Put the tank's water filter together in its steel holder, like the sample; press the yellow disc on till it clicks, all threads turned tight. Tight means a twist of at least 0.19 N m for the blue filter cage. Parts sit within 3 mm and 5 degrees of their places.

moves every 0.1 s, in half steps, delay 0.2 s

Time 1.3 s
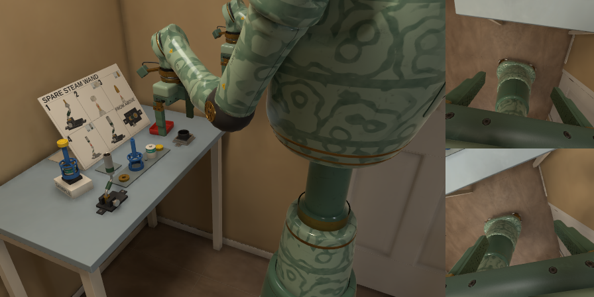C531 R510610548500600500552500585110e554572492 L469613471499600500551500586110e504571409

hold
R507500501502498499500
R527506508508494492500e526512505
R558514515518488482500e558524510
R589522515527480471500e592532514 L502498499
R606528504531468465500e619532516
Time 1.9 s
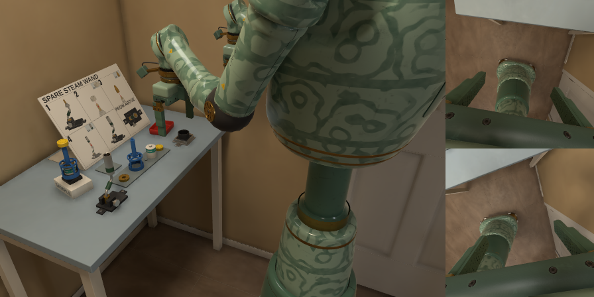C531 R514611550504600505549494587110e556573493 L469613471500600500551500586110e504571409

R608530488528460463500e632524515
R599530472522458465500e626512513
R579526465514464470500e604500511
R553518471507476480500e568496508
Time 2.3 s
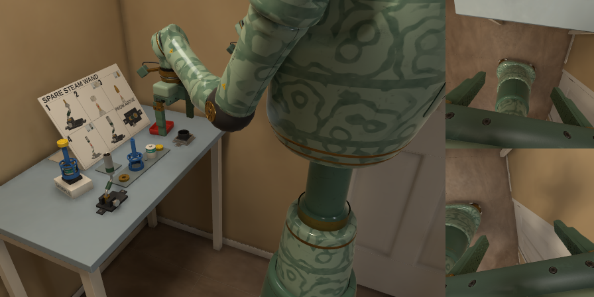C531 R535617550524593529522465591110e579579496 L469613471499600500551500586110e504571409

R524508486501488491500e530498505
Re508500503
hold
R500500500
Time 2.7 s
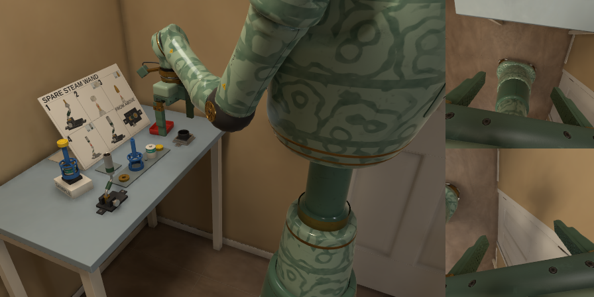C531 R544620545529588538503459591110e595579497 L469613471499600500551500586110e504571409

L500500500500500500460
L491508489500506500460
L479520474500512500460
L467534462500518500479
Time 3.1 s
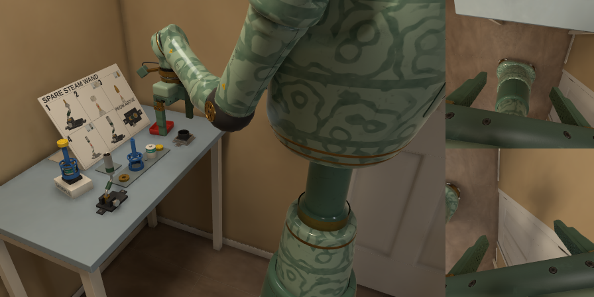C531 R544620545529588538503460591110e595579497 L469613471500600500552500585090e504571409

L459542452500524500500
L459542452500524500500
L466536460502520499500
L479522476503514501500
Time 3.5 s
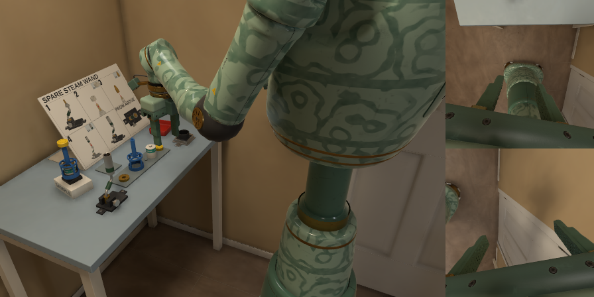C531 R544620545529588538503460591110e595579497 L461620462499600500564501577054e499572402

L491508489
hold
hold
hold
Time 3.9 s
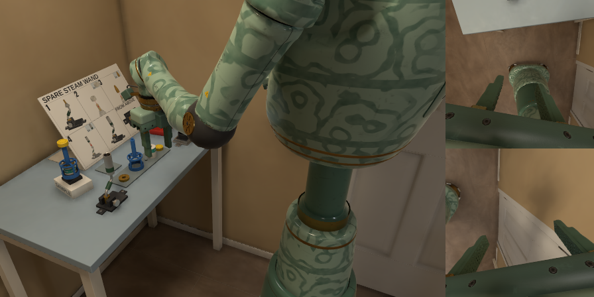C531 R544620545529588538503460591110e595579497 L457624458499600501570500571054e495572396

hold
B500500499
B502501494
B505501486
B509502477
B512502469
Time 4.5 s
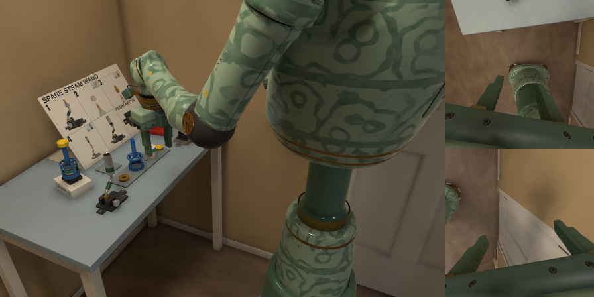C531 R545620545530588537504460591110e595579497 L458624459499600501571500571054e494572396

B516503461
B519504453
B521504445
B523504439
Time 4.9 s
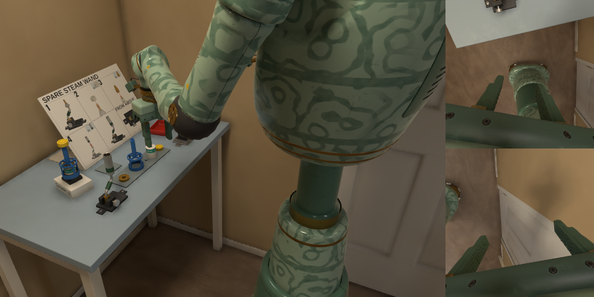C531 R552620548533588534513460591110e597579496 L456624472499600501578500563054e487572404

B526504433
B528505428
B530505424
B531505420
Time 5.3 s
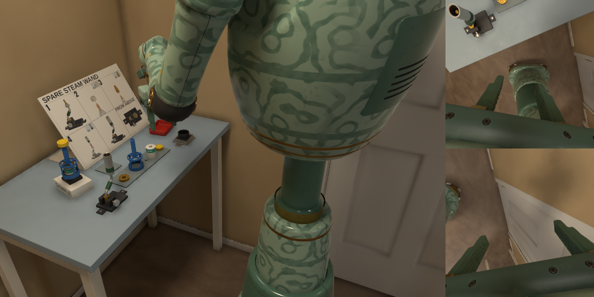C531 R565620552539588527530460586110e599579492 L456624495499600501588500548054e475572421

B532505418
B532505416
B533505416
B532505417
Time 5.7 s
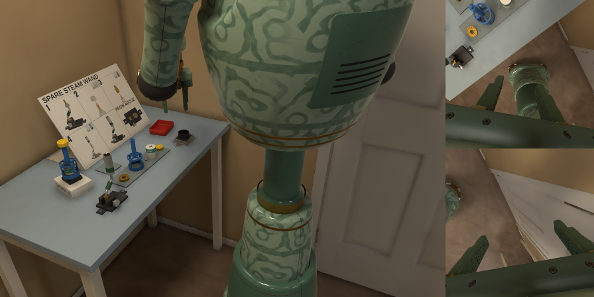C531 R582620553545588517550460577110e601579487 L463624524500600501597500525054e464572447

B532505418
B531505420
B530505424
B528505428
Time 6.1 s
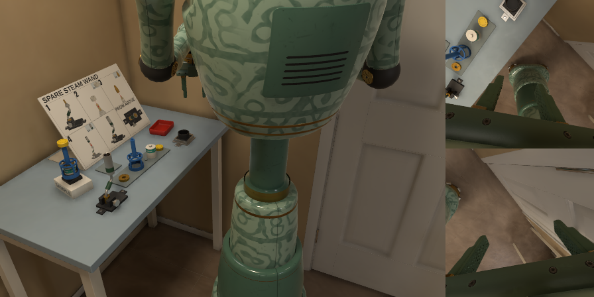C531 R600620551547588506567460562110e602579482 L477624551500600501600500501054e459572477

B526505433
B523504438
B521504445
B519504452
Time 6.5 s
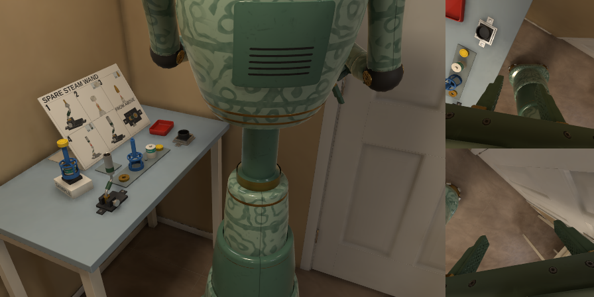C531 R614620545548588496579460547110e602579477 L494624571500600501598500480054e461572503

B516503460
B512502468
B509502477
L501498497 B506502485
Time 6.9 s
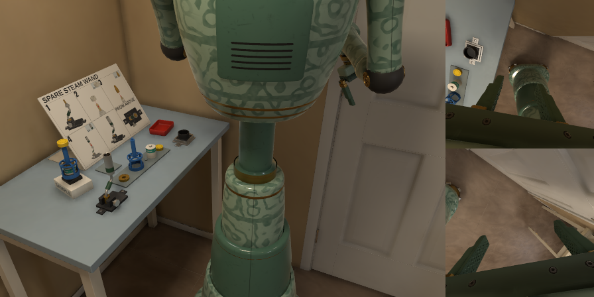C531 R622620540547588489584460536110e601579473 L507625581500600501594500467054e466572520

hold
hold
hold
hold
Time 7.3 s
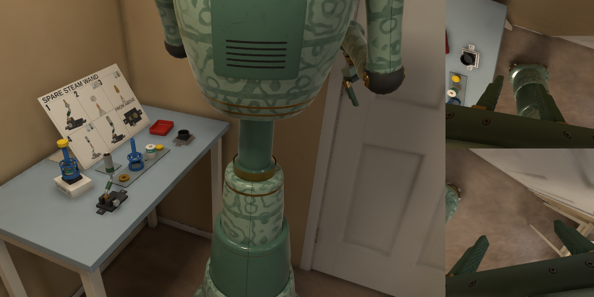C531 R624620538546588488586460533110e600579472 L511624584500600501593500463054e468572525

hold
hold
hold
R499508498e500510500 L500508500e507512495
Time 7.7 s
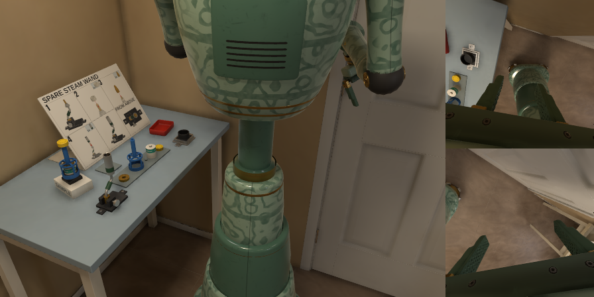C531 R624620538546588488585460533110e600579472 L511624584500600501593500463054e468572525

R499524498e500526500 L500524500e515530489
R500542500e500540500 L501542497e520544485
R500552500e496544500 L501552497e520548485
R500552500e496544500 L500552500e519546488
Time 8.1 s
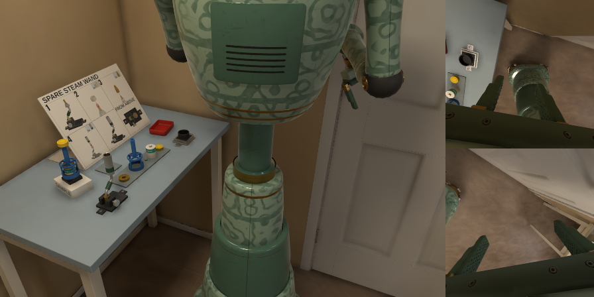C531 R624624538546588488585460533110e600581472 L511628584500600501593500463054e469575524

R500544500e497542499 L500544500e518546490
R500540500e500542500 L500540500e519546488
R499538498e500542500 L502538499e522546486
R499532498e504542500 L502532499e528544484
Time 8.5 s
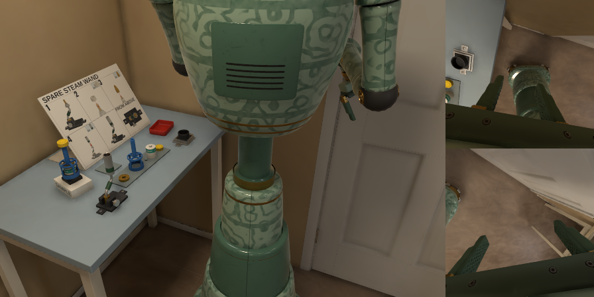C531 R624634538546588488585460533110e600590472 L511639584500600501593500464054e473585522

R500518500e507530501 L500518500e534532482
Le523512488
hold
L499500498
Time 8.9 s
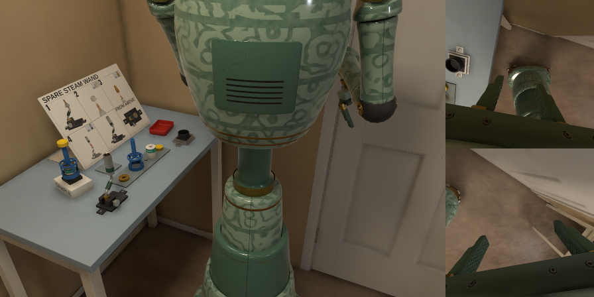C531 R624640538546588488586460533110e600599472 L511644584500600501593500464054e479594518

hold
hold
hold
hold
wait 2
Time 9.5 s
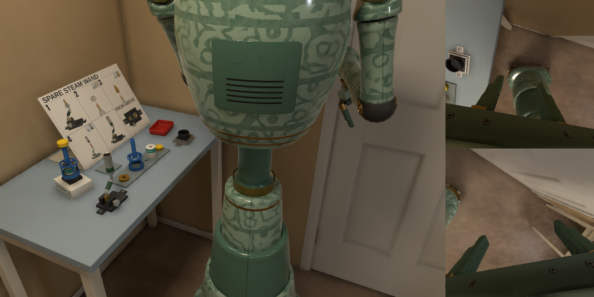C531 R624640538546588488585460533110e601599472 L511644584500600501593500464054e480593518

L492508518
L483520542
L473532565
L462540581
L449536582
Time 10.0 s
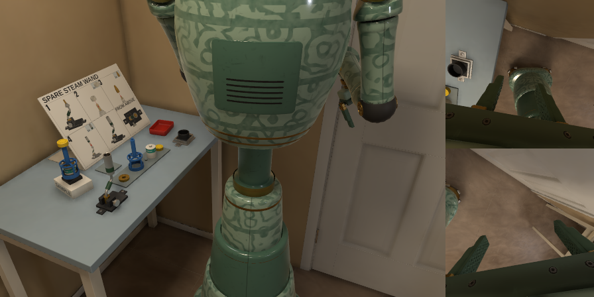C531 R624640538546588488585460533110e600599472 L508647589500600501593500464054e479592522

L436526574
L418510558
L401498543
L392490527
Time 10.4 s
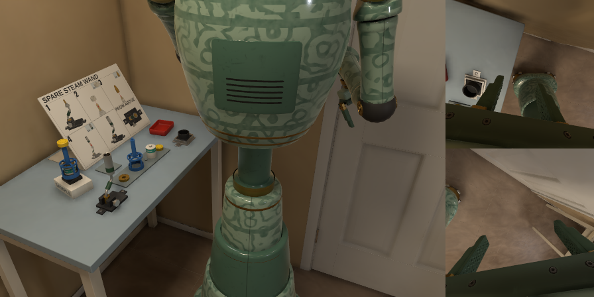C531 R624640538546588488585460533110e600599472 L497654606500600500593500463054e474583538

L390484517
L392480510
L392478506
L391476504
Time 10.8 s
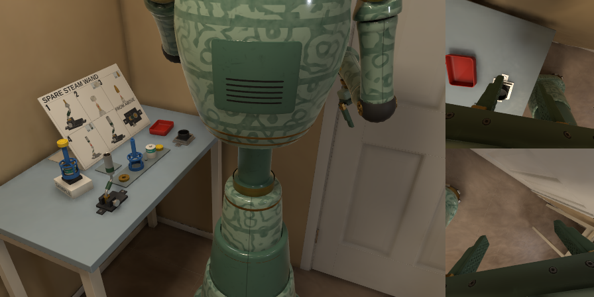C531 R624640538546588488585460533110e600599472 L474652611500600501593500463054e463581542

L390474502
L392472500
L393472497
L394472494
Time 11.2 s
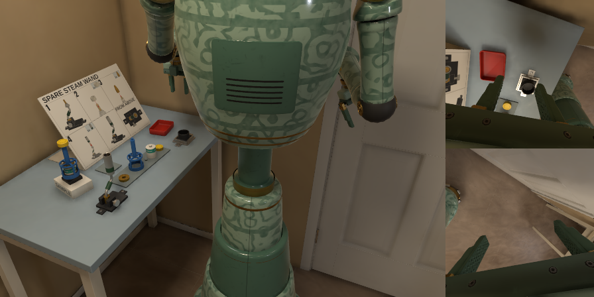C531 R624640538546588488586460533110e600599472 L451647612500600501593500463054e451581540

L393470492
L392470491500496500500
L394470490500494500500
L394470485500492500500
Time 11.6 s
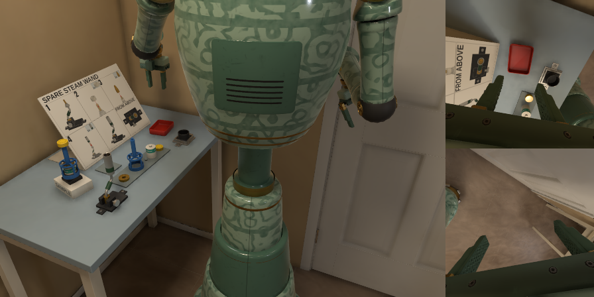C531 R624640538546588488585460533110e600599472 L428641611500600501593500463054e439578539

L395468483500490500500
L395470476500488500500
L400472468500488500500
L415476451501488502500
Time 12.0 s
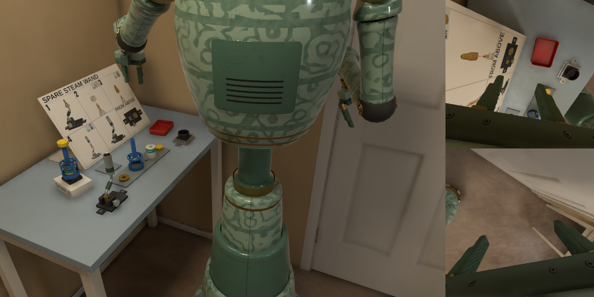C531 R624640538546588488585460533110e600599472 L405634608501600501595499470054e429572539

L437482437501490502500
L476494426498490501500e468536422
L516504418498490501500
L551514418498488501500
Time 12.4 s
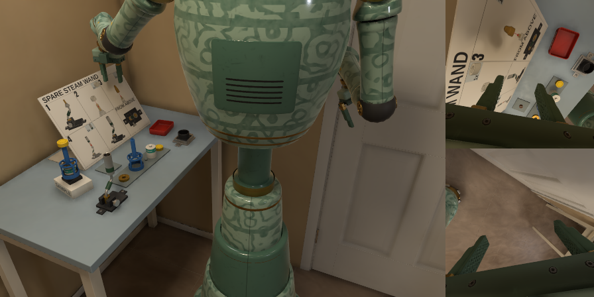C531 R624640538546588488586460533110e600599472 L389630597500600501597500478054e419571532

L572520423499488498500
L584526426499488498500
L587530427497488499500
L586534432497488499500e539538427
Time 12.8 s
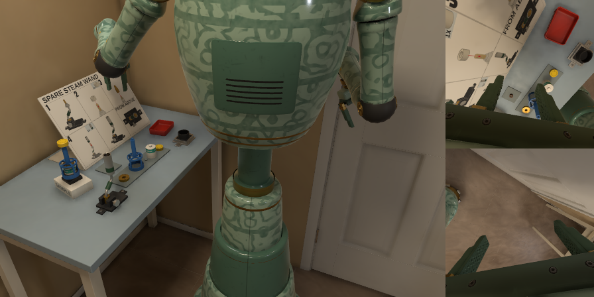C531 R624640538546588488585460533110e601599472 L400633580500600501599501486054e418582512

L585538432499488498500e544536430
L583546435499488498500e545530431
L578554437499488498500e545524436
L565566447497490499500
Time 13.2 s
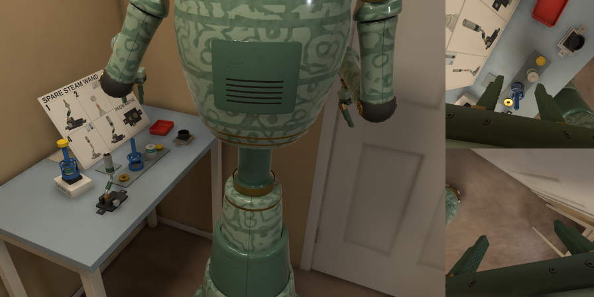C531 R624640538546588488586460533110e601599472 L418640565499600501600501495054e426591495

L550580460497492499500
L529594477500494500500
L511600491
L499582498
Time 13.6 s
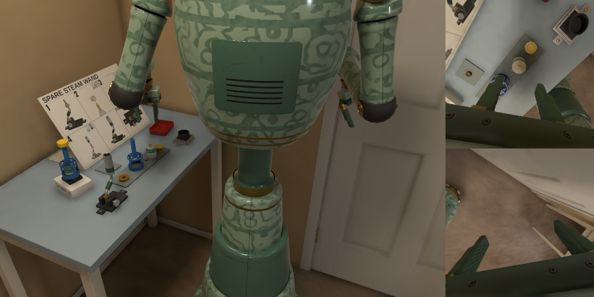C531 R624640538546588488585460533110e601599472 L430655555500600500600500502054e434595484

L498556501
L498528501
L500508500
hold
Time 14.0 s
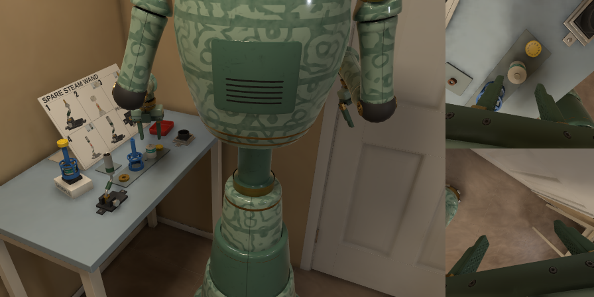C531 R624640538546588488585460533110e600599472 L431671555500600500600500503054e436596485

hold
L494516500
L491534499
L493542499
L496542500
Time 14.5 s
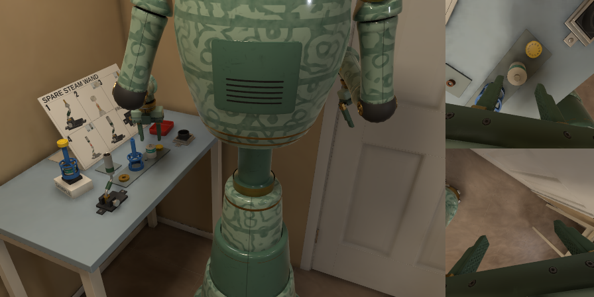C531 R624640538546588488585460533110e601599472 L430673555500600500600500503054e436596486

L500536500
L500526500
L500512500
hold
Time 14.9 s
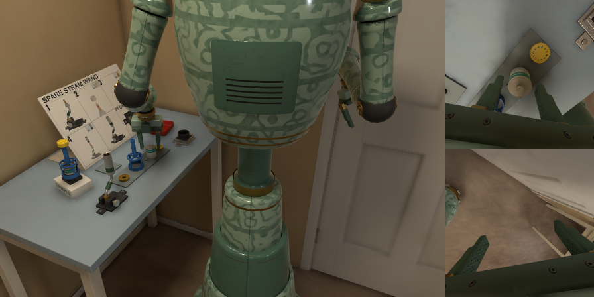C531 R624640538546588488585460533110e601599472 L429682555500600500600500502054e437596490

L500500500
L499500498500500500478
hold
hold
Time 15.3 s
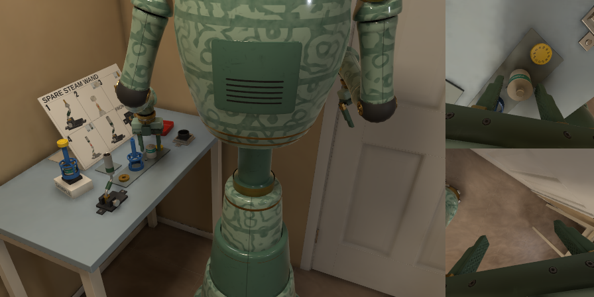C531 R624640538546588488585460533110e600599472 L429684555500600500600500502054e437596491

hold
hold
L500498500500500500491
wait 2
L500500500
L500490500
L502472499
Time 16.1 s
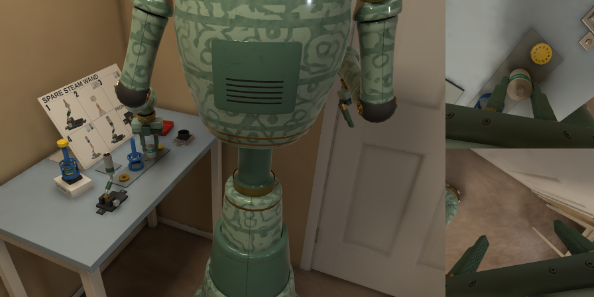C531 R624640538546588488585460533110e601599472 L429683555500600500600500502037e437596490

L503452503
L508432508
L519420525
L536420546
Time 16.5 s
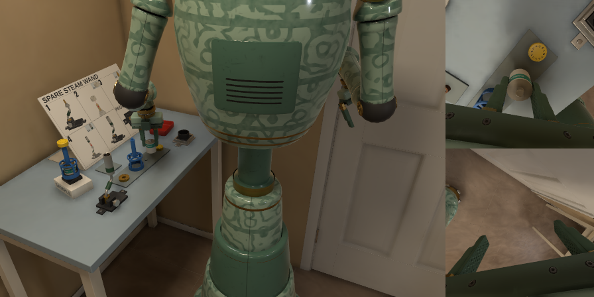C531 R624640538546588488585460533110e601599472 L430676555500600500600500502037e437596488

L551432565
L565450579
L571470583500498500500
L574486584
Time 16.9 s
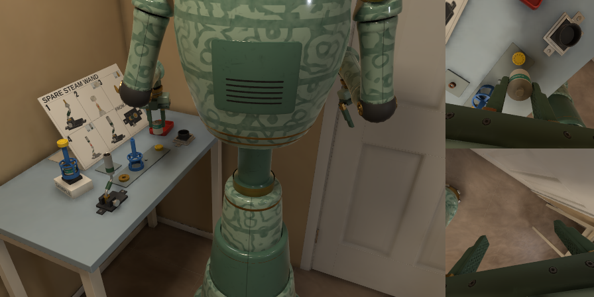C531 R624640538546588488585460533110e601599472 L438661566500600500600500503037e439597492

L572508579
L563534569
L547546550
L526546526
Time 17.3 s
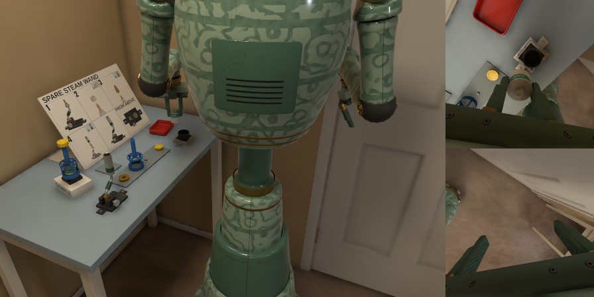C531 R624640538546588488585460533110e600599472 L453660583500600500600500503037e449597509

L509534507
hold
L497504499
hold
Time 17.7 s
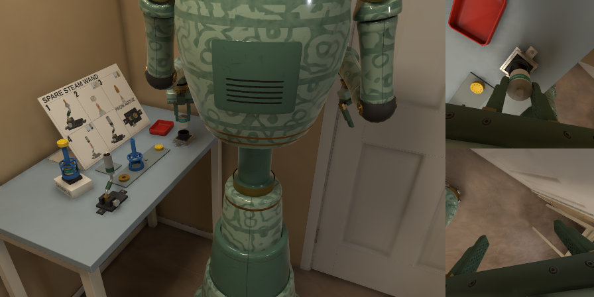C531 R624640538546588488585460533110e600599472 L458668588500600500600500503037e453594519

L500500500
L500508500
L497522499
L496532500
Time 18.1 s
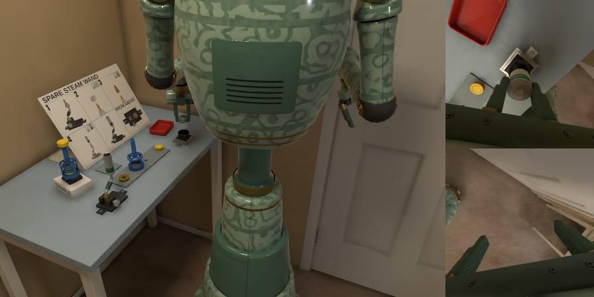C531 R624640538546588488585460533110e601599472 L458669588500600500600500503037e452594519

L497534499
L500530500
L500524500
L500522500500498500500
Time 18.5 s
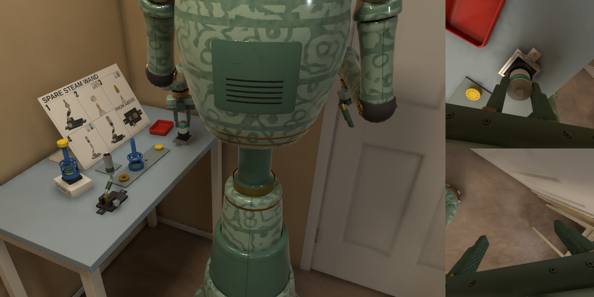C531 R624640538546588488585460533110e601599472 L458676588500600500600500503037e453593521

L500522500
L500516500
hold
hold
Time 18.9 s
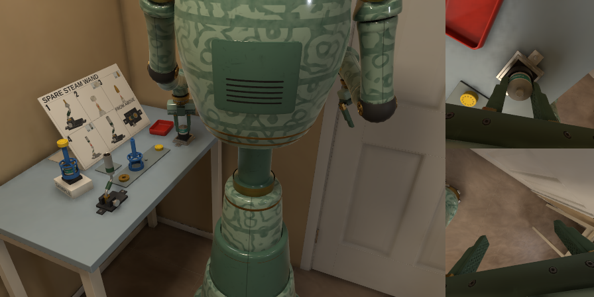C531 R624640538546588488585460533110e601599472 L458681588500600500600500504037e454592524

hold
L500500500
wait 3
L500500500500500500517
L499502498
hold
hold
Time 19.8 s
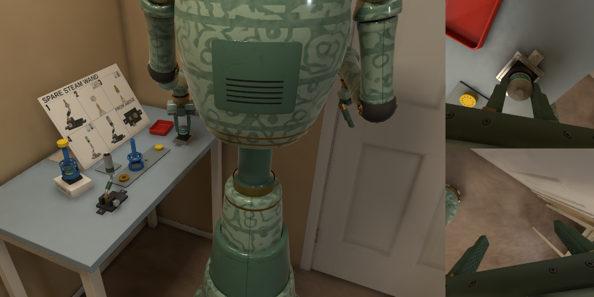C531 R624640538546588488585460533110e601599472 L458681589500600500600500504048e454592525

hold
hold
L500484500
L499468498
L497450493500498500500
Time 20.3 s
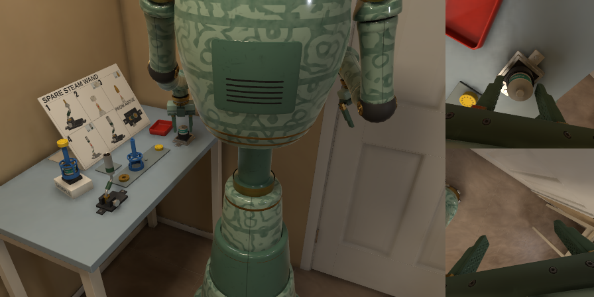C531 R624640538546588488585460533110e601599472 L458681588500600500600500504054e454592525

L491438484500496500500
L481436465500492500500
L471442447499488498500
L462452429499488498500
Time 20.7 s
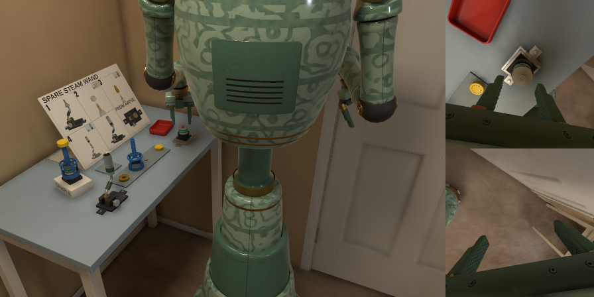C531 R624640538546588488585460533110e601599472 L456669586500600501600500506054e452594518

L455458417498488501500
L452464411498486501500
L454468411498486501500
L454472409498486501500
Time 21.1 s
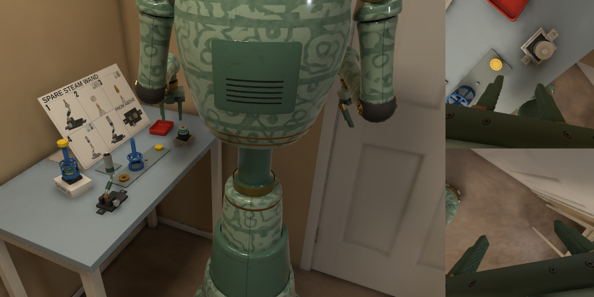C531 R624640538546588488585460533110e601599472 L448659571500600501599500515054e448598501

L451474408497486499500
L451480408499486498500
L449486409500486500500
L445496410498486501500
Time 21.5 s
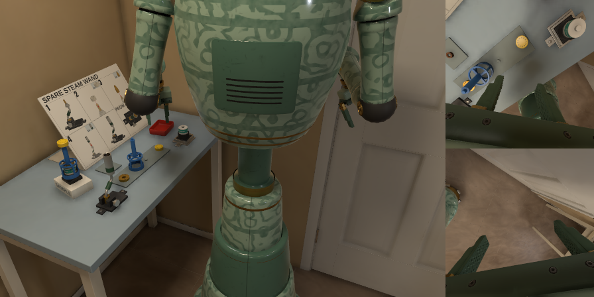C531 R624640538546588488586460533110e601599472 L438653552501600501597499525054e445598482

L444506411498488501500
L442524418498488501500
L441542427500488500500
L443560437500490500500
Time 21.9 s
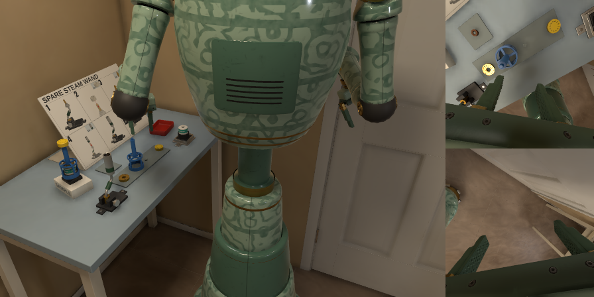C531 R624640538546588488586460533110e601599472 L427653533500600501594499534054e441593464

L447570446
L454574456
L462574466
L478564479
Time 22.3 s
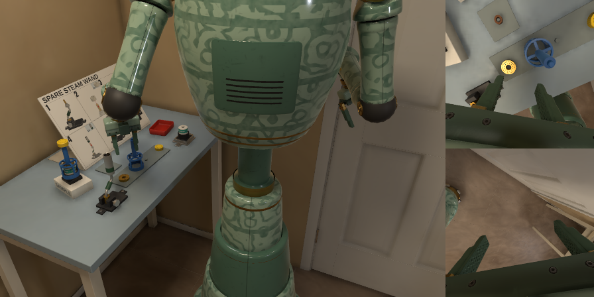C531 R624640538546588488586460533110e601599472 L415666520501600500592499539054e439589456

L492546492501500502500
L500524500
hold
hold
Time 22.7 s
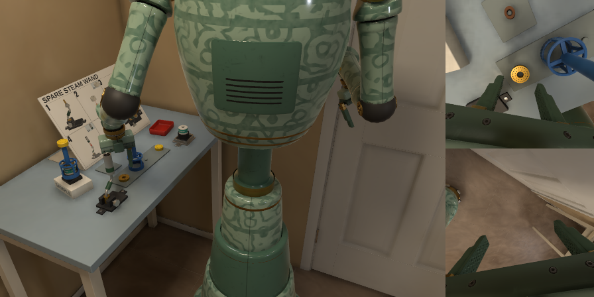C531 R624640538546588488585460533110e601599472 L411679516501600500592499539054e438589458

hold
L500516500
L501532502
L501540502
L500538500
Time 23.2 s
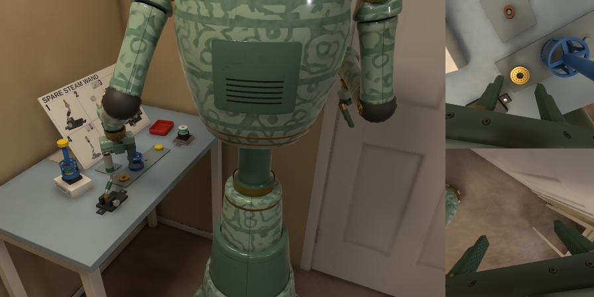C531 R624640538546588488585460533110e601599472 L411680516500600500592499539054e438590459

L500530500
L500520500
L500510500
L499504498
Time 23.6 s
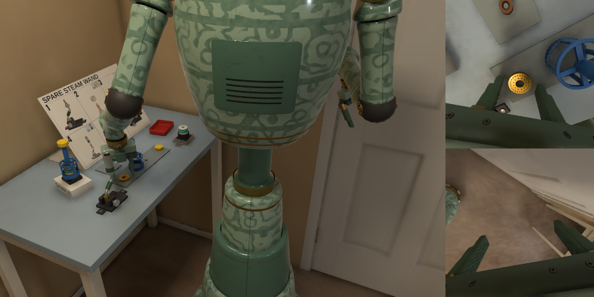C531 R624640538546588488585460533110e601599472 L411688517501600500592499539054e438592464

hold
L500500500500500500460
L500500500500500500460
L500498500500500500460
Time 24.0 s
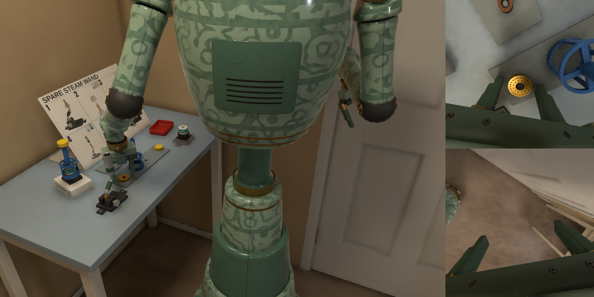C531 R624640538546588488585460533110e600599472 L411690517500600500592499539054e438592465

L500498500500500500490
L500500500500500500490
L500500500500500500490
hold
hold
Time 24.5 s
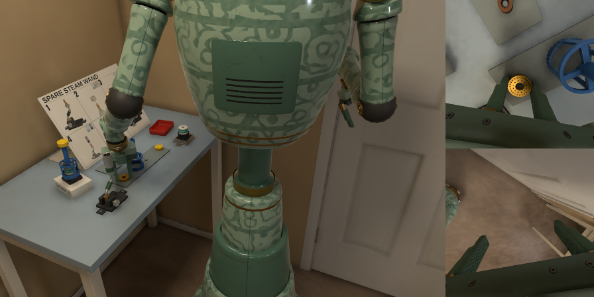C531 R624640538546588488585460533110e601599472 L411690517500600500592499539037e438592465

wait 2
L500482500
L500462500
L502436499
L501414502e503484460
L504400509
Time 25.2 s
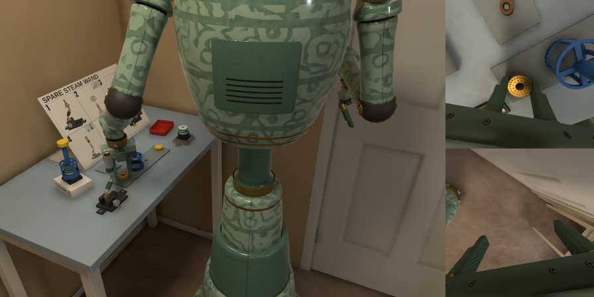C531 R624640538546588488585460533110e601599472 L411686517500600500592500539037e438591462

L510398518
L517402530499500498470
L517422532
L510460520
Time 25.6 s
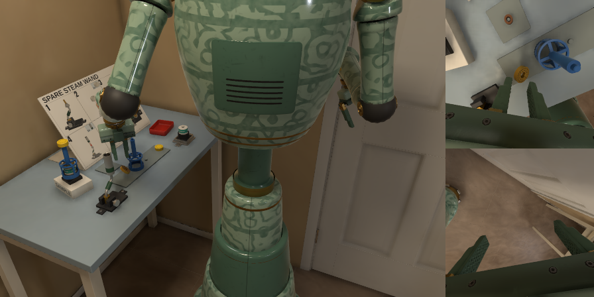C531 R624640538546588488585460533110e601599472 L412666519500600501592500539027e438588455

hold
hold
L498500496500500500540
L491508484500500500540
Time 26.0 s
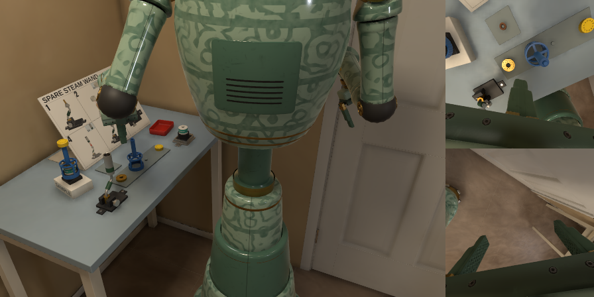C531 R624640538546588488585460533110e601599472 L414656523500600500592500539000e436587455

L484518472500500500536
L480534467
L482550473
L485570485
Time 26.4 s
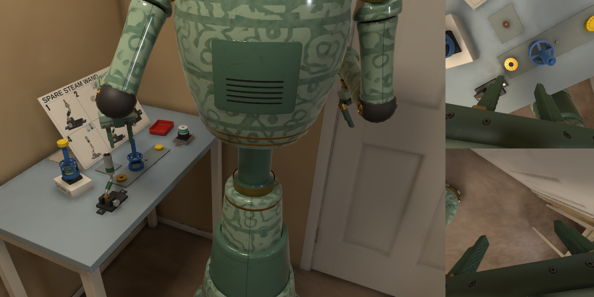C531 R624640538546588488585460533110e601599472 L413658520501600500592499539054e436586453

L488582496499500503500
L489572500
L494550500
L497524499
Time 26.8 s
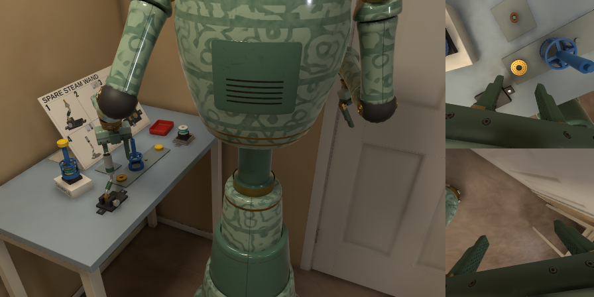C531 R624640538546588488585460533110e601599472 L409672516500600500592500539054e437588456

hold
L502500499
hold
L501502502
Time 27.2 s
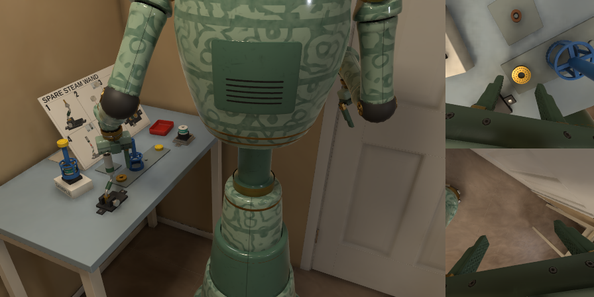C531 R624640538546588488585460533110e601599472 L408679516500600500592500539054e437589459

L502516504
L504532505
L503538503502500499500
L501538502
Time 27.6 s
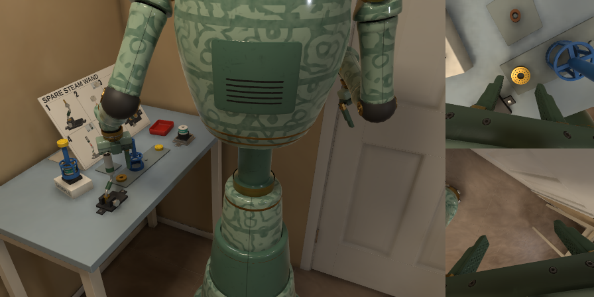C531 R624640538546588488585460533110e601599472 L409680516500600500592500539054e437590460

L499532498
L499522498
L500512500
hold
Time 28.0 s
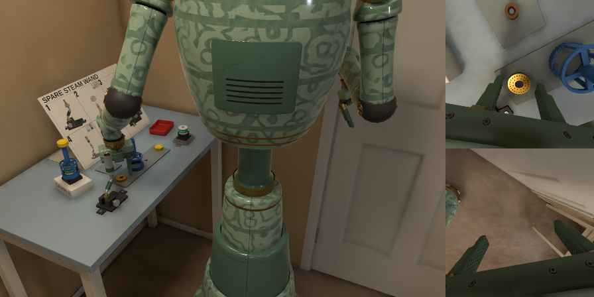C531 R624640538546588488585460533110e601599472 L409688517500600501592499539054e437592465

hold
L500498500500500500460
L500498500500500500460
L500498500500500500460
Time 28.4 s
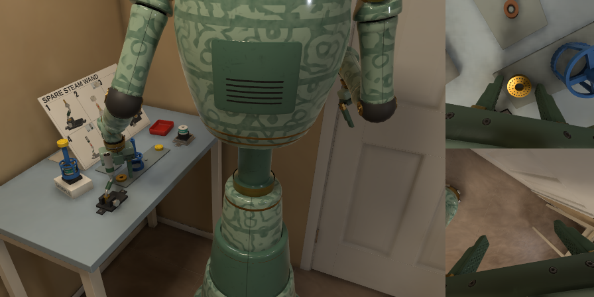C531 R624640538546588488585460533110e601599472 L409690517500600501592500539054e437592466

hold
hold
hold
L500484500
L500464500
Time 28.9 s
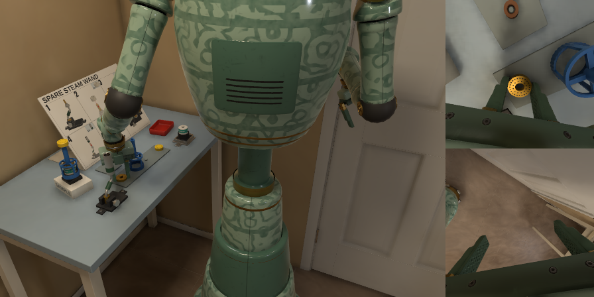C531 R624640538546588488585460533110e601599472 L409690517500600500592500539037e437592466

L501436497
L503416501e503484460
L509404507
L520400516
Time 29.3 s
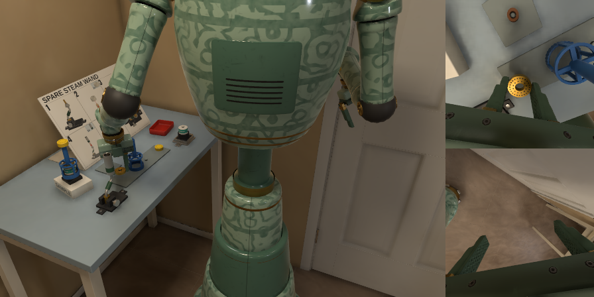C531 R624640538546588488585460533110e601599472 L409680517500600501592500539037e437590461

L536406529499496498500
L551416539499492498500
L561432557499484498500
L564450571497476499500
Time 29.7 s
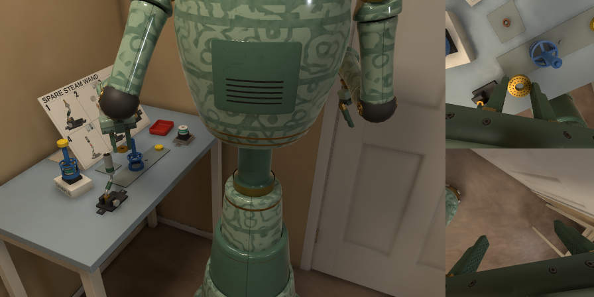C531 R624640538546588488585460533110e601599472 L415660521500600501591500541037e438587454

L564470582497470499500e541544574
L561484589500470500500e550542583
L558494593500470500500
L556500594500472500500
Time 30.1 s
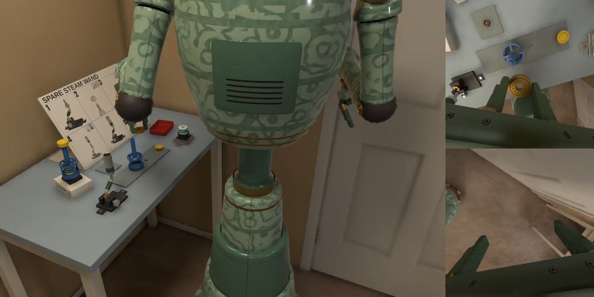C531 R624640538546588488585460533110e601599472 L428650536500600500582500557037e444594464

L556506594500472500500
L554510594502472499500
L552514593502470499500
L554518593500470500500
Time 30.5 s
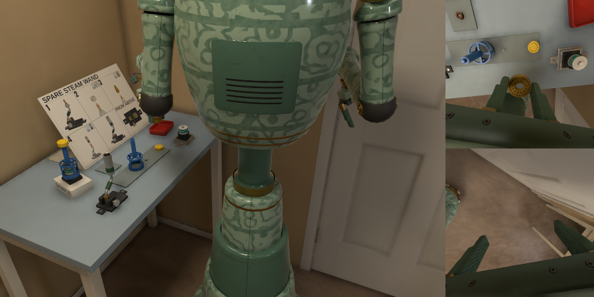C531 R624640538546588488585460533110e601599472 L439651556500600500568500573037e454600484

L550526590501470502500
L551534587503472501500
L545548577502478499500
L538558565502484499500
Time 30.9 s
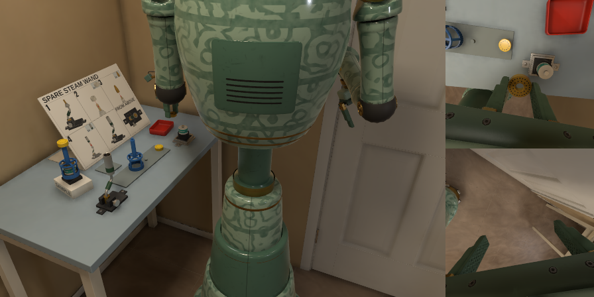C531 R624640538546588488585460533110e601599472 L450656576500600499550501587037e461599503

L521554541
L510544520
L502526506
L499508498
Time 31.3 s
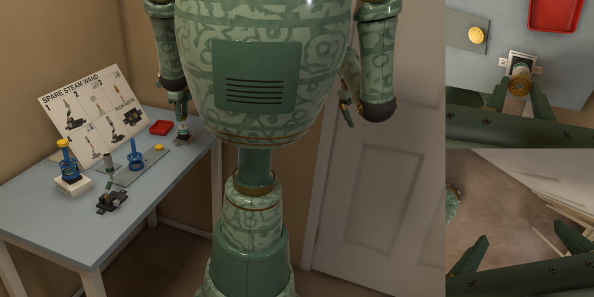C531 R624640538546588488585460533110e601599472 L457667588500600500542500591037e463596517

hold
hold
L497518499
L497534499
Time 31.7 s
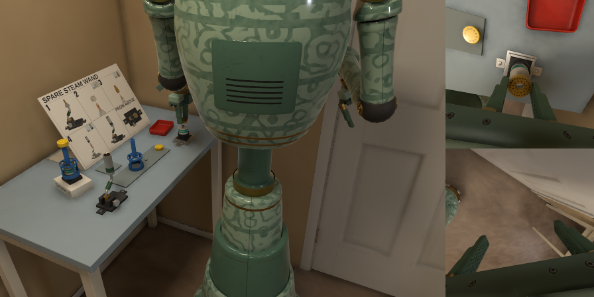C531 R624640538546588488585460533110e601599472 L458669588500600501542499591037e462595519

L497534499
L500526500
L500514500
hold
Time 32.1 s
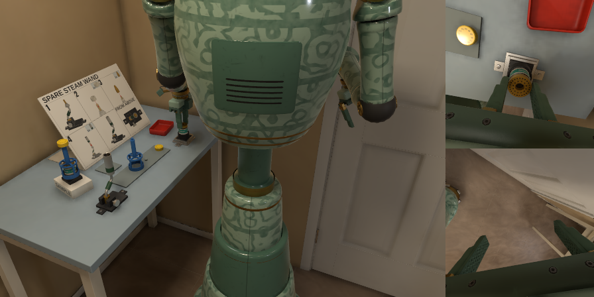C531 R624640538546588488585460533110e601599472 L457675588500600500542500591037e461594521

L499502498500498500500
hold
hold
L500500500
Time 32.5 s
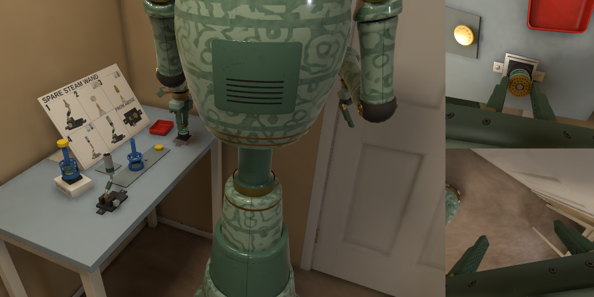C531 R624640538546588488585460533110e601599472 L457676589500600500541499591037e460594521

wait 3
L500500500500500500517
L499500498
hold
L499500498
hold
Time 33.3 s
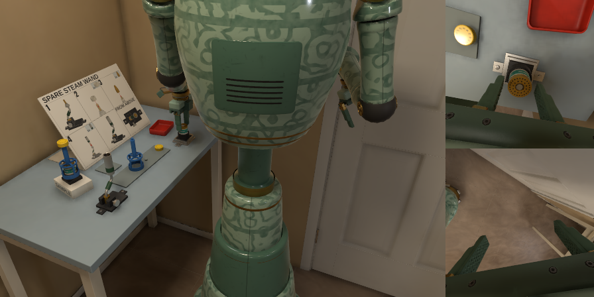C531 R624640538546588488585460533110e601599472 L457676589500600500541500591054e460594521

hold
L500484500
L497468499
L484468494
L466478486500500500482
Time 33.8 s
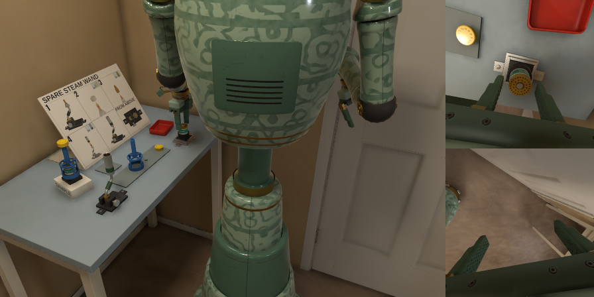C531 R624640538546588488585460533110e601599472 L457674588500600500541499591054e461594521

L435490475
L411498468
L400502462500496500500
L398504462500492500500
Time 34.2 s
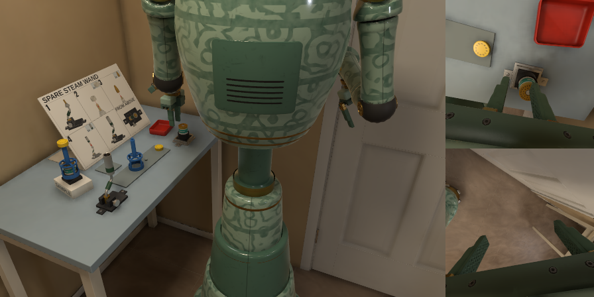C531 R624640538546588488586460533110e601599472 L447670585500600500541499591036e458596516

L398504462500488500500
L399504460498486501500
L399502455498486501500
L402496452500486500500
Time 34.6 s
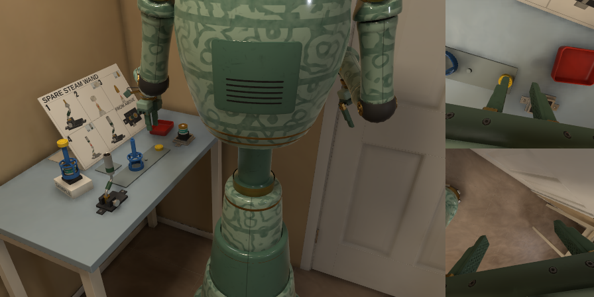C531 R624640538546588488586460533110e601599472 L426671576501600500535499594036e448596511

L408488445501486502500
L418476439501486502500e461496453
L439462432500488500500
L466448429500488500500
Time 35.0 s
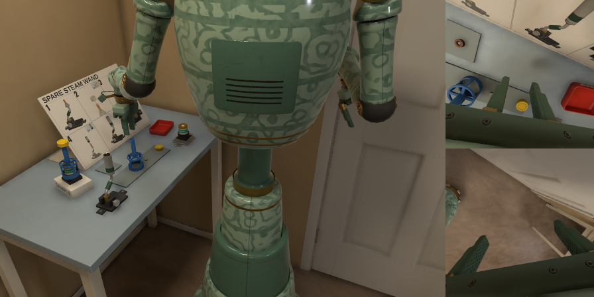C531 R624640538546588488585460533110e601599472 L405670565500600500525500597036e439595505

L495438426500488500500
L521434424500486500500
L542448429497486499500
L558466437497488499500
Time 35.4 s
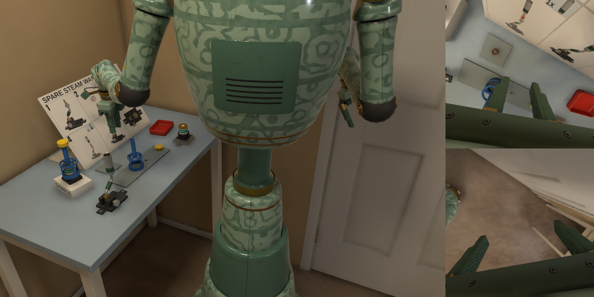C531 R624640538546588488585460533110e600599472 L400658550500600501516499599036e437596491

L572488449497488499500
L576506460497488499500
L558520474
L531526487500498500500
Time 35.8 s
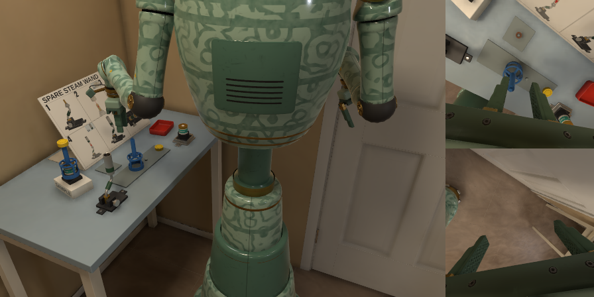C531 R624640538546588488585460533110e601599472 L412652538500600500507500600036e449598477

L511520495
L504508500
hold
hold
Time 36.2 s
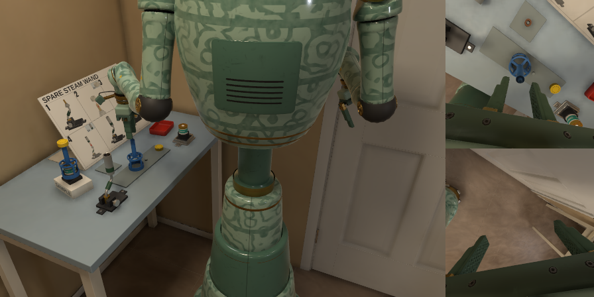C531 R624640538546588488585460533110e601599472 L418656535500600500505500600036e455598473

hold
hold
L498520501
L496542502
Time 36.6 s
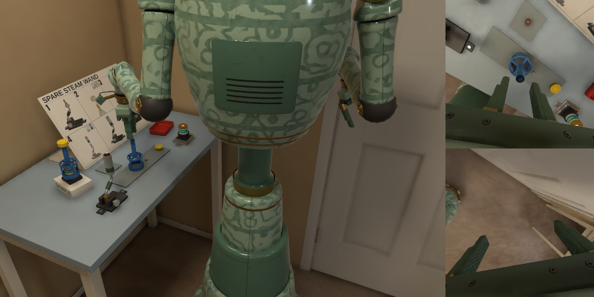C531 R624640538546588488585460533110e600599472 L418656535500600500505500600036e455598473

L497554499
L497554499
L500544500
L500530500
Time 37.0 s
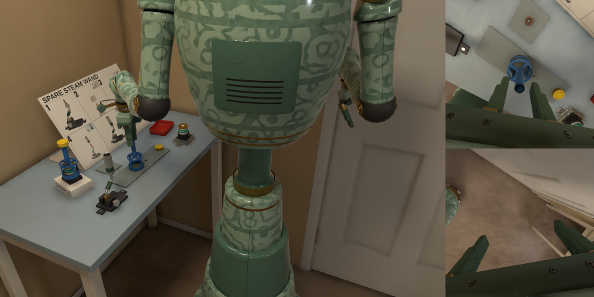C531 R624640538546588488585460533110e600599472 L418665535500600500505500600036e453598473

L500514500
L500504500
hold
L501500497500500500464
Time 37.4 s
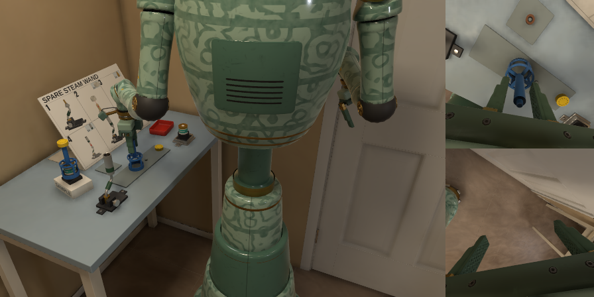C531 R624640538546588488585460533110e600599472 L418671535500600500505500600036e452598474

hold
L500498500
hold
hold
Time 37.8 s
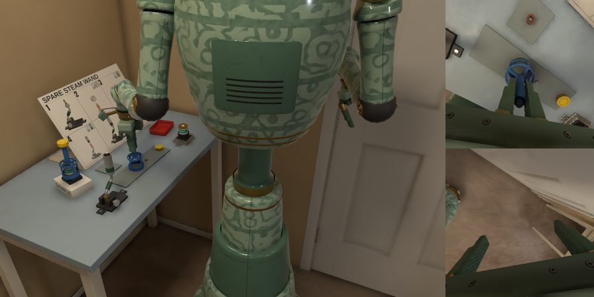C531 R624640538546588488585460533110e600599472 L418671535500600500505500600015e452598474

L500500500
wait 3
L500480500
L497462499
L485452495
L464450491
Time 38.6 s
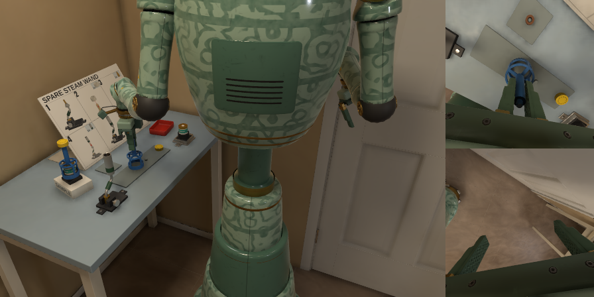C531 R624640538546588488585460533110e600599472 L418668535500600500505500600015e453598474

L435452484e459492495
L411456478
L401458474
L398458473
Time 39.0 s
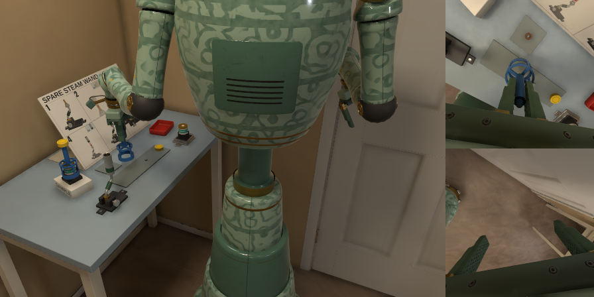C531 R624640538546588488586460533110e600599472 L408658533500600500505500600015e449597472

L397458476500498500500
L400458483500496500500
L412458502500492500500
L428458525500488500500
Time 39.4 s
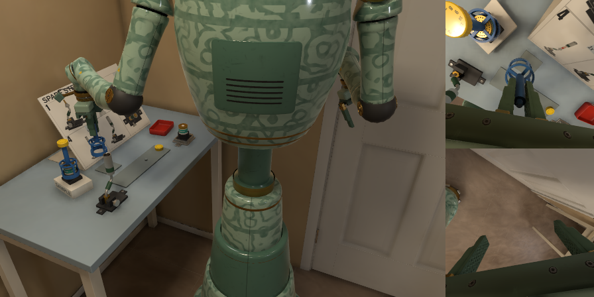C531 R624640538546588488585460533110e601599472 L386649527500600500504500600015e436594473

L458458556501486502500
L489462578499484503500
L519470592498484501500
L537478599500484500500
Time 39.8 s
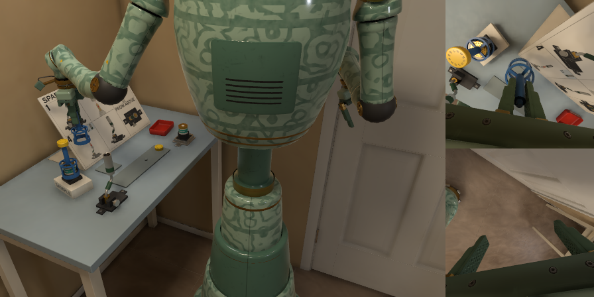C531 R624640538546588488585460533110e601599472 L374641535500600500496500600015e424590481

L548482599502484499500
L553486597502484499500
L561490594500482500500
L566490592500482500500
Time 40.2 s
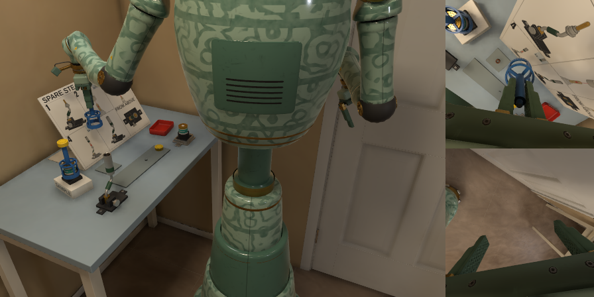C531 R624640538546588488585460533110e601599472 L381636556500600500483500599015e424590497

L573492587500484500500
L580498579500484500500
L587502568502482499500
L592506559502484499500
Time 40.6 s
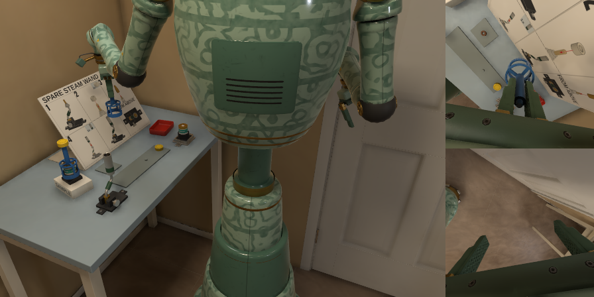C531 R624640538546588488585460533110e601599472 L396635575500600500471500596015e431590512

L598512548500488500500
L603518535
L608522520
L609524507e556516488
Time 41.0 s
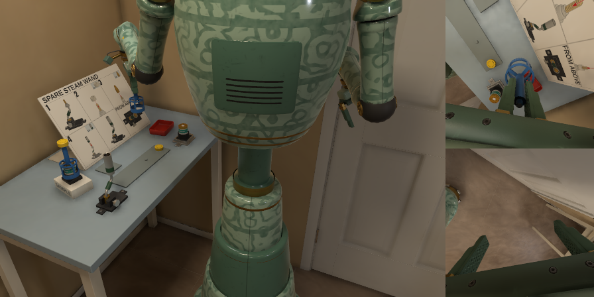C531 R624640538546588488585460533110e601599472 L416637587500600500461500592015e442591521

L608528499e551516481
L607530497e551514481
L602532496e550510484
L594532498e542508487
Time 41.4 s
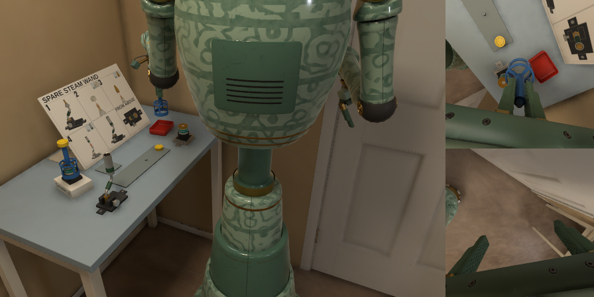C531 R624640538546588488585460533110e601599472 L439642589500600500461500592015e454594519

L568532498e525504492
L538530497e508502494
L514520498e499500498
hold
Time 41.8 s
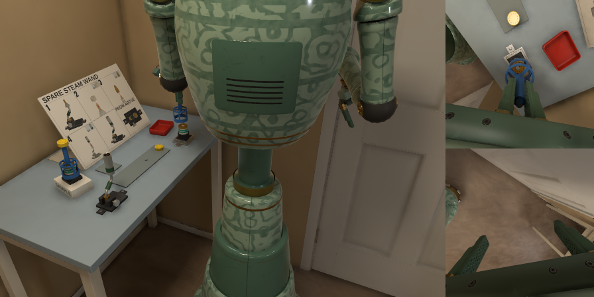C531 R624640538546588488585460533110e601599472 L456649589500600500461500592015e463596517

hold
L500498500500498500500
hold
hold
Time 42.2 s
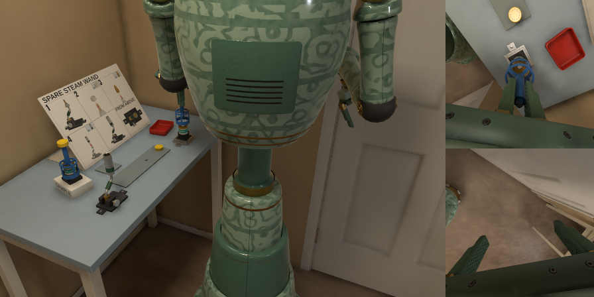C531 R624640538546588488585460533110e600599472 L457651588500600500461500592015e463596516

L498514496
L498528494
L498538494
L499542498
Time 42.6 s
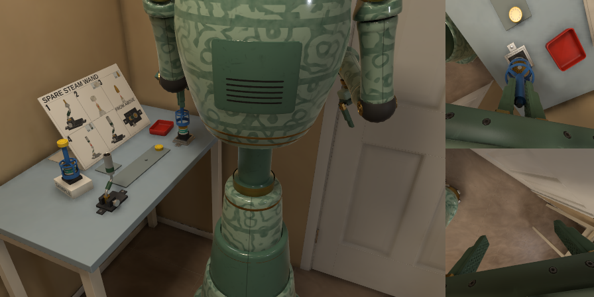C531 R624640538546588488585460533110e600599472 L457653588500600500460500592015e463596516

L498538501
L500528500
L499522498
L499518498
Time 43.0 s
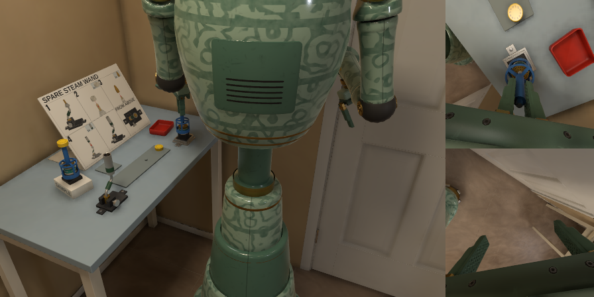C531 R624640538546588488585460533110e600599472 L457661588500600500460500592015e460596517

L499510498
L499504498
hold
hold
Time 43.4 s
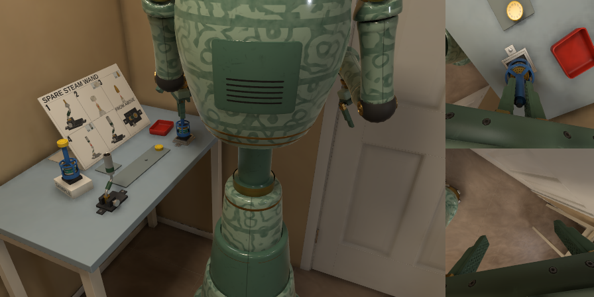C531 R624640538546588488585460533110e600599472 L457664588500600500460500592015e460595517

L500504500500546500500
L500504500500594500500e458496502
L497504499500612500500
L497504497500612500500
L497504497500612500500
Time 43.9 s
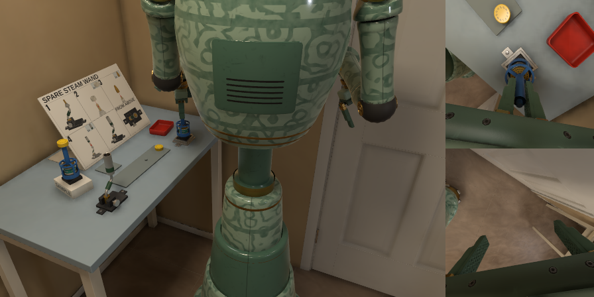C531 R624640538546588488586460533110e600599472 L457664588500600500491500600015e456595517

L497504497500614500500
L497504497500614500500
L497504497499612503500
L497504497499612503500
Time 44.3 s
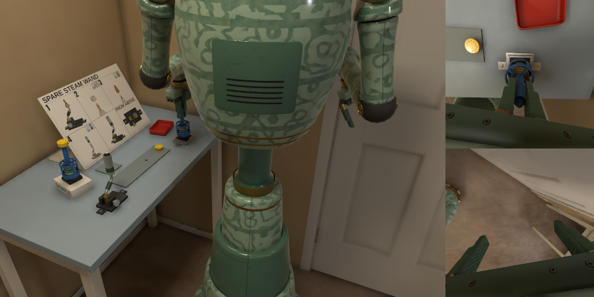C531 R624640538546588488586460533110e600599472 L457664588500600501567499574015e447593518

L497504497499612503500
L497504497499612503500
L495504498499614503500
L494504496499614503500
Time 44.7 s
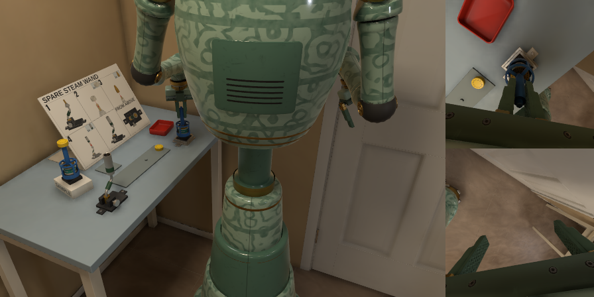C531 R624640538546588488586460533110e601599472 L458665588501600501600499502015e441591520

L494504496500614504500
L495504498500612504500
L493502499500612504500
L493502499500614504500
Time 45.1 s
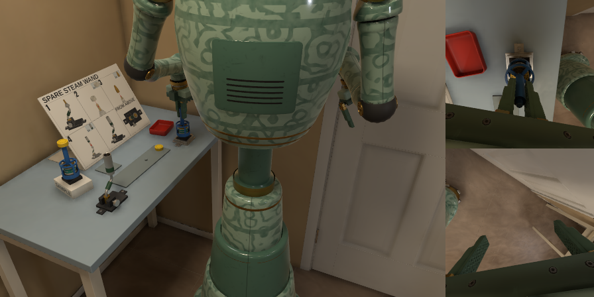C531 R624640538546588488586460533110e601599472 L458665588501600501569500428015e436588522

L493502499500614504500
L493502499502612504500
L493502499502612504500
L493502499502614504500
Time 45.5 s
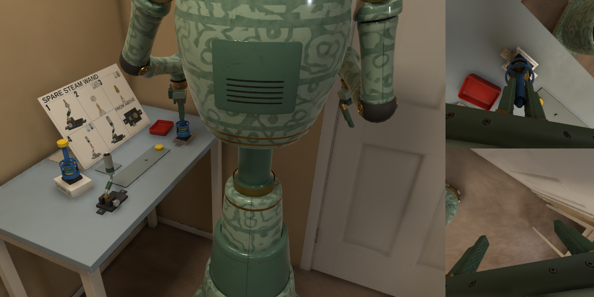C531 R624640538546588488586460533110e601599472 L458665588501600500494500400015e432585525

L494502500500614504500
L494502500500612504500
L494502500502612504500
L494502500501614502500
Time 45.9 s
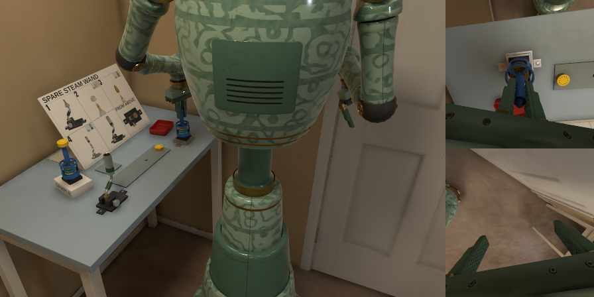C531 R624640538546588488586460533110e601599472 L458665588501600500423501436015e429582527

L496502500502614504500
L496502500502614504500
L494502500500606504500
L494502500500568504500
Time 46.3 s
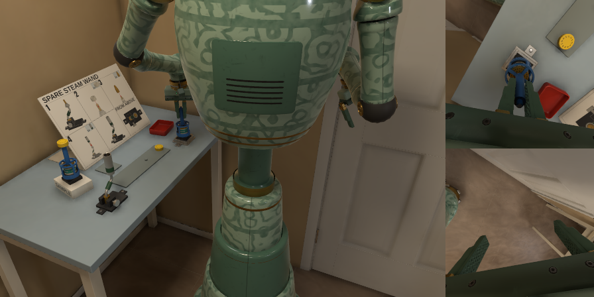C531 R624640538546588488585460533110e600599472 L458665588502600500401502513015e427580529

hold
hold
hold
L500500500500500500500
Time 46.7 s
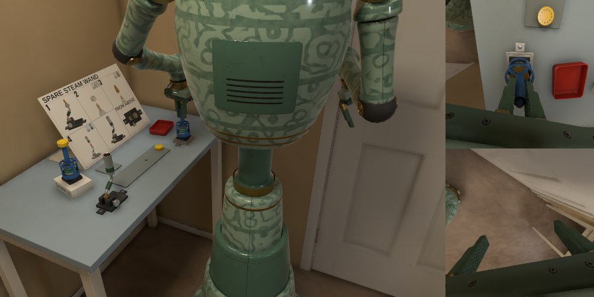C531 R624640538546588488586460533110e601599472 L458665588502600500419501559015e427578530

hold
hold
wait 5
L497500499501494502511
L496502500500484504500
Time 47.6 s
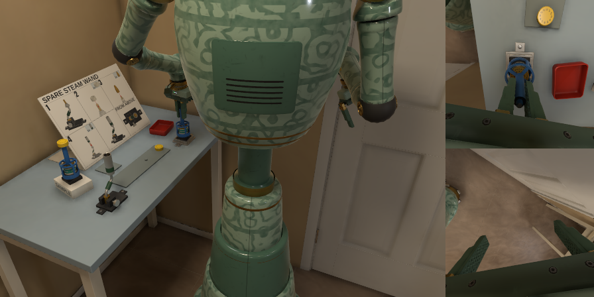C531 R624640538546588488585460533110e601599472 L458665588502600500419501559015e427578530

L496502500499450503500
L498500501500416500500
L499500498500398500500
L501500497500396500500
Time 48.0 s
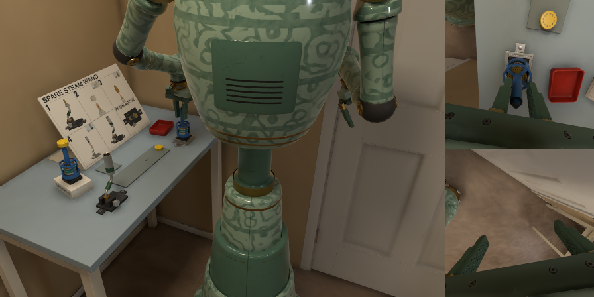C531 R624640538546588488585460533110e601599472 L457666588500600500410500544026e427579530

L502500499500396500500
L500498500500394500500
L499498498500394500500
L502500499500394500500
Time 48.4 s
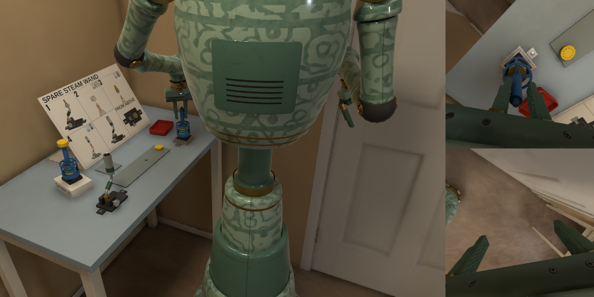C531 R624640538546588488585460533110e601599472 L457666588500600500404500471026e428581528

L502500499500396500500
L499500498500396500500
L500500500499396498500
L500500500499396498500
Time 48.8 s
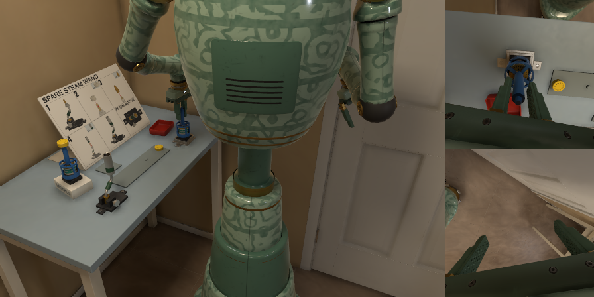C531 R624640538546588488585460533110e601599472 L457665588500600500452500412026e430583527

L499500498500394500500
L501500497500394500500
L502498499498396501500
L500500500498396501500e523516488
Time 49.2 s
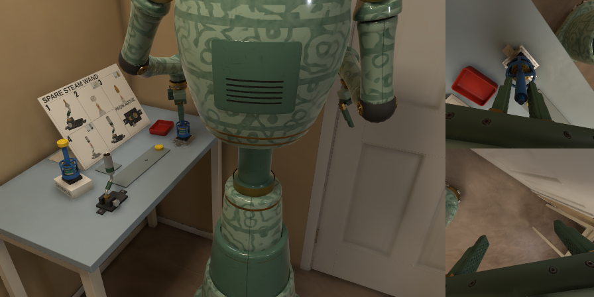C531 R624640538546588488585460533110e601599472 L457666588500600500528500404026e432585524

L500500500500396500500
L500500500500402500483
L500500500500438500500
L499500498500482500500
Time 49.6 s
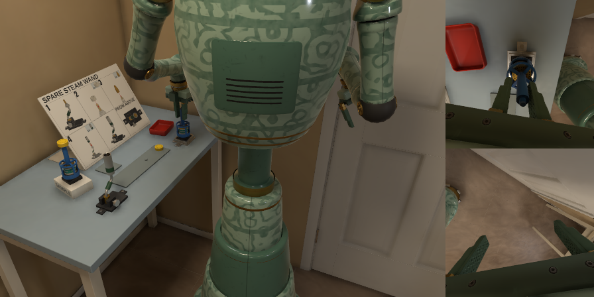C531 R624640538546588488586460533110e601599472 L457666588500600500587500450026e436588522

L498500501501520502500
L498500501501548502500
L498500501501578502500
L498500501501600502500
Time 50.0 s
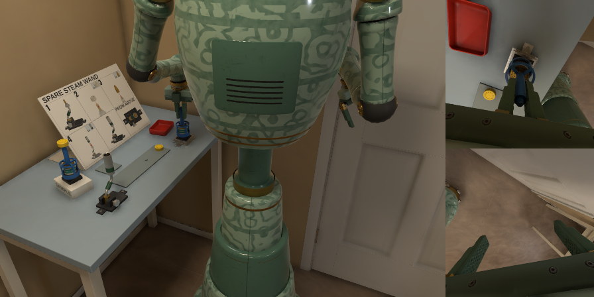C531 R624640538546588488585460533110e601599472 L457665588501600500595499470015e438589521

L498500501501610502500
L496500502501612502500
L497498499501614502500
L497498499501614502500
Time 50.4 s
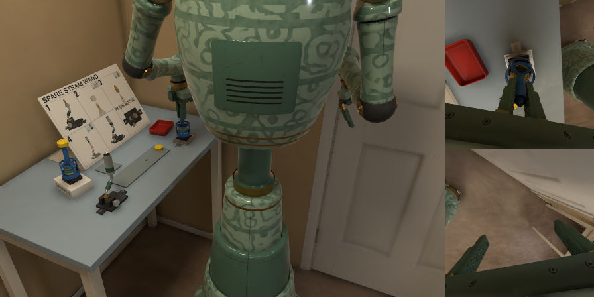C531 R624640538546588488585460533110e601599472 L457666588501600500556500417015e434587523

L497500499501612502500
L498500501501612502500
L497498499501614502500
L497498499499614503500
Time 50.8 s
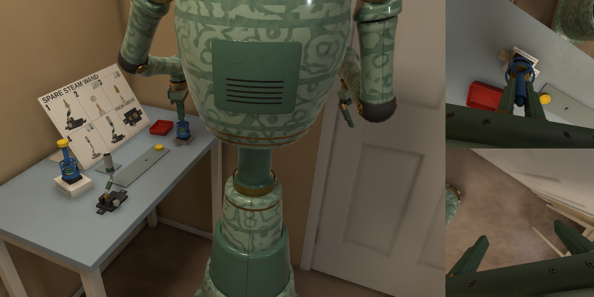C531 R624640538546588488585460533110e601599472 L457666588501600500476501403015e431584526

L497500499499612503500
L497500499499612503500
L497500497501614502500
L497500497501614502500
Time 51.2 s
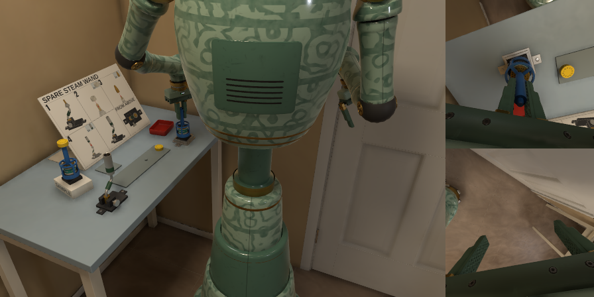C531 R624640538546588488585460533110e601599472 L457666588501600500412501452015e429581528

L497500497500614504500
L495500498500606504500
L495500498500566504500
L495500498499524503500
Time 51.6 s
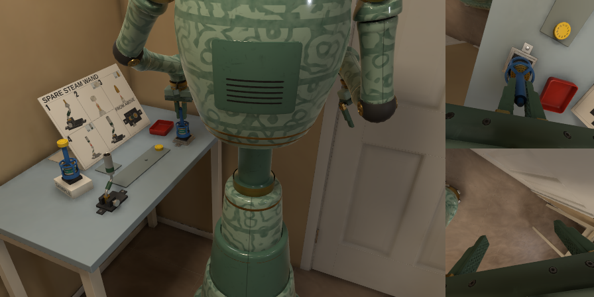C531 R624640538546588488585460533110e601599472 L458666588501600501406501533015e427579530

hold
hold
L500500500500500500500
hold
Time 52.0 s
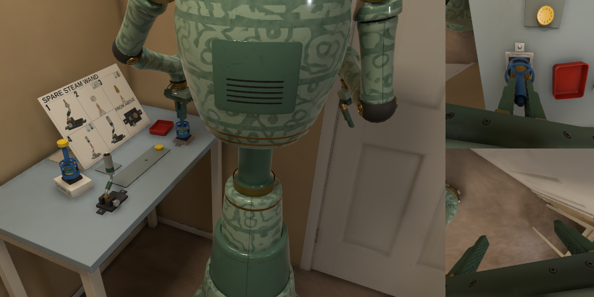C531 R624640538546588488585460533110e601599472 L458666588502600500420501560015e427578530

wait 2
L497500499501494502511
L496500500500482504500
L496500500499448503500
L500498500500414500500
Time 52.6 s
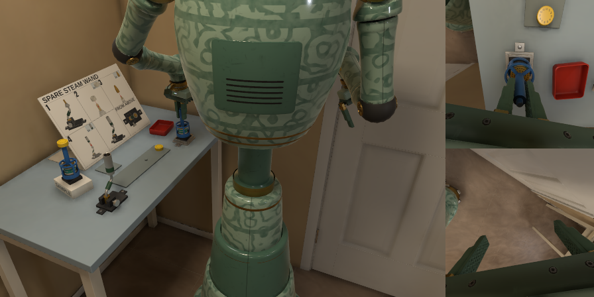C531 R624640538546588488585460533110e601599472 L457666588501600500419501559026e427578530

L501498497500398500500
L502500499500396500500
L500500500500394500500
L500500500500394500500
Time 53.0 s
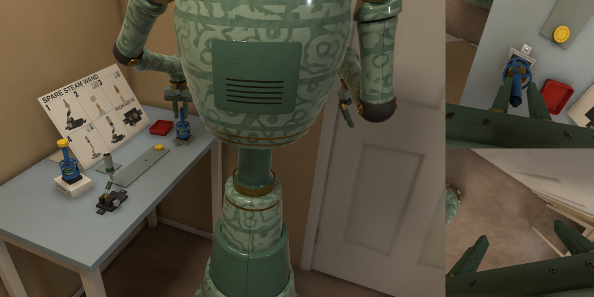C531 R624640538546588488585460533110e601599472 L457666588500600500400500509026e427579529

L500500500500396500500
L499500498500396500500
L501500497500394500500
L502498499500394500500
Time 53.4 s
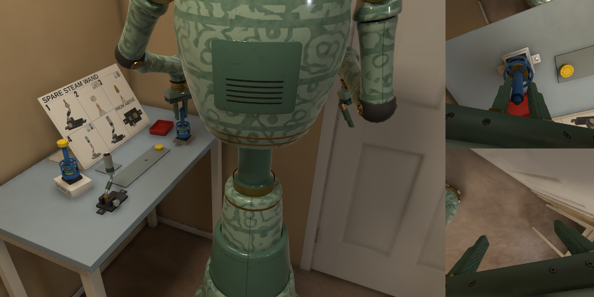C531 R624640538546588488585460533110e601599472 L457666588500600500423500437026e429581528

L500500500500396500500
L500500500500396500500
L500500500499394498500
L499498498499396498500
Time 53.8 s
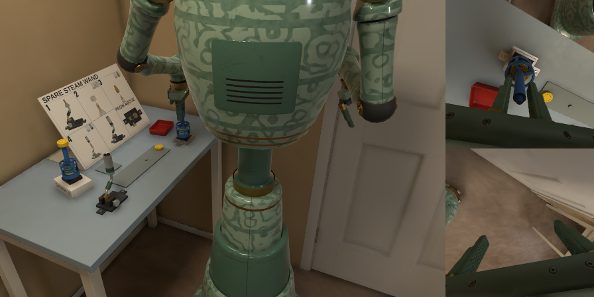C531 R624640538546588488585460533110e601599472 L457666588500600500489500401026e431584526

L501500497500396500500
L502500499500396500500
L500500500500394500500
L500500500498402501474
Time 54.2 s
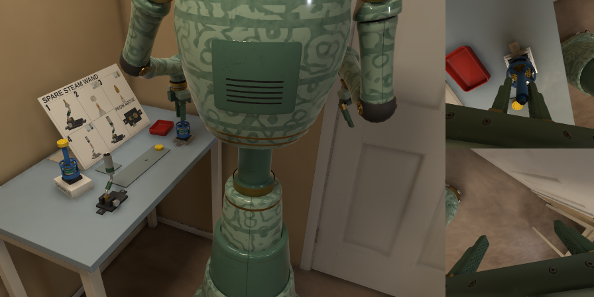C531 R624640538546588488585460533110e601599472 L457666588500600500562500421026e433586524

L500498500498438501500
L502500499500482500500
L497498499501520502500
L496498502501548502500
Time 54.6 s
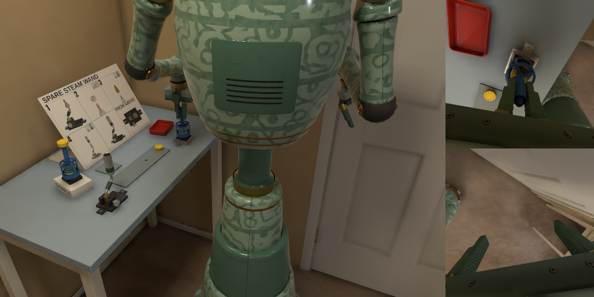C531 R624640538546588488585460533110e601599472 L457666588500600500597499475015e437588523

L496498502501574502500
L496498502501594502500
L498498501501602502500
L497498499501604502500
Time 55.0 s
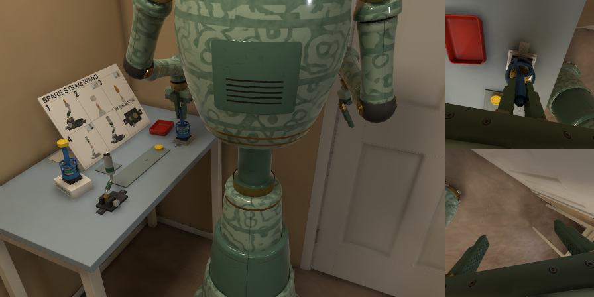C531 R624640538546588488585460533110e601599472 L457666588501600500585499447015e435587523

L497498499501604502500
L497498499501604502500
L497500499501604502500
L497500499501604502500
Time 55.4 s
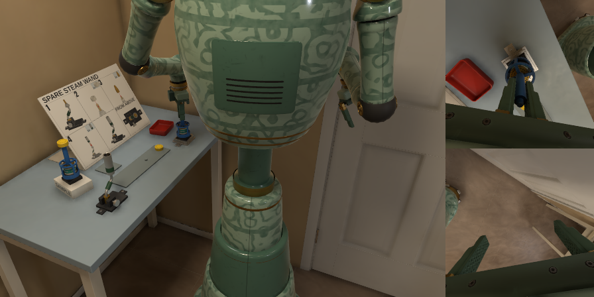C531 R624640538546588488585460533110e601599472 L457666588501600500525500403015e432585525

L497498499499604503500
L497498499499604503500
L497498499501604502500
L497498499501604502500
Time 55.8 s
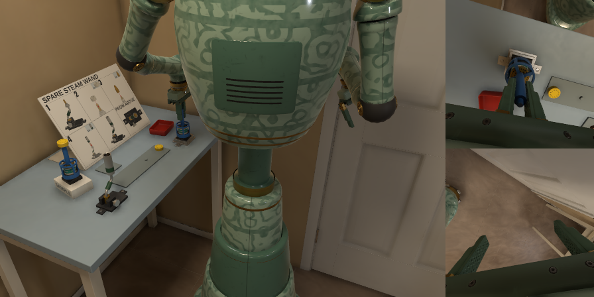C531 R624640538546588488585460533110e601599472 L457666588501600500451501413015e430582527

L497500499502604504500
L495500498500600504500
L495500498499586503500
L495500498499570503500
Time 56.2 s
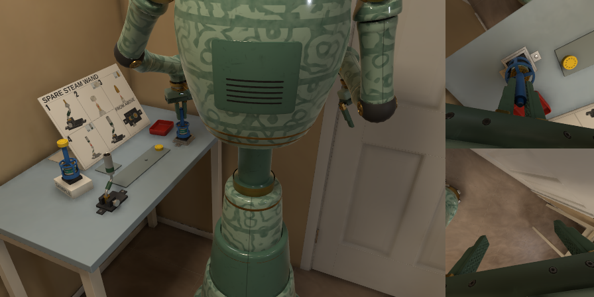C531 R624640538546588488585460533110e601599472 L458666588501600501404501471015e428580529

L495500498500562504500
L495500498500560504500
L495498498500560504500
L493498499500556504500
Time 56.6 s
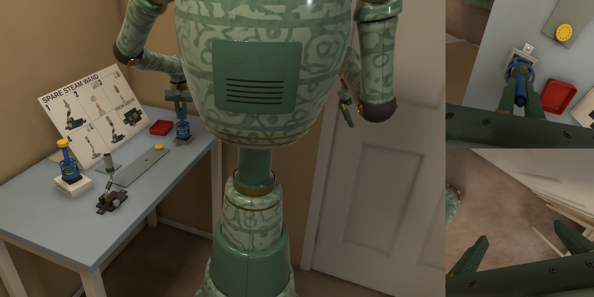C531 R624640538546588488586460533110e601599472 L458666588502600501403502525015e427579530

L493500499500536504500
L493500499500514504500
hold
hold
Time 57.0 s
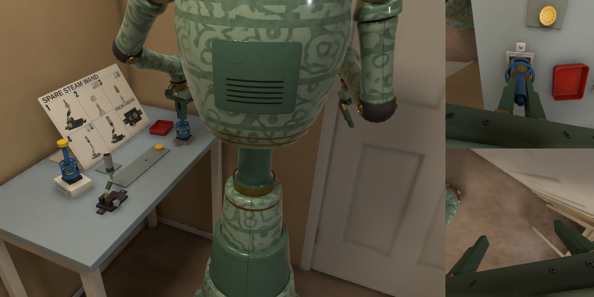C531 R624640538546588488586460533110e601599472 L458666588502600501419501558016e427578531

L500500500500500500500
hold
hold
hold
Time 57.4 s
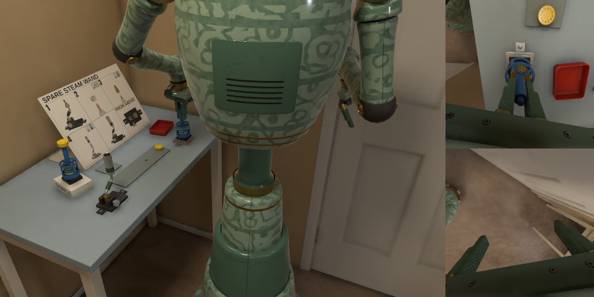C531 R624640538546588488585460533110e601599472 L458666588502600500419501559015e427578531

L496500500499494503511
L493500499500484504500
L496498500499458503500
L499498498500430500500
L502500499500416500500
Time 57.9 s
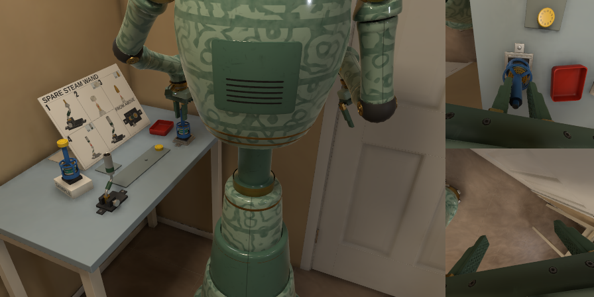C531 R624640538546588488585460533110e601599472 L457666588500600500416500555026e427578531

L502500499500418500474
L500500500500448500500
L497500499500486500500
L494498502501520502500
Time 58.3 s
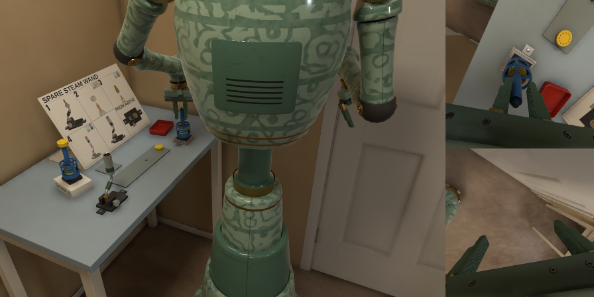C531 R624640538546588488585460533110e601599472 L457666588500600500400500502016e428579530

L494498502502542504500
L494498502502550504500
L496498500500550504500
L495498498500548504500
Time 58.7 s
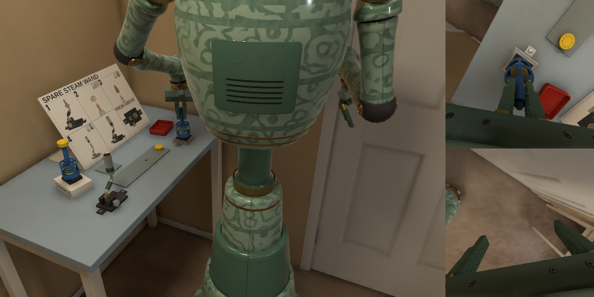C531 R624640538546588488585460533110e601599472 L458666588501600500400501508016e427579530

L493498499500548504500
L492500497500548504500
L492500497500546504500
L492500497498530505500
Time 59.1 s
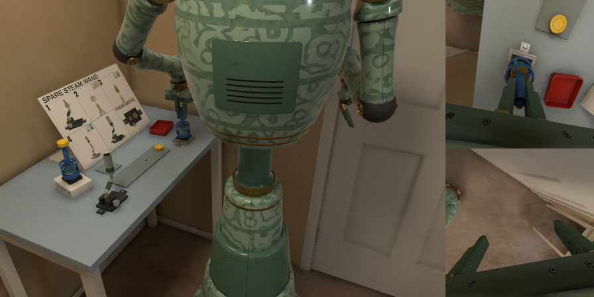C531 R624640538546588488586460533110e601599472 L458666588502600501409501541016e427578531

hold
hold
L500500500500500500500
hold
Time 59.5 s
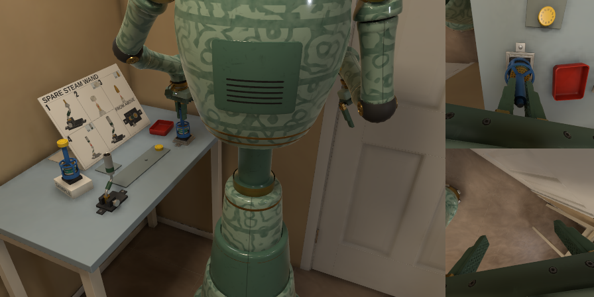C531 R624640538546588488586460533110e601599472 L458666588501600500419501558015e427578531

hold
hold
L500498500500500500540
L499498498500500500540
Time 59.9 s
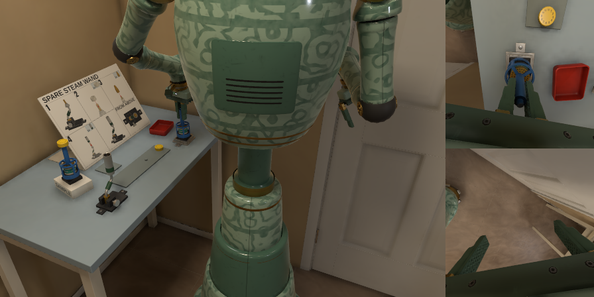C531 R624640538546588488585460533110e601599472 L458666588502600500418501558015e427578531

L499498498500500500540
hold
L500500500
hold
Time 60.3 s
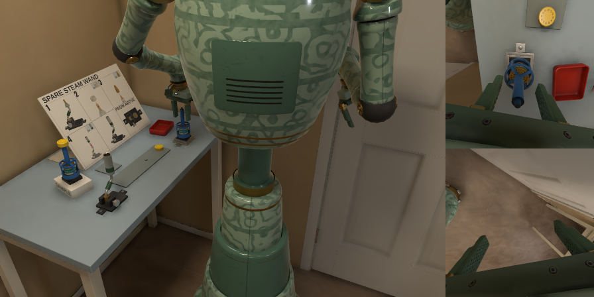C531 R624640538546588488585460533110e601599472 L458666588502600500418501558068e427578531

hold
L497504499501492502500
L494512500502478504500
L496518500501468502500
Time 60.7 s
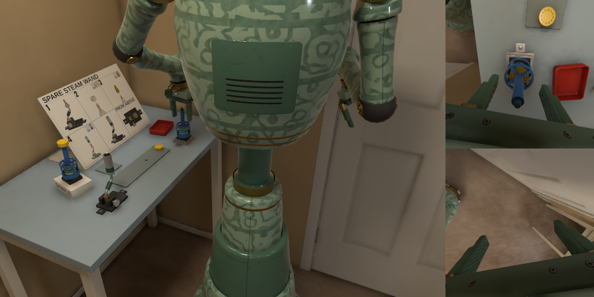C531 R624640538546588488585460533110e601599472 L458666588501600500418501557069e427578531

L497518499500466500500
L500518500500464500500
L500518500500464500500
L501518497500466500500
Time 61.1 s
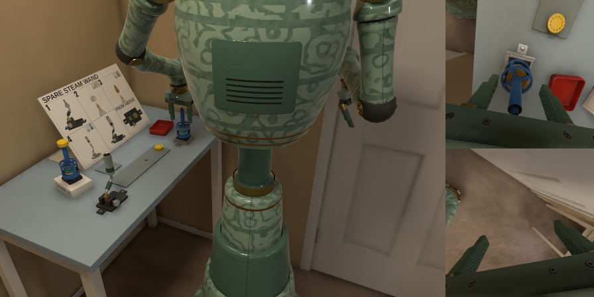C531 R624640538546588488585460533110e601599472 L457670588500600500407500537069e429579531

L499516498500466500500
L500512500500478500500
L500504500500492500500
hold
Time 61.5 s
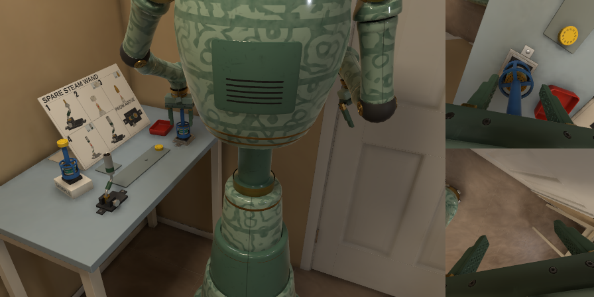C531 R624640538546588488585460533110e601599472 L457674588500600500401500513069e432581531

L500498500500500500460
L500500500500500500460
L500500500500500500460
L497500499501500502490
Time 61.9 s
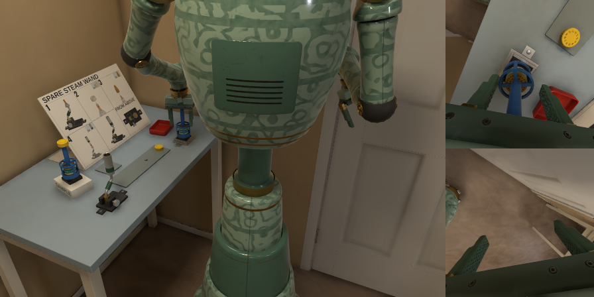C531 R624640538546588488585460533110e601599472 L457674588501600500401501511057e433581531

L497500499500500500490
L497500499500500500490
hold
L497500499
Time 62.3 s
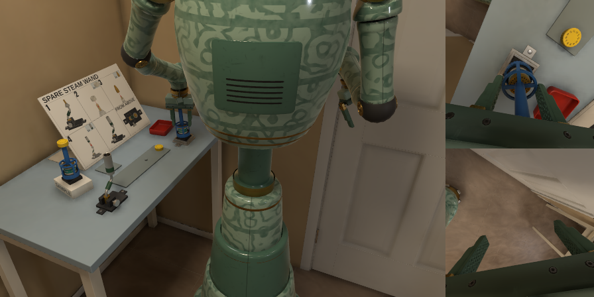C531 R624640538546588488585460533110e601599472 L457674588501600500401501511056e433581531

hold
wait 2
L497500499499506503500
L497500499499512503500
L497500499501516502500
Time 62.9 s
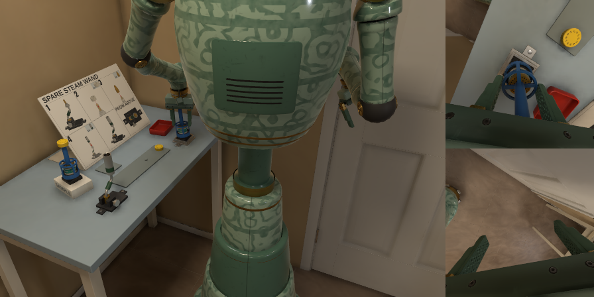C531 R624640538546588488585460533110e601599472 L457674588501600500401501511056e432581531

L497500499501516502500
hold
hold
L497500499501504502514
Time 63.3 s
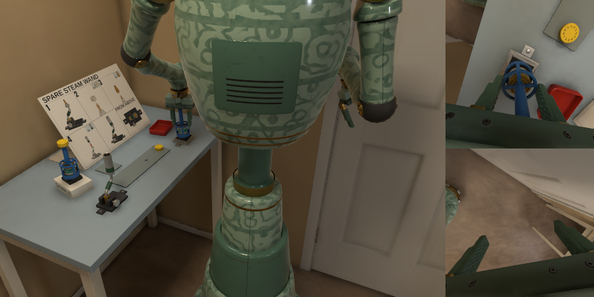C531 R624640538546588488585460533110e601599472 L457674588501600500402501520056e432581531

hold
hold
hold
L500496500
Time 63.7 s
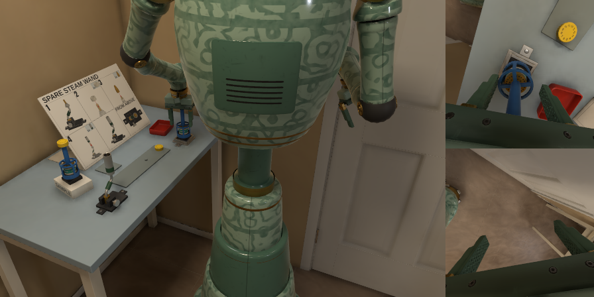C531 R624640538546588488585460533110e601599472 L457674588500600501402500521070e432581531

L500484500
L500470500
L500464500
L500466500
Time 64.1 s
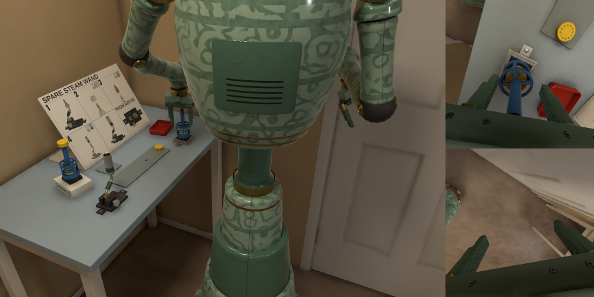C531 R624640538546588488585460533110e601599472 L457672588500600501402500522070e431581531

L500478500
hold
hold
hold
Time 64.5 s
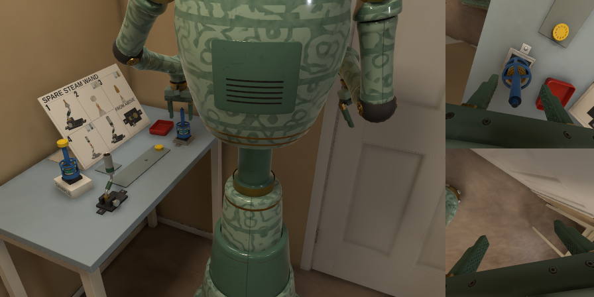C531 R624640538546588488585460533110e601599472 L457666588500600501402500522070e427578530

L499500498499500498466
L499498498
L500498500
hold
hold
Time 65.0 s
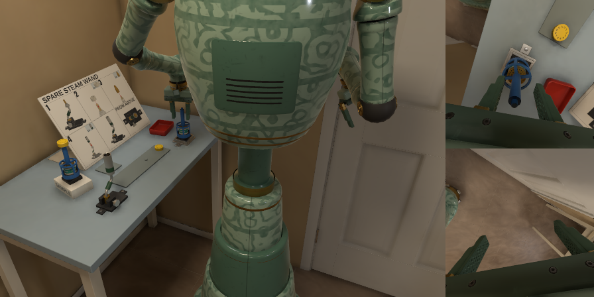C531 R624640538546588488585460533110e601599472 L457666588501600500402501522037e427578530

hold
L499486498
L498472496
L498462484
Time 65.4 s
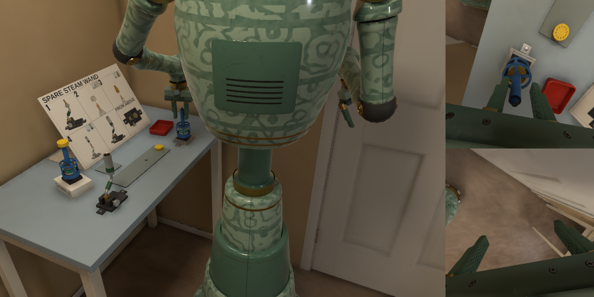C531 R624640538546588488585460533110e601599472 L457666588501600500402501522036e427578530

L493462468498498501516
L479466455
L466476445500498500500
L448496442500496500500
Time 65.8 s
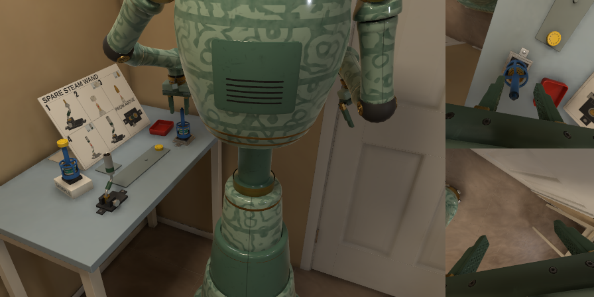C531 R624640538546588488585460533110e601599472 L456658584500600500402500521052e421576528

L436516444
L434540456500496500500
L441560468500496500500
L452572479
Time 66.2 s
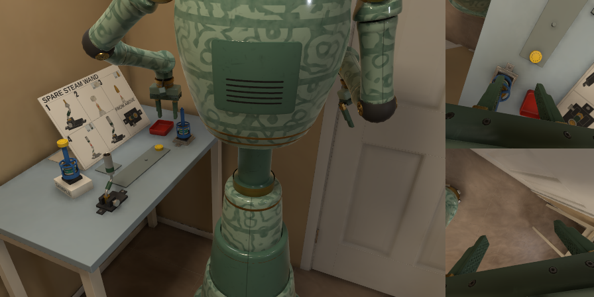C531 R624640538546588488585460533110e601599472 L444659572500600500402500519052e409571519

L462574487500498500500
L481562495
L493542499
L500520500
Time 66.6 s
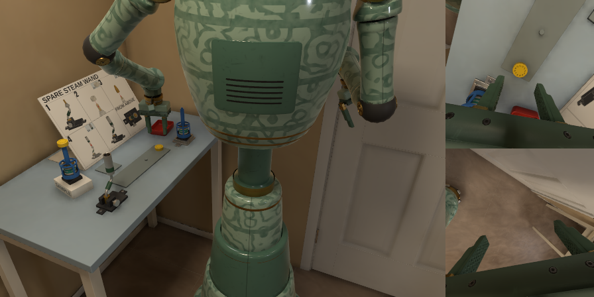C531 R624640538546588488585460533110e601599472 L435674568500600500401500516052e410574516

L500506500
hold
hold
L504518498
L506536498
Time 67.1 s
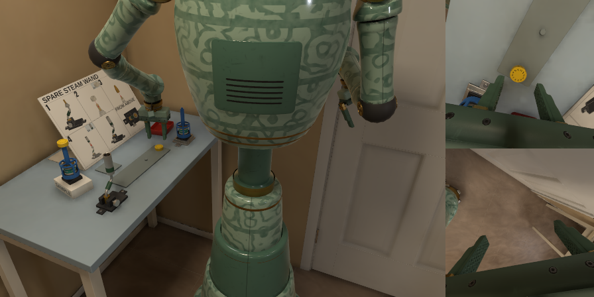C531 R624640538546588488585460533110e601599472 L435678568500600500401500516052e414577516

L504544498
L500542500
L499534498
L499524498
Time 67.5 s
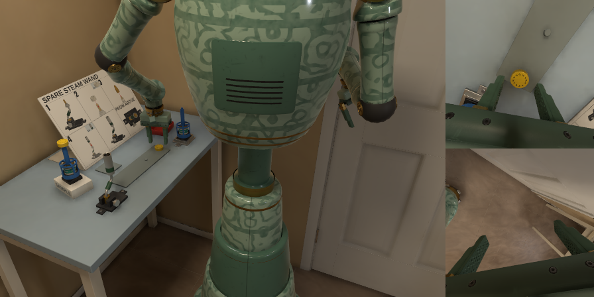C531 R624640538546588488585460533110e601599472 L435684568500600500401500516052e418580517

L500512500
hold
hold
L500500500500500500460
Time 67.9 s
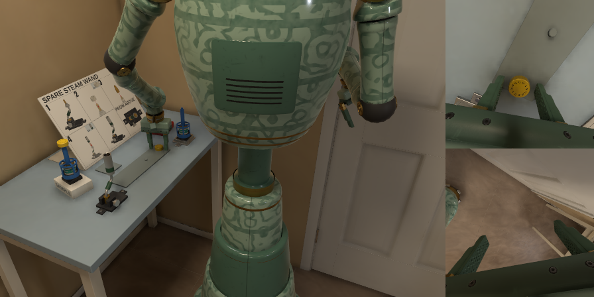C531 R624640538546588488585460533110e601599472 L435690567500600500401500517052e423583519

L500500500500500500460
L500498500500500500460
L500498500500500500490
L499500498500500500490
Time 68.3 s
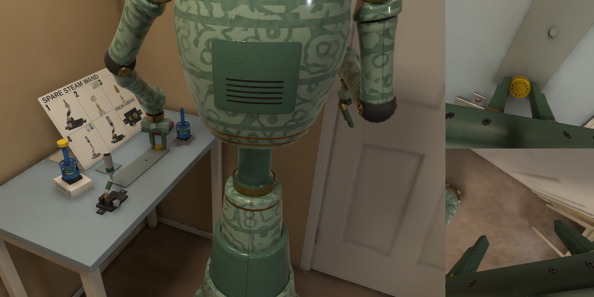C531 R624640538546588488585460533110e601599472 L435690567500600500401500517033e423583519

L500500500500500500490
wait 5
L500484500
L500464500
L499440498
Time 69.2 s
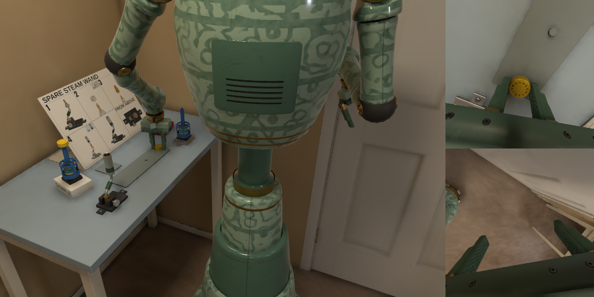C531 R624640538546588488585460533110e601599472 L435690568500600500401500517033e423583519

L502420499
L506406504
L510400509
L518400518
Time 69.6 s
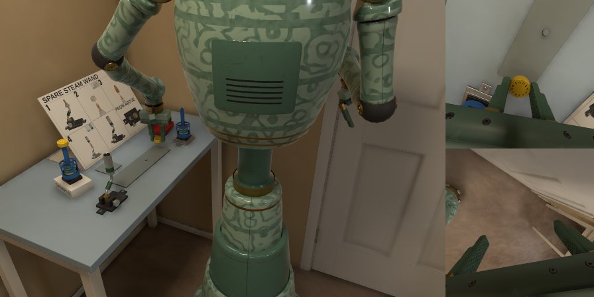C531 R624640538546588488585460533110e601599472 L435678568500600501401500517033e414577516

L529404527
L539410536497502499500
L544416544
L553434549
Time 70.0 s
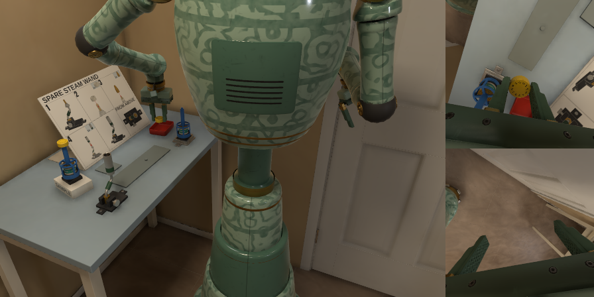C531 R624640538546588488585460533110e601599472 L439657571500600501401500517033e406567517

L560456551
L557488550
L551514544
L532530530
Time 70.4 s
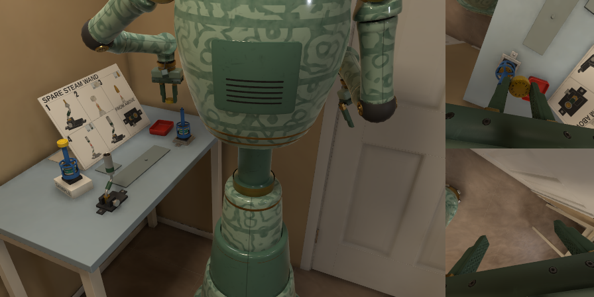C531 R624640538546588488585460533110e601599472 L450643581500600500402500518033e409566525

L515532515
L503520503
hold
hold
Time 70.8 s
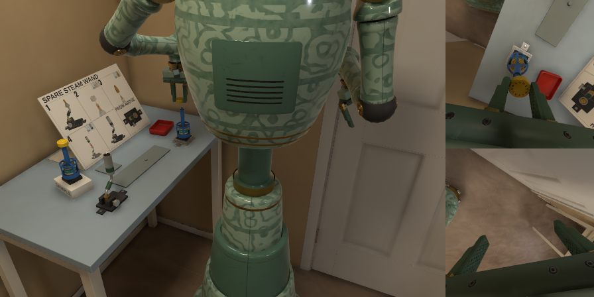C531 R624640538546588488585460533110e601599472 L457648588500600499402500518033e419571531

hold
L504514498
L507526495
L506530493
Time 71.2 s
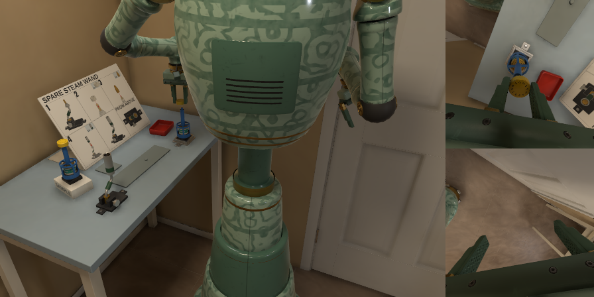C531 R624640538546588488585460533110e601599472 L457649588500600500402500518033e419572531

L503526497
hold
L500506500
hold
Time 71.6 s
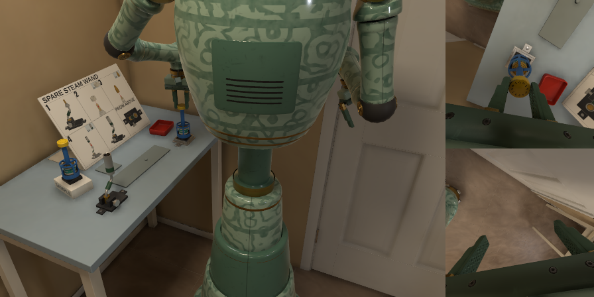C531 R624640538546588488585460533110e601599472 L458655587500600500402500517033e421574531

hold
L499506498
L499510498
L499514498
L499520498
L499524498
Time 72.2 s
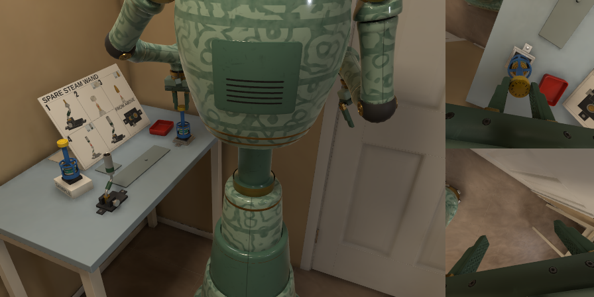C531 R624640538546588488585460533110e601599472 L458655587500600500402500518033e422574531

L498526496
L498524496
hold
hold
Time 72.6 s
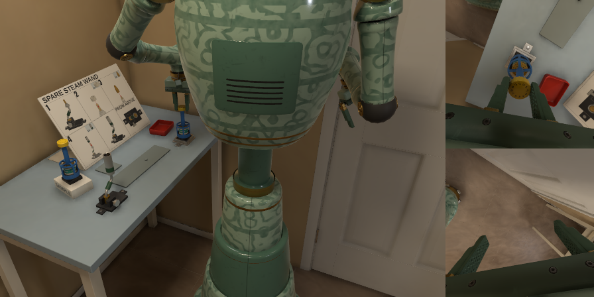C531 R624640537546588488586460533110e600599472 L458657588500600500402500518034e423575531

hold
L498510496
L498506496
L499500498
L499494498
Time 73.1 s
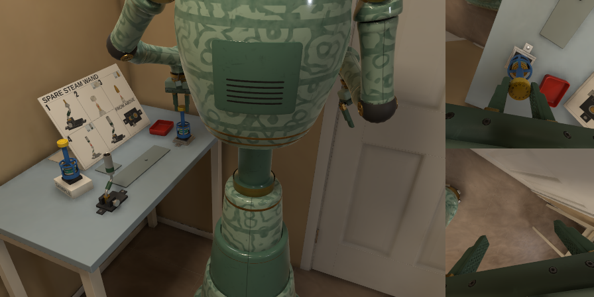C531 R624640538546588488586460533110e600599472 L458657588500600501402500518033e423575531

L499492498
hold
hold
hold
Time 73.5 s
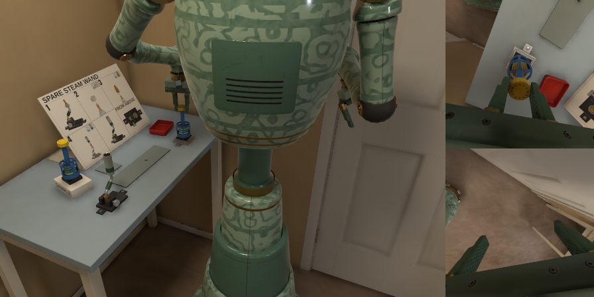C531 R624640538546588488585460533110e601599472 L458657587500600500402500518033e422575530

L500502500
L500504500500500500519
hold
L499500498
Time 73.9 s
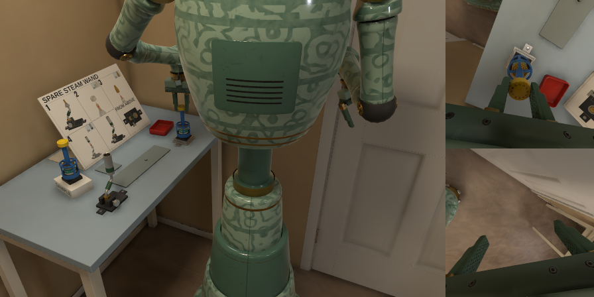C531 R624640538546588488585460533110e601599472 L458657588500600500402500517038e422575531

hold
L500496500
L500478500
L499456498
L501436487e470480491
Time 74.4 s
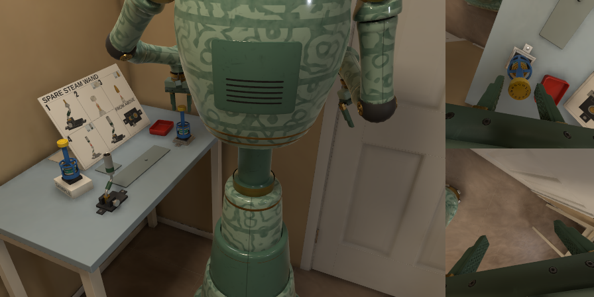C531 R624640538546588488585460533110e601599472 L458657587500600500402500518052e422575531

L502426473
L502432454
L503444438
L503460440
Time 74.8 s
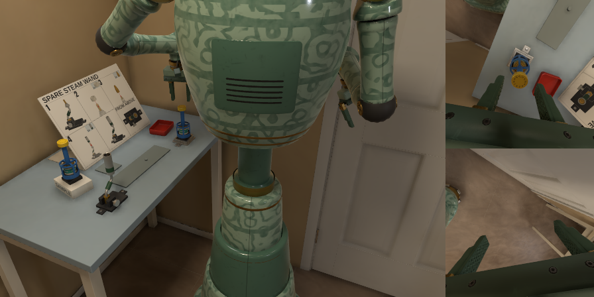C531 R624640538546588488585460533110e600599472 L458643584500600501402500518052e416571529

L504472453
L502486473
L502496490
hold
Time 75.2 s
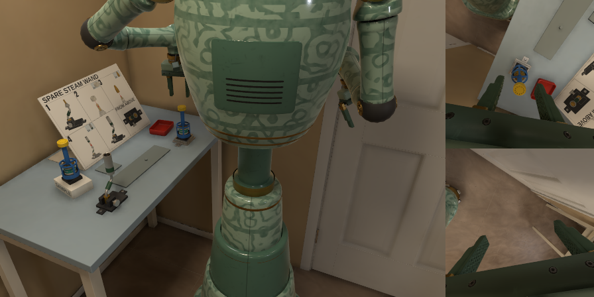C531 R624640538546588488585460533110e600599472 L459635573500600501402500518052e408565524

hold
hold
hold
hold
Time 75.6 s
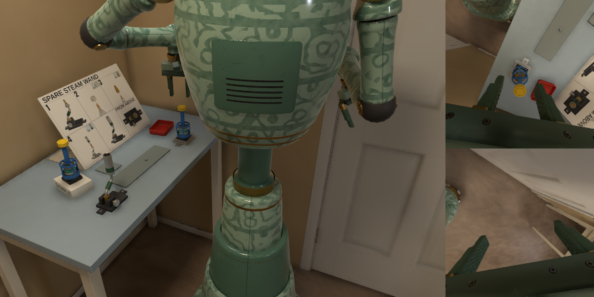C531 R624640538546588488585460533110e600599472 L459635572500600500402500517052e407565524

hold
hold
hold
hold
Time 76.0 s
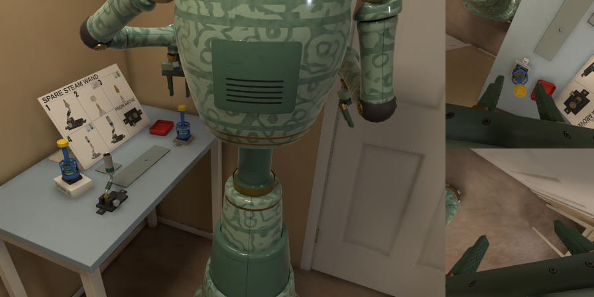C531 R624640538546588488585460533110e600599472 L459635572500600500402500518052e407565524

hold
hold
hold
hold
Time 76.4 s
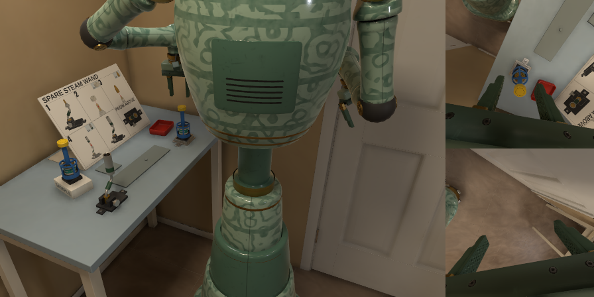C531 R624640538546588488585460533110e600599472 L459635572500600500402500518052e407565524

done
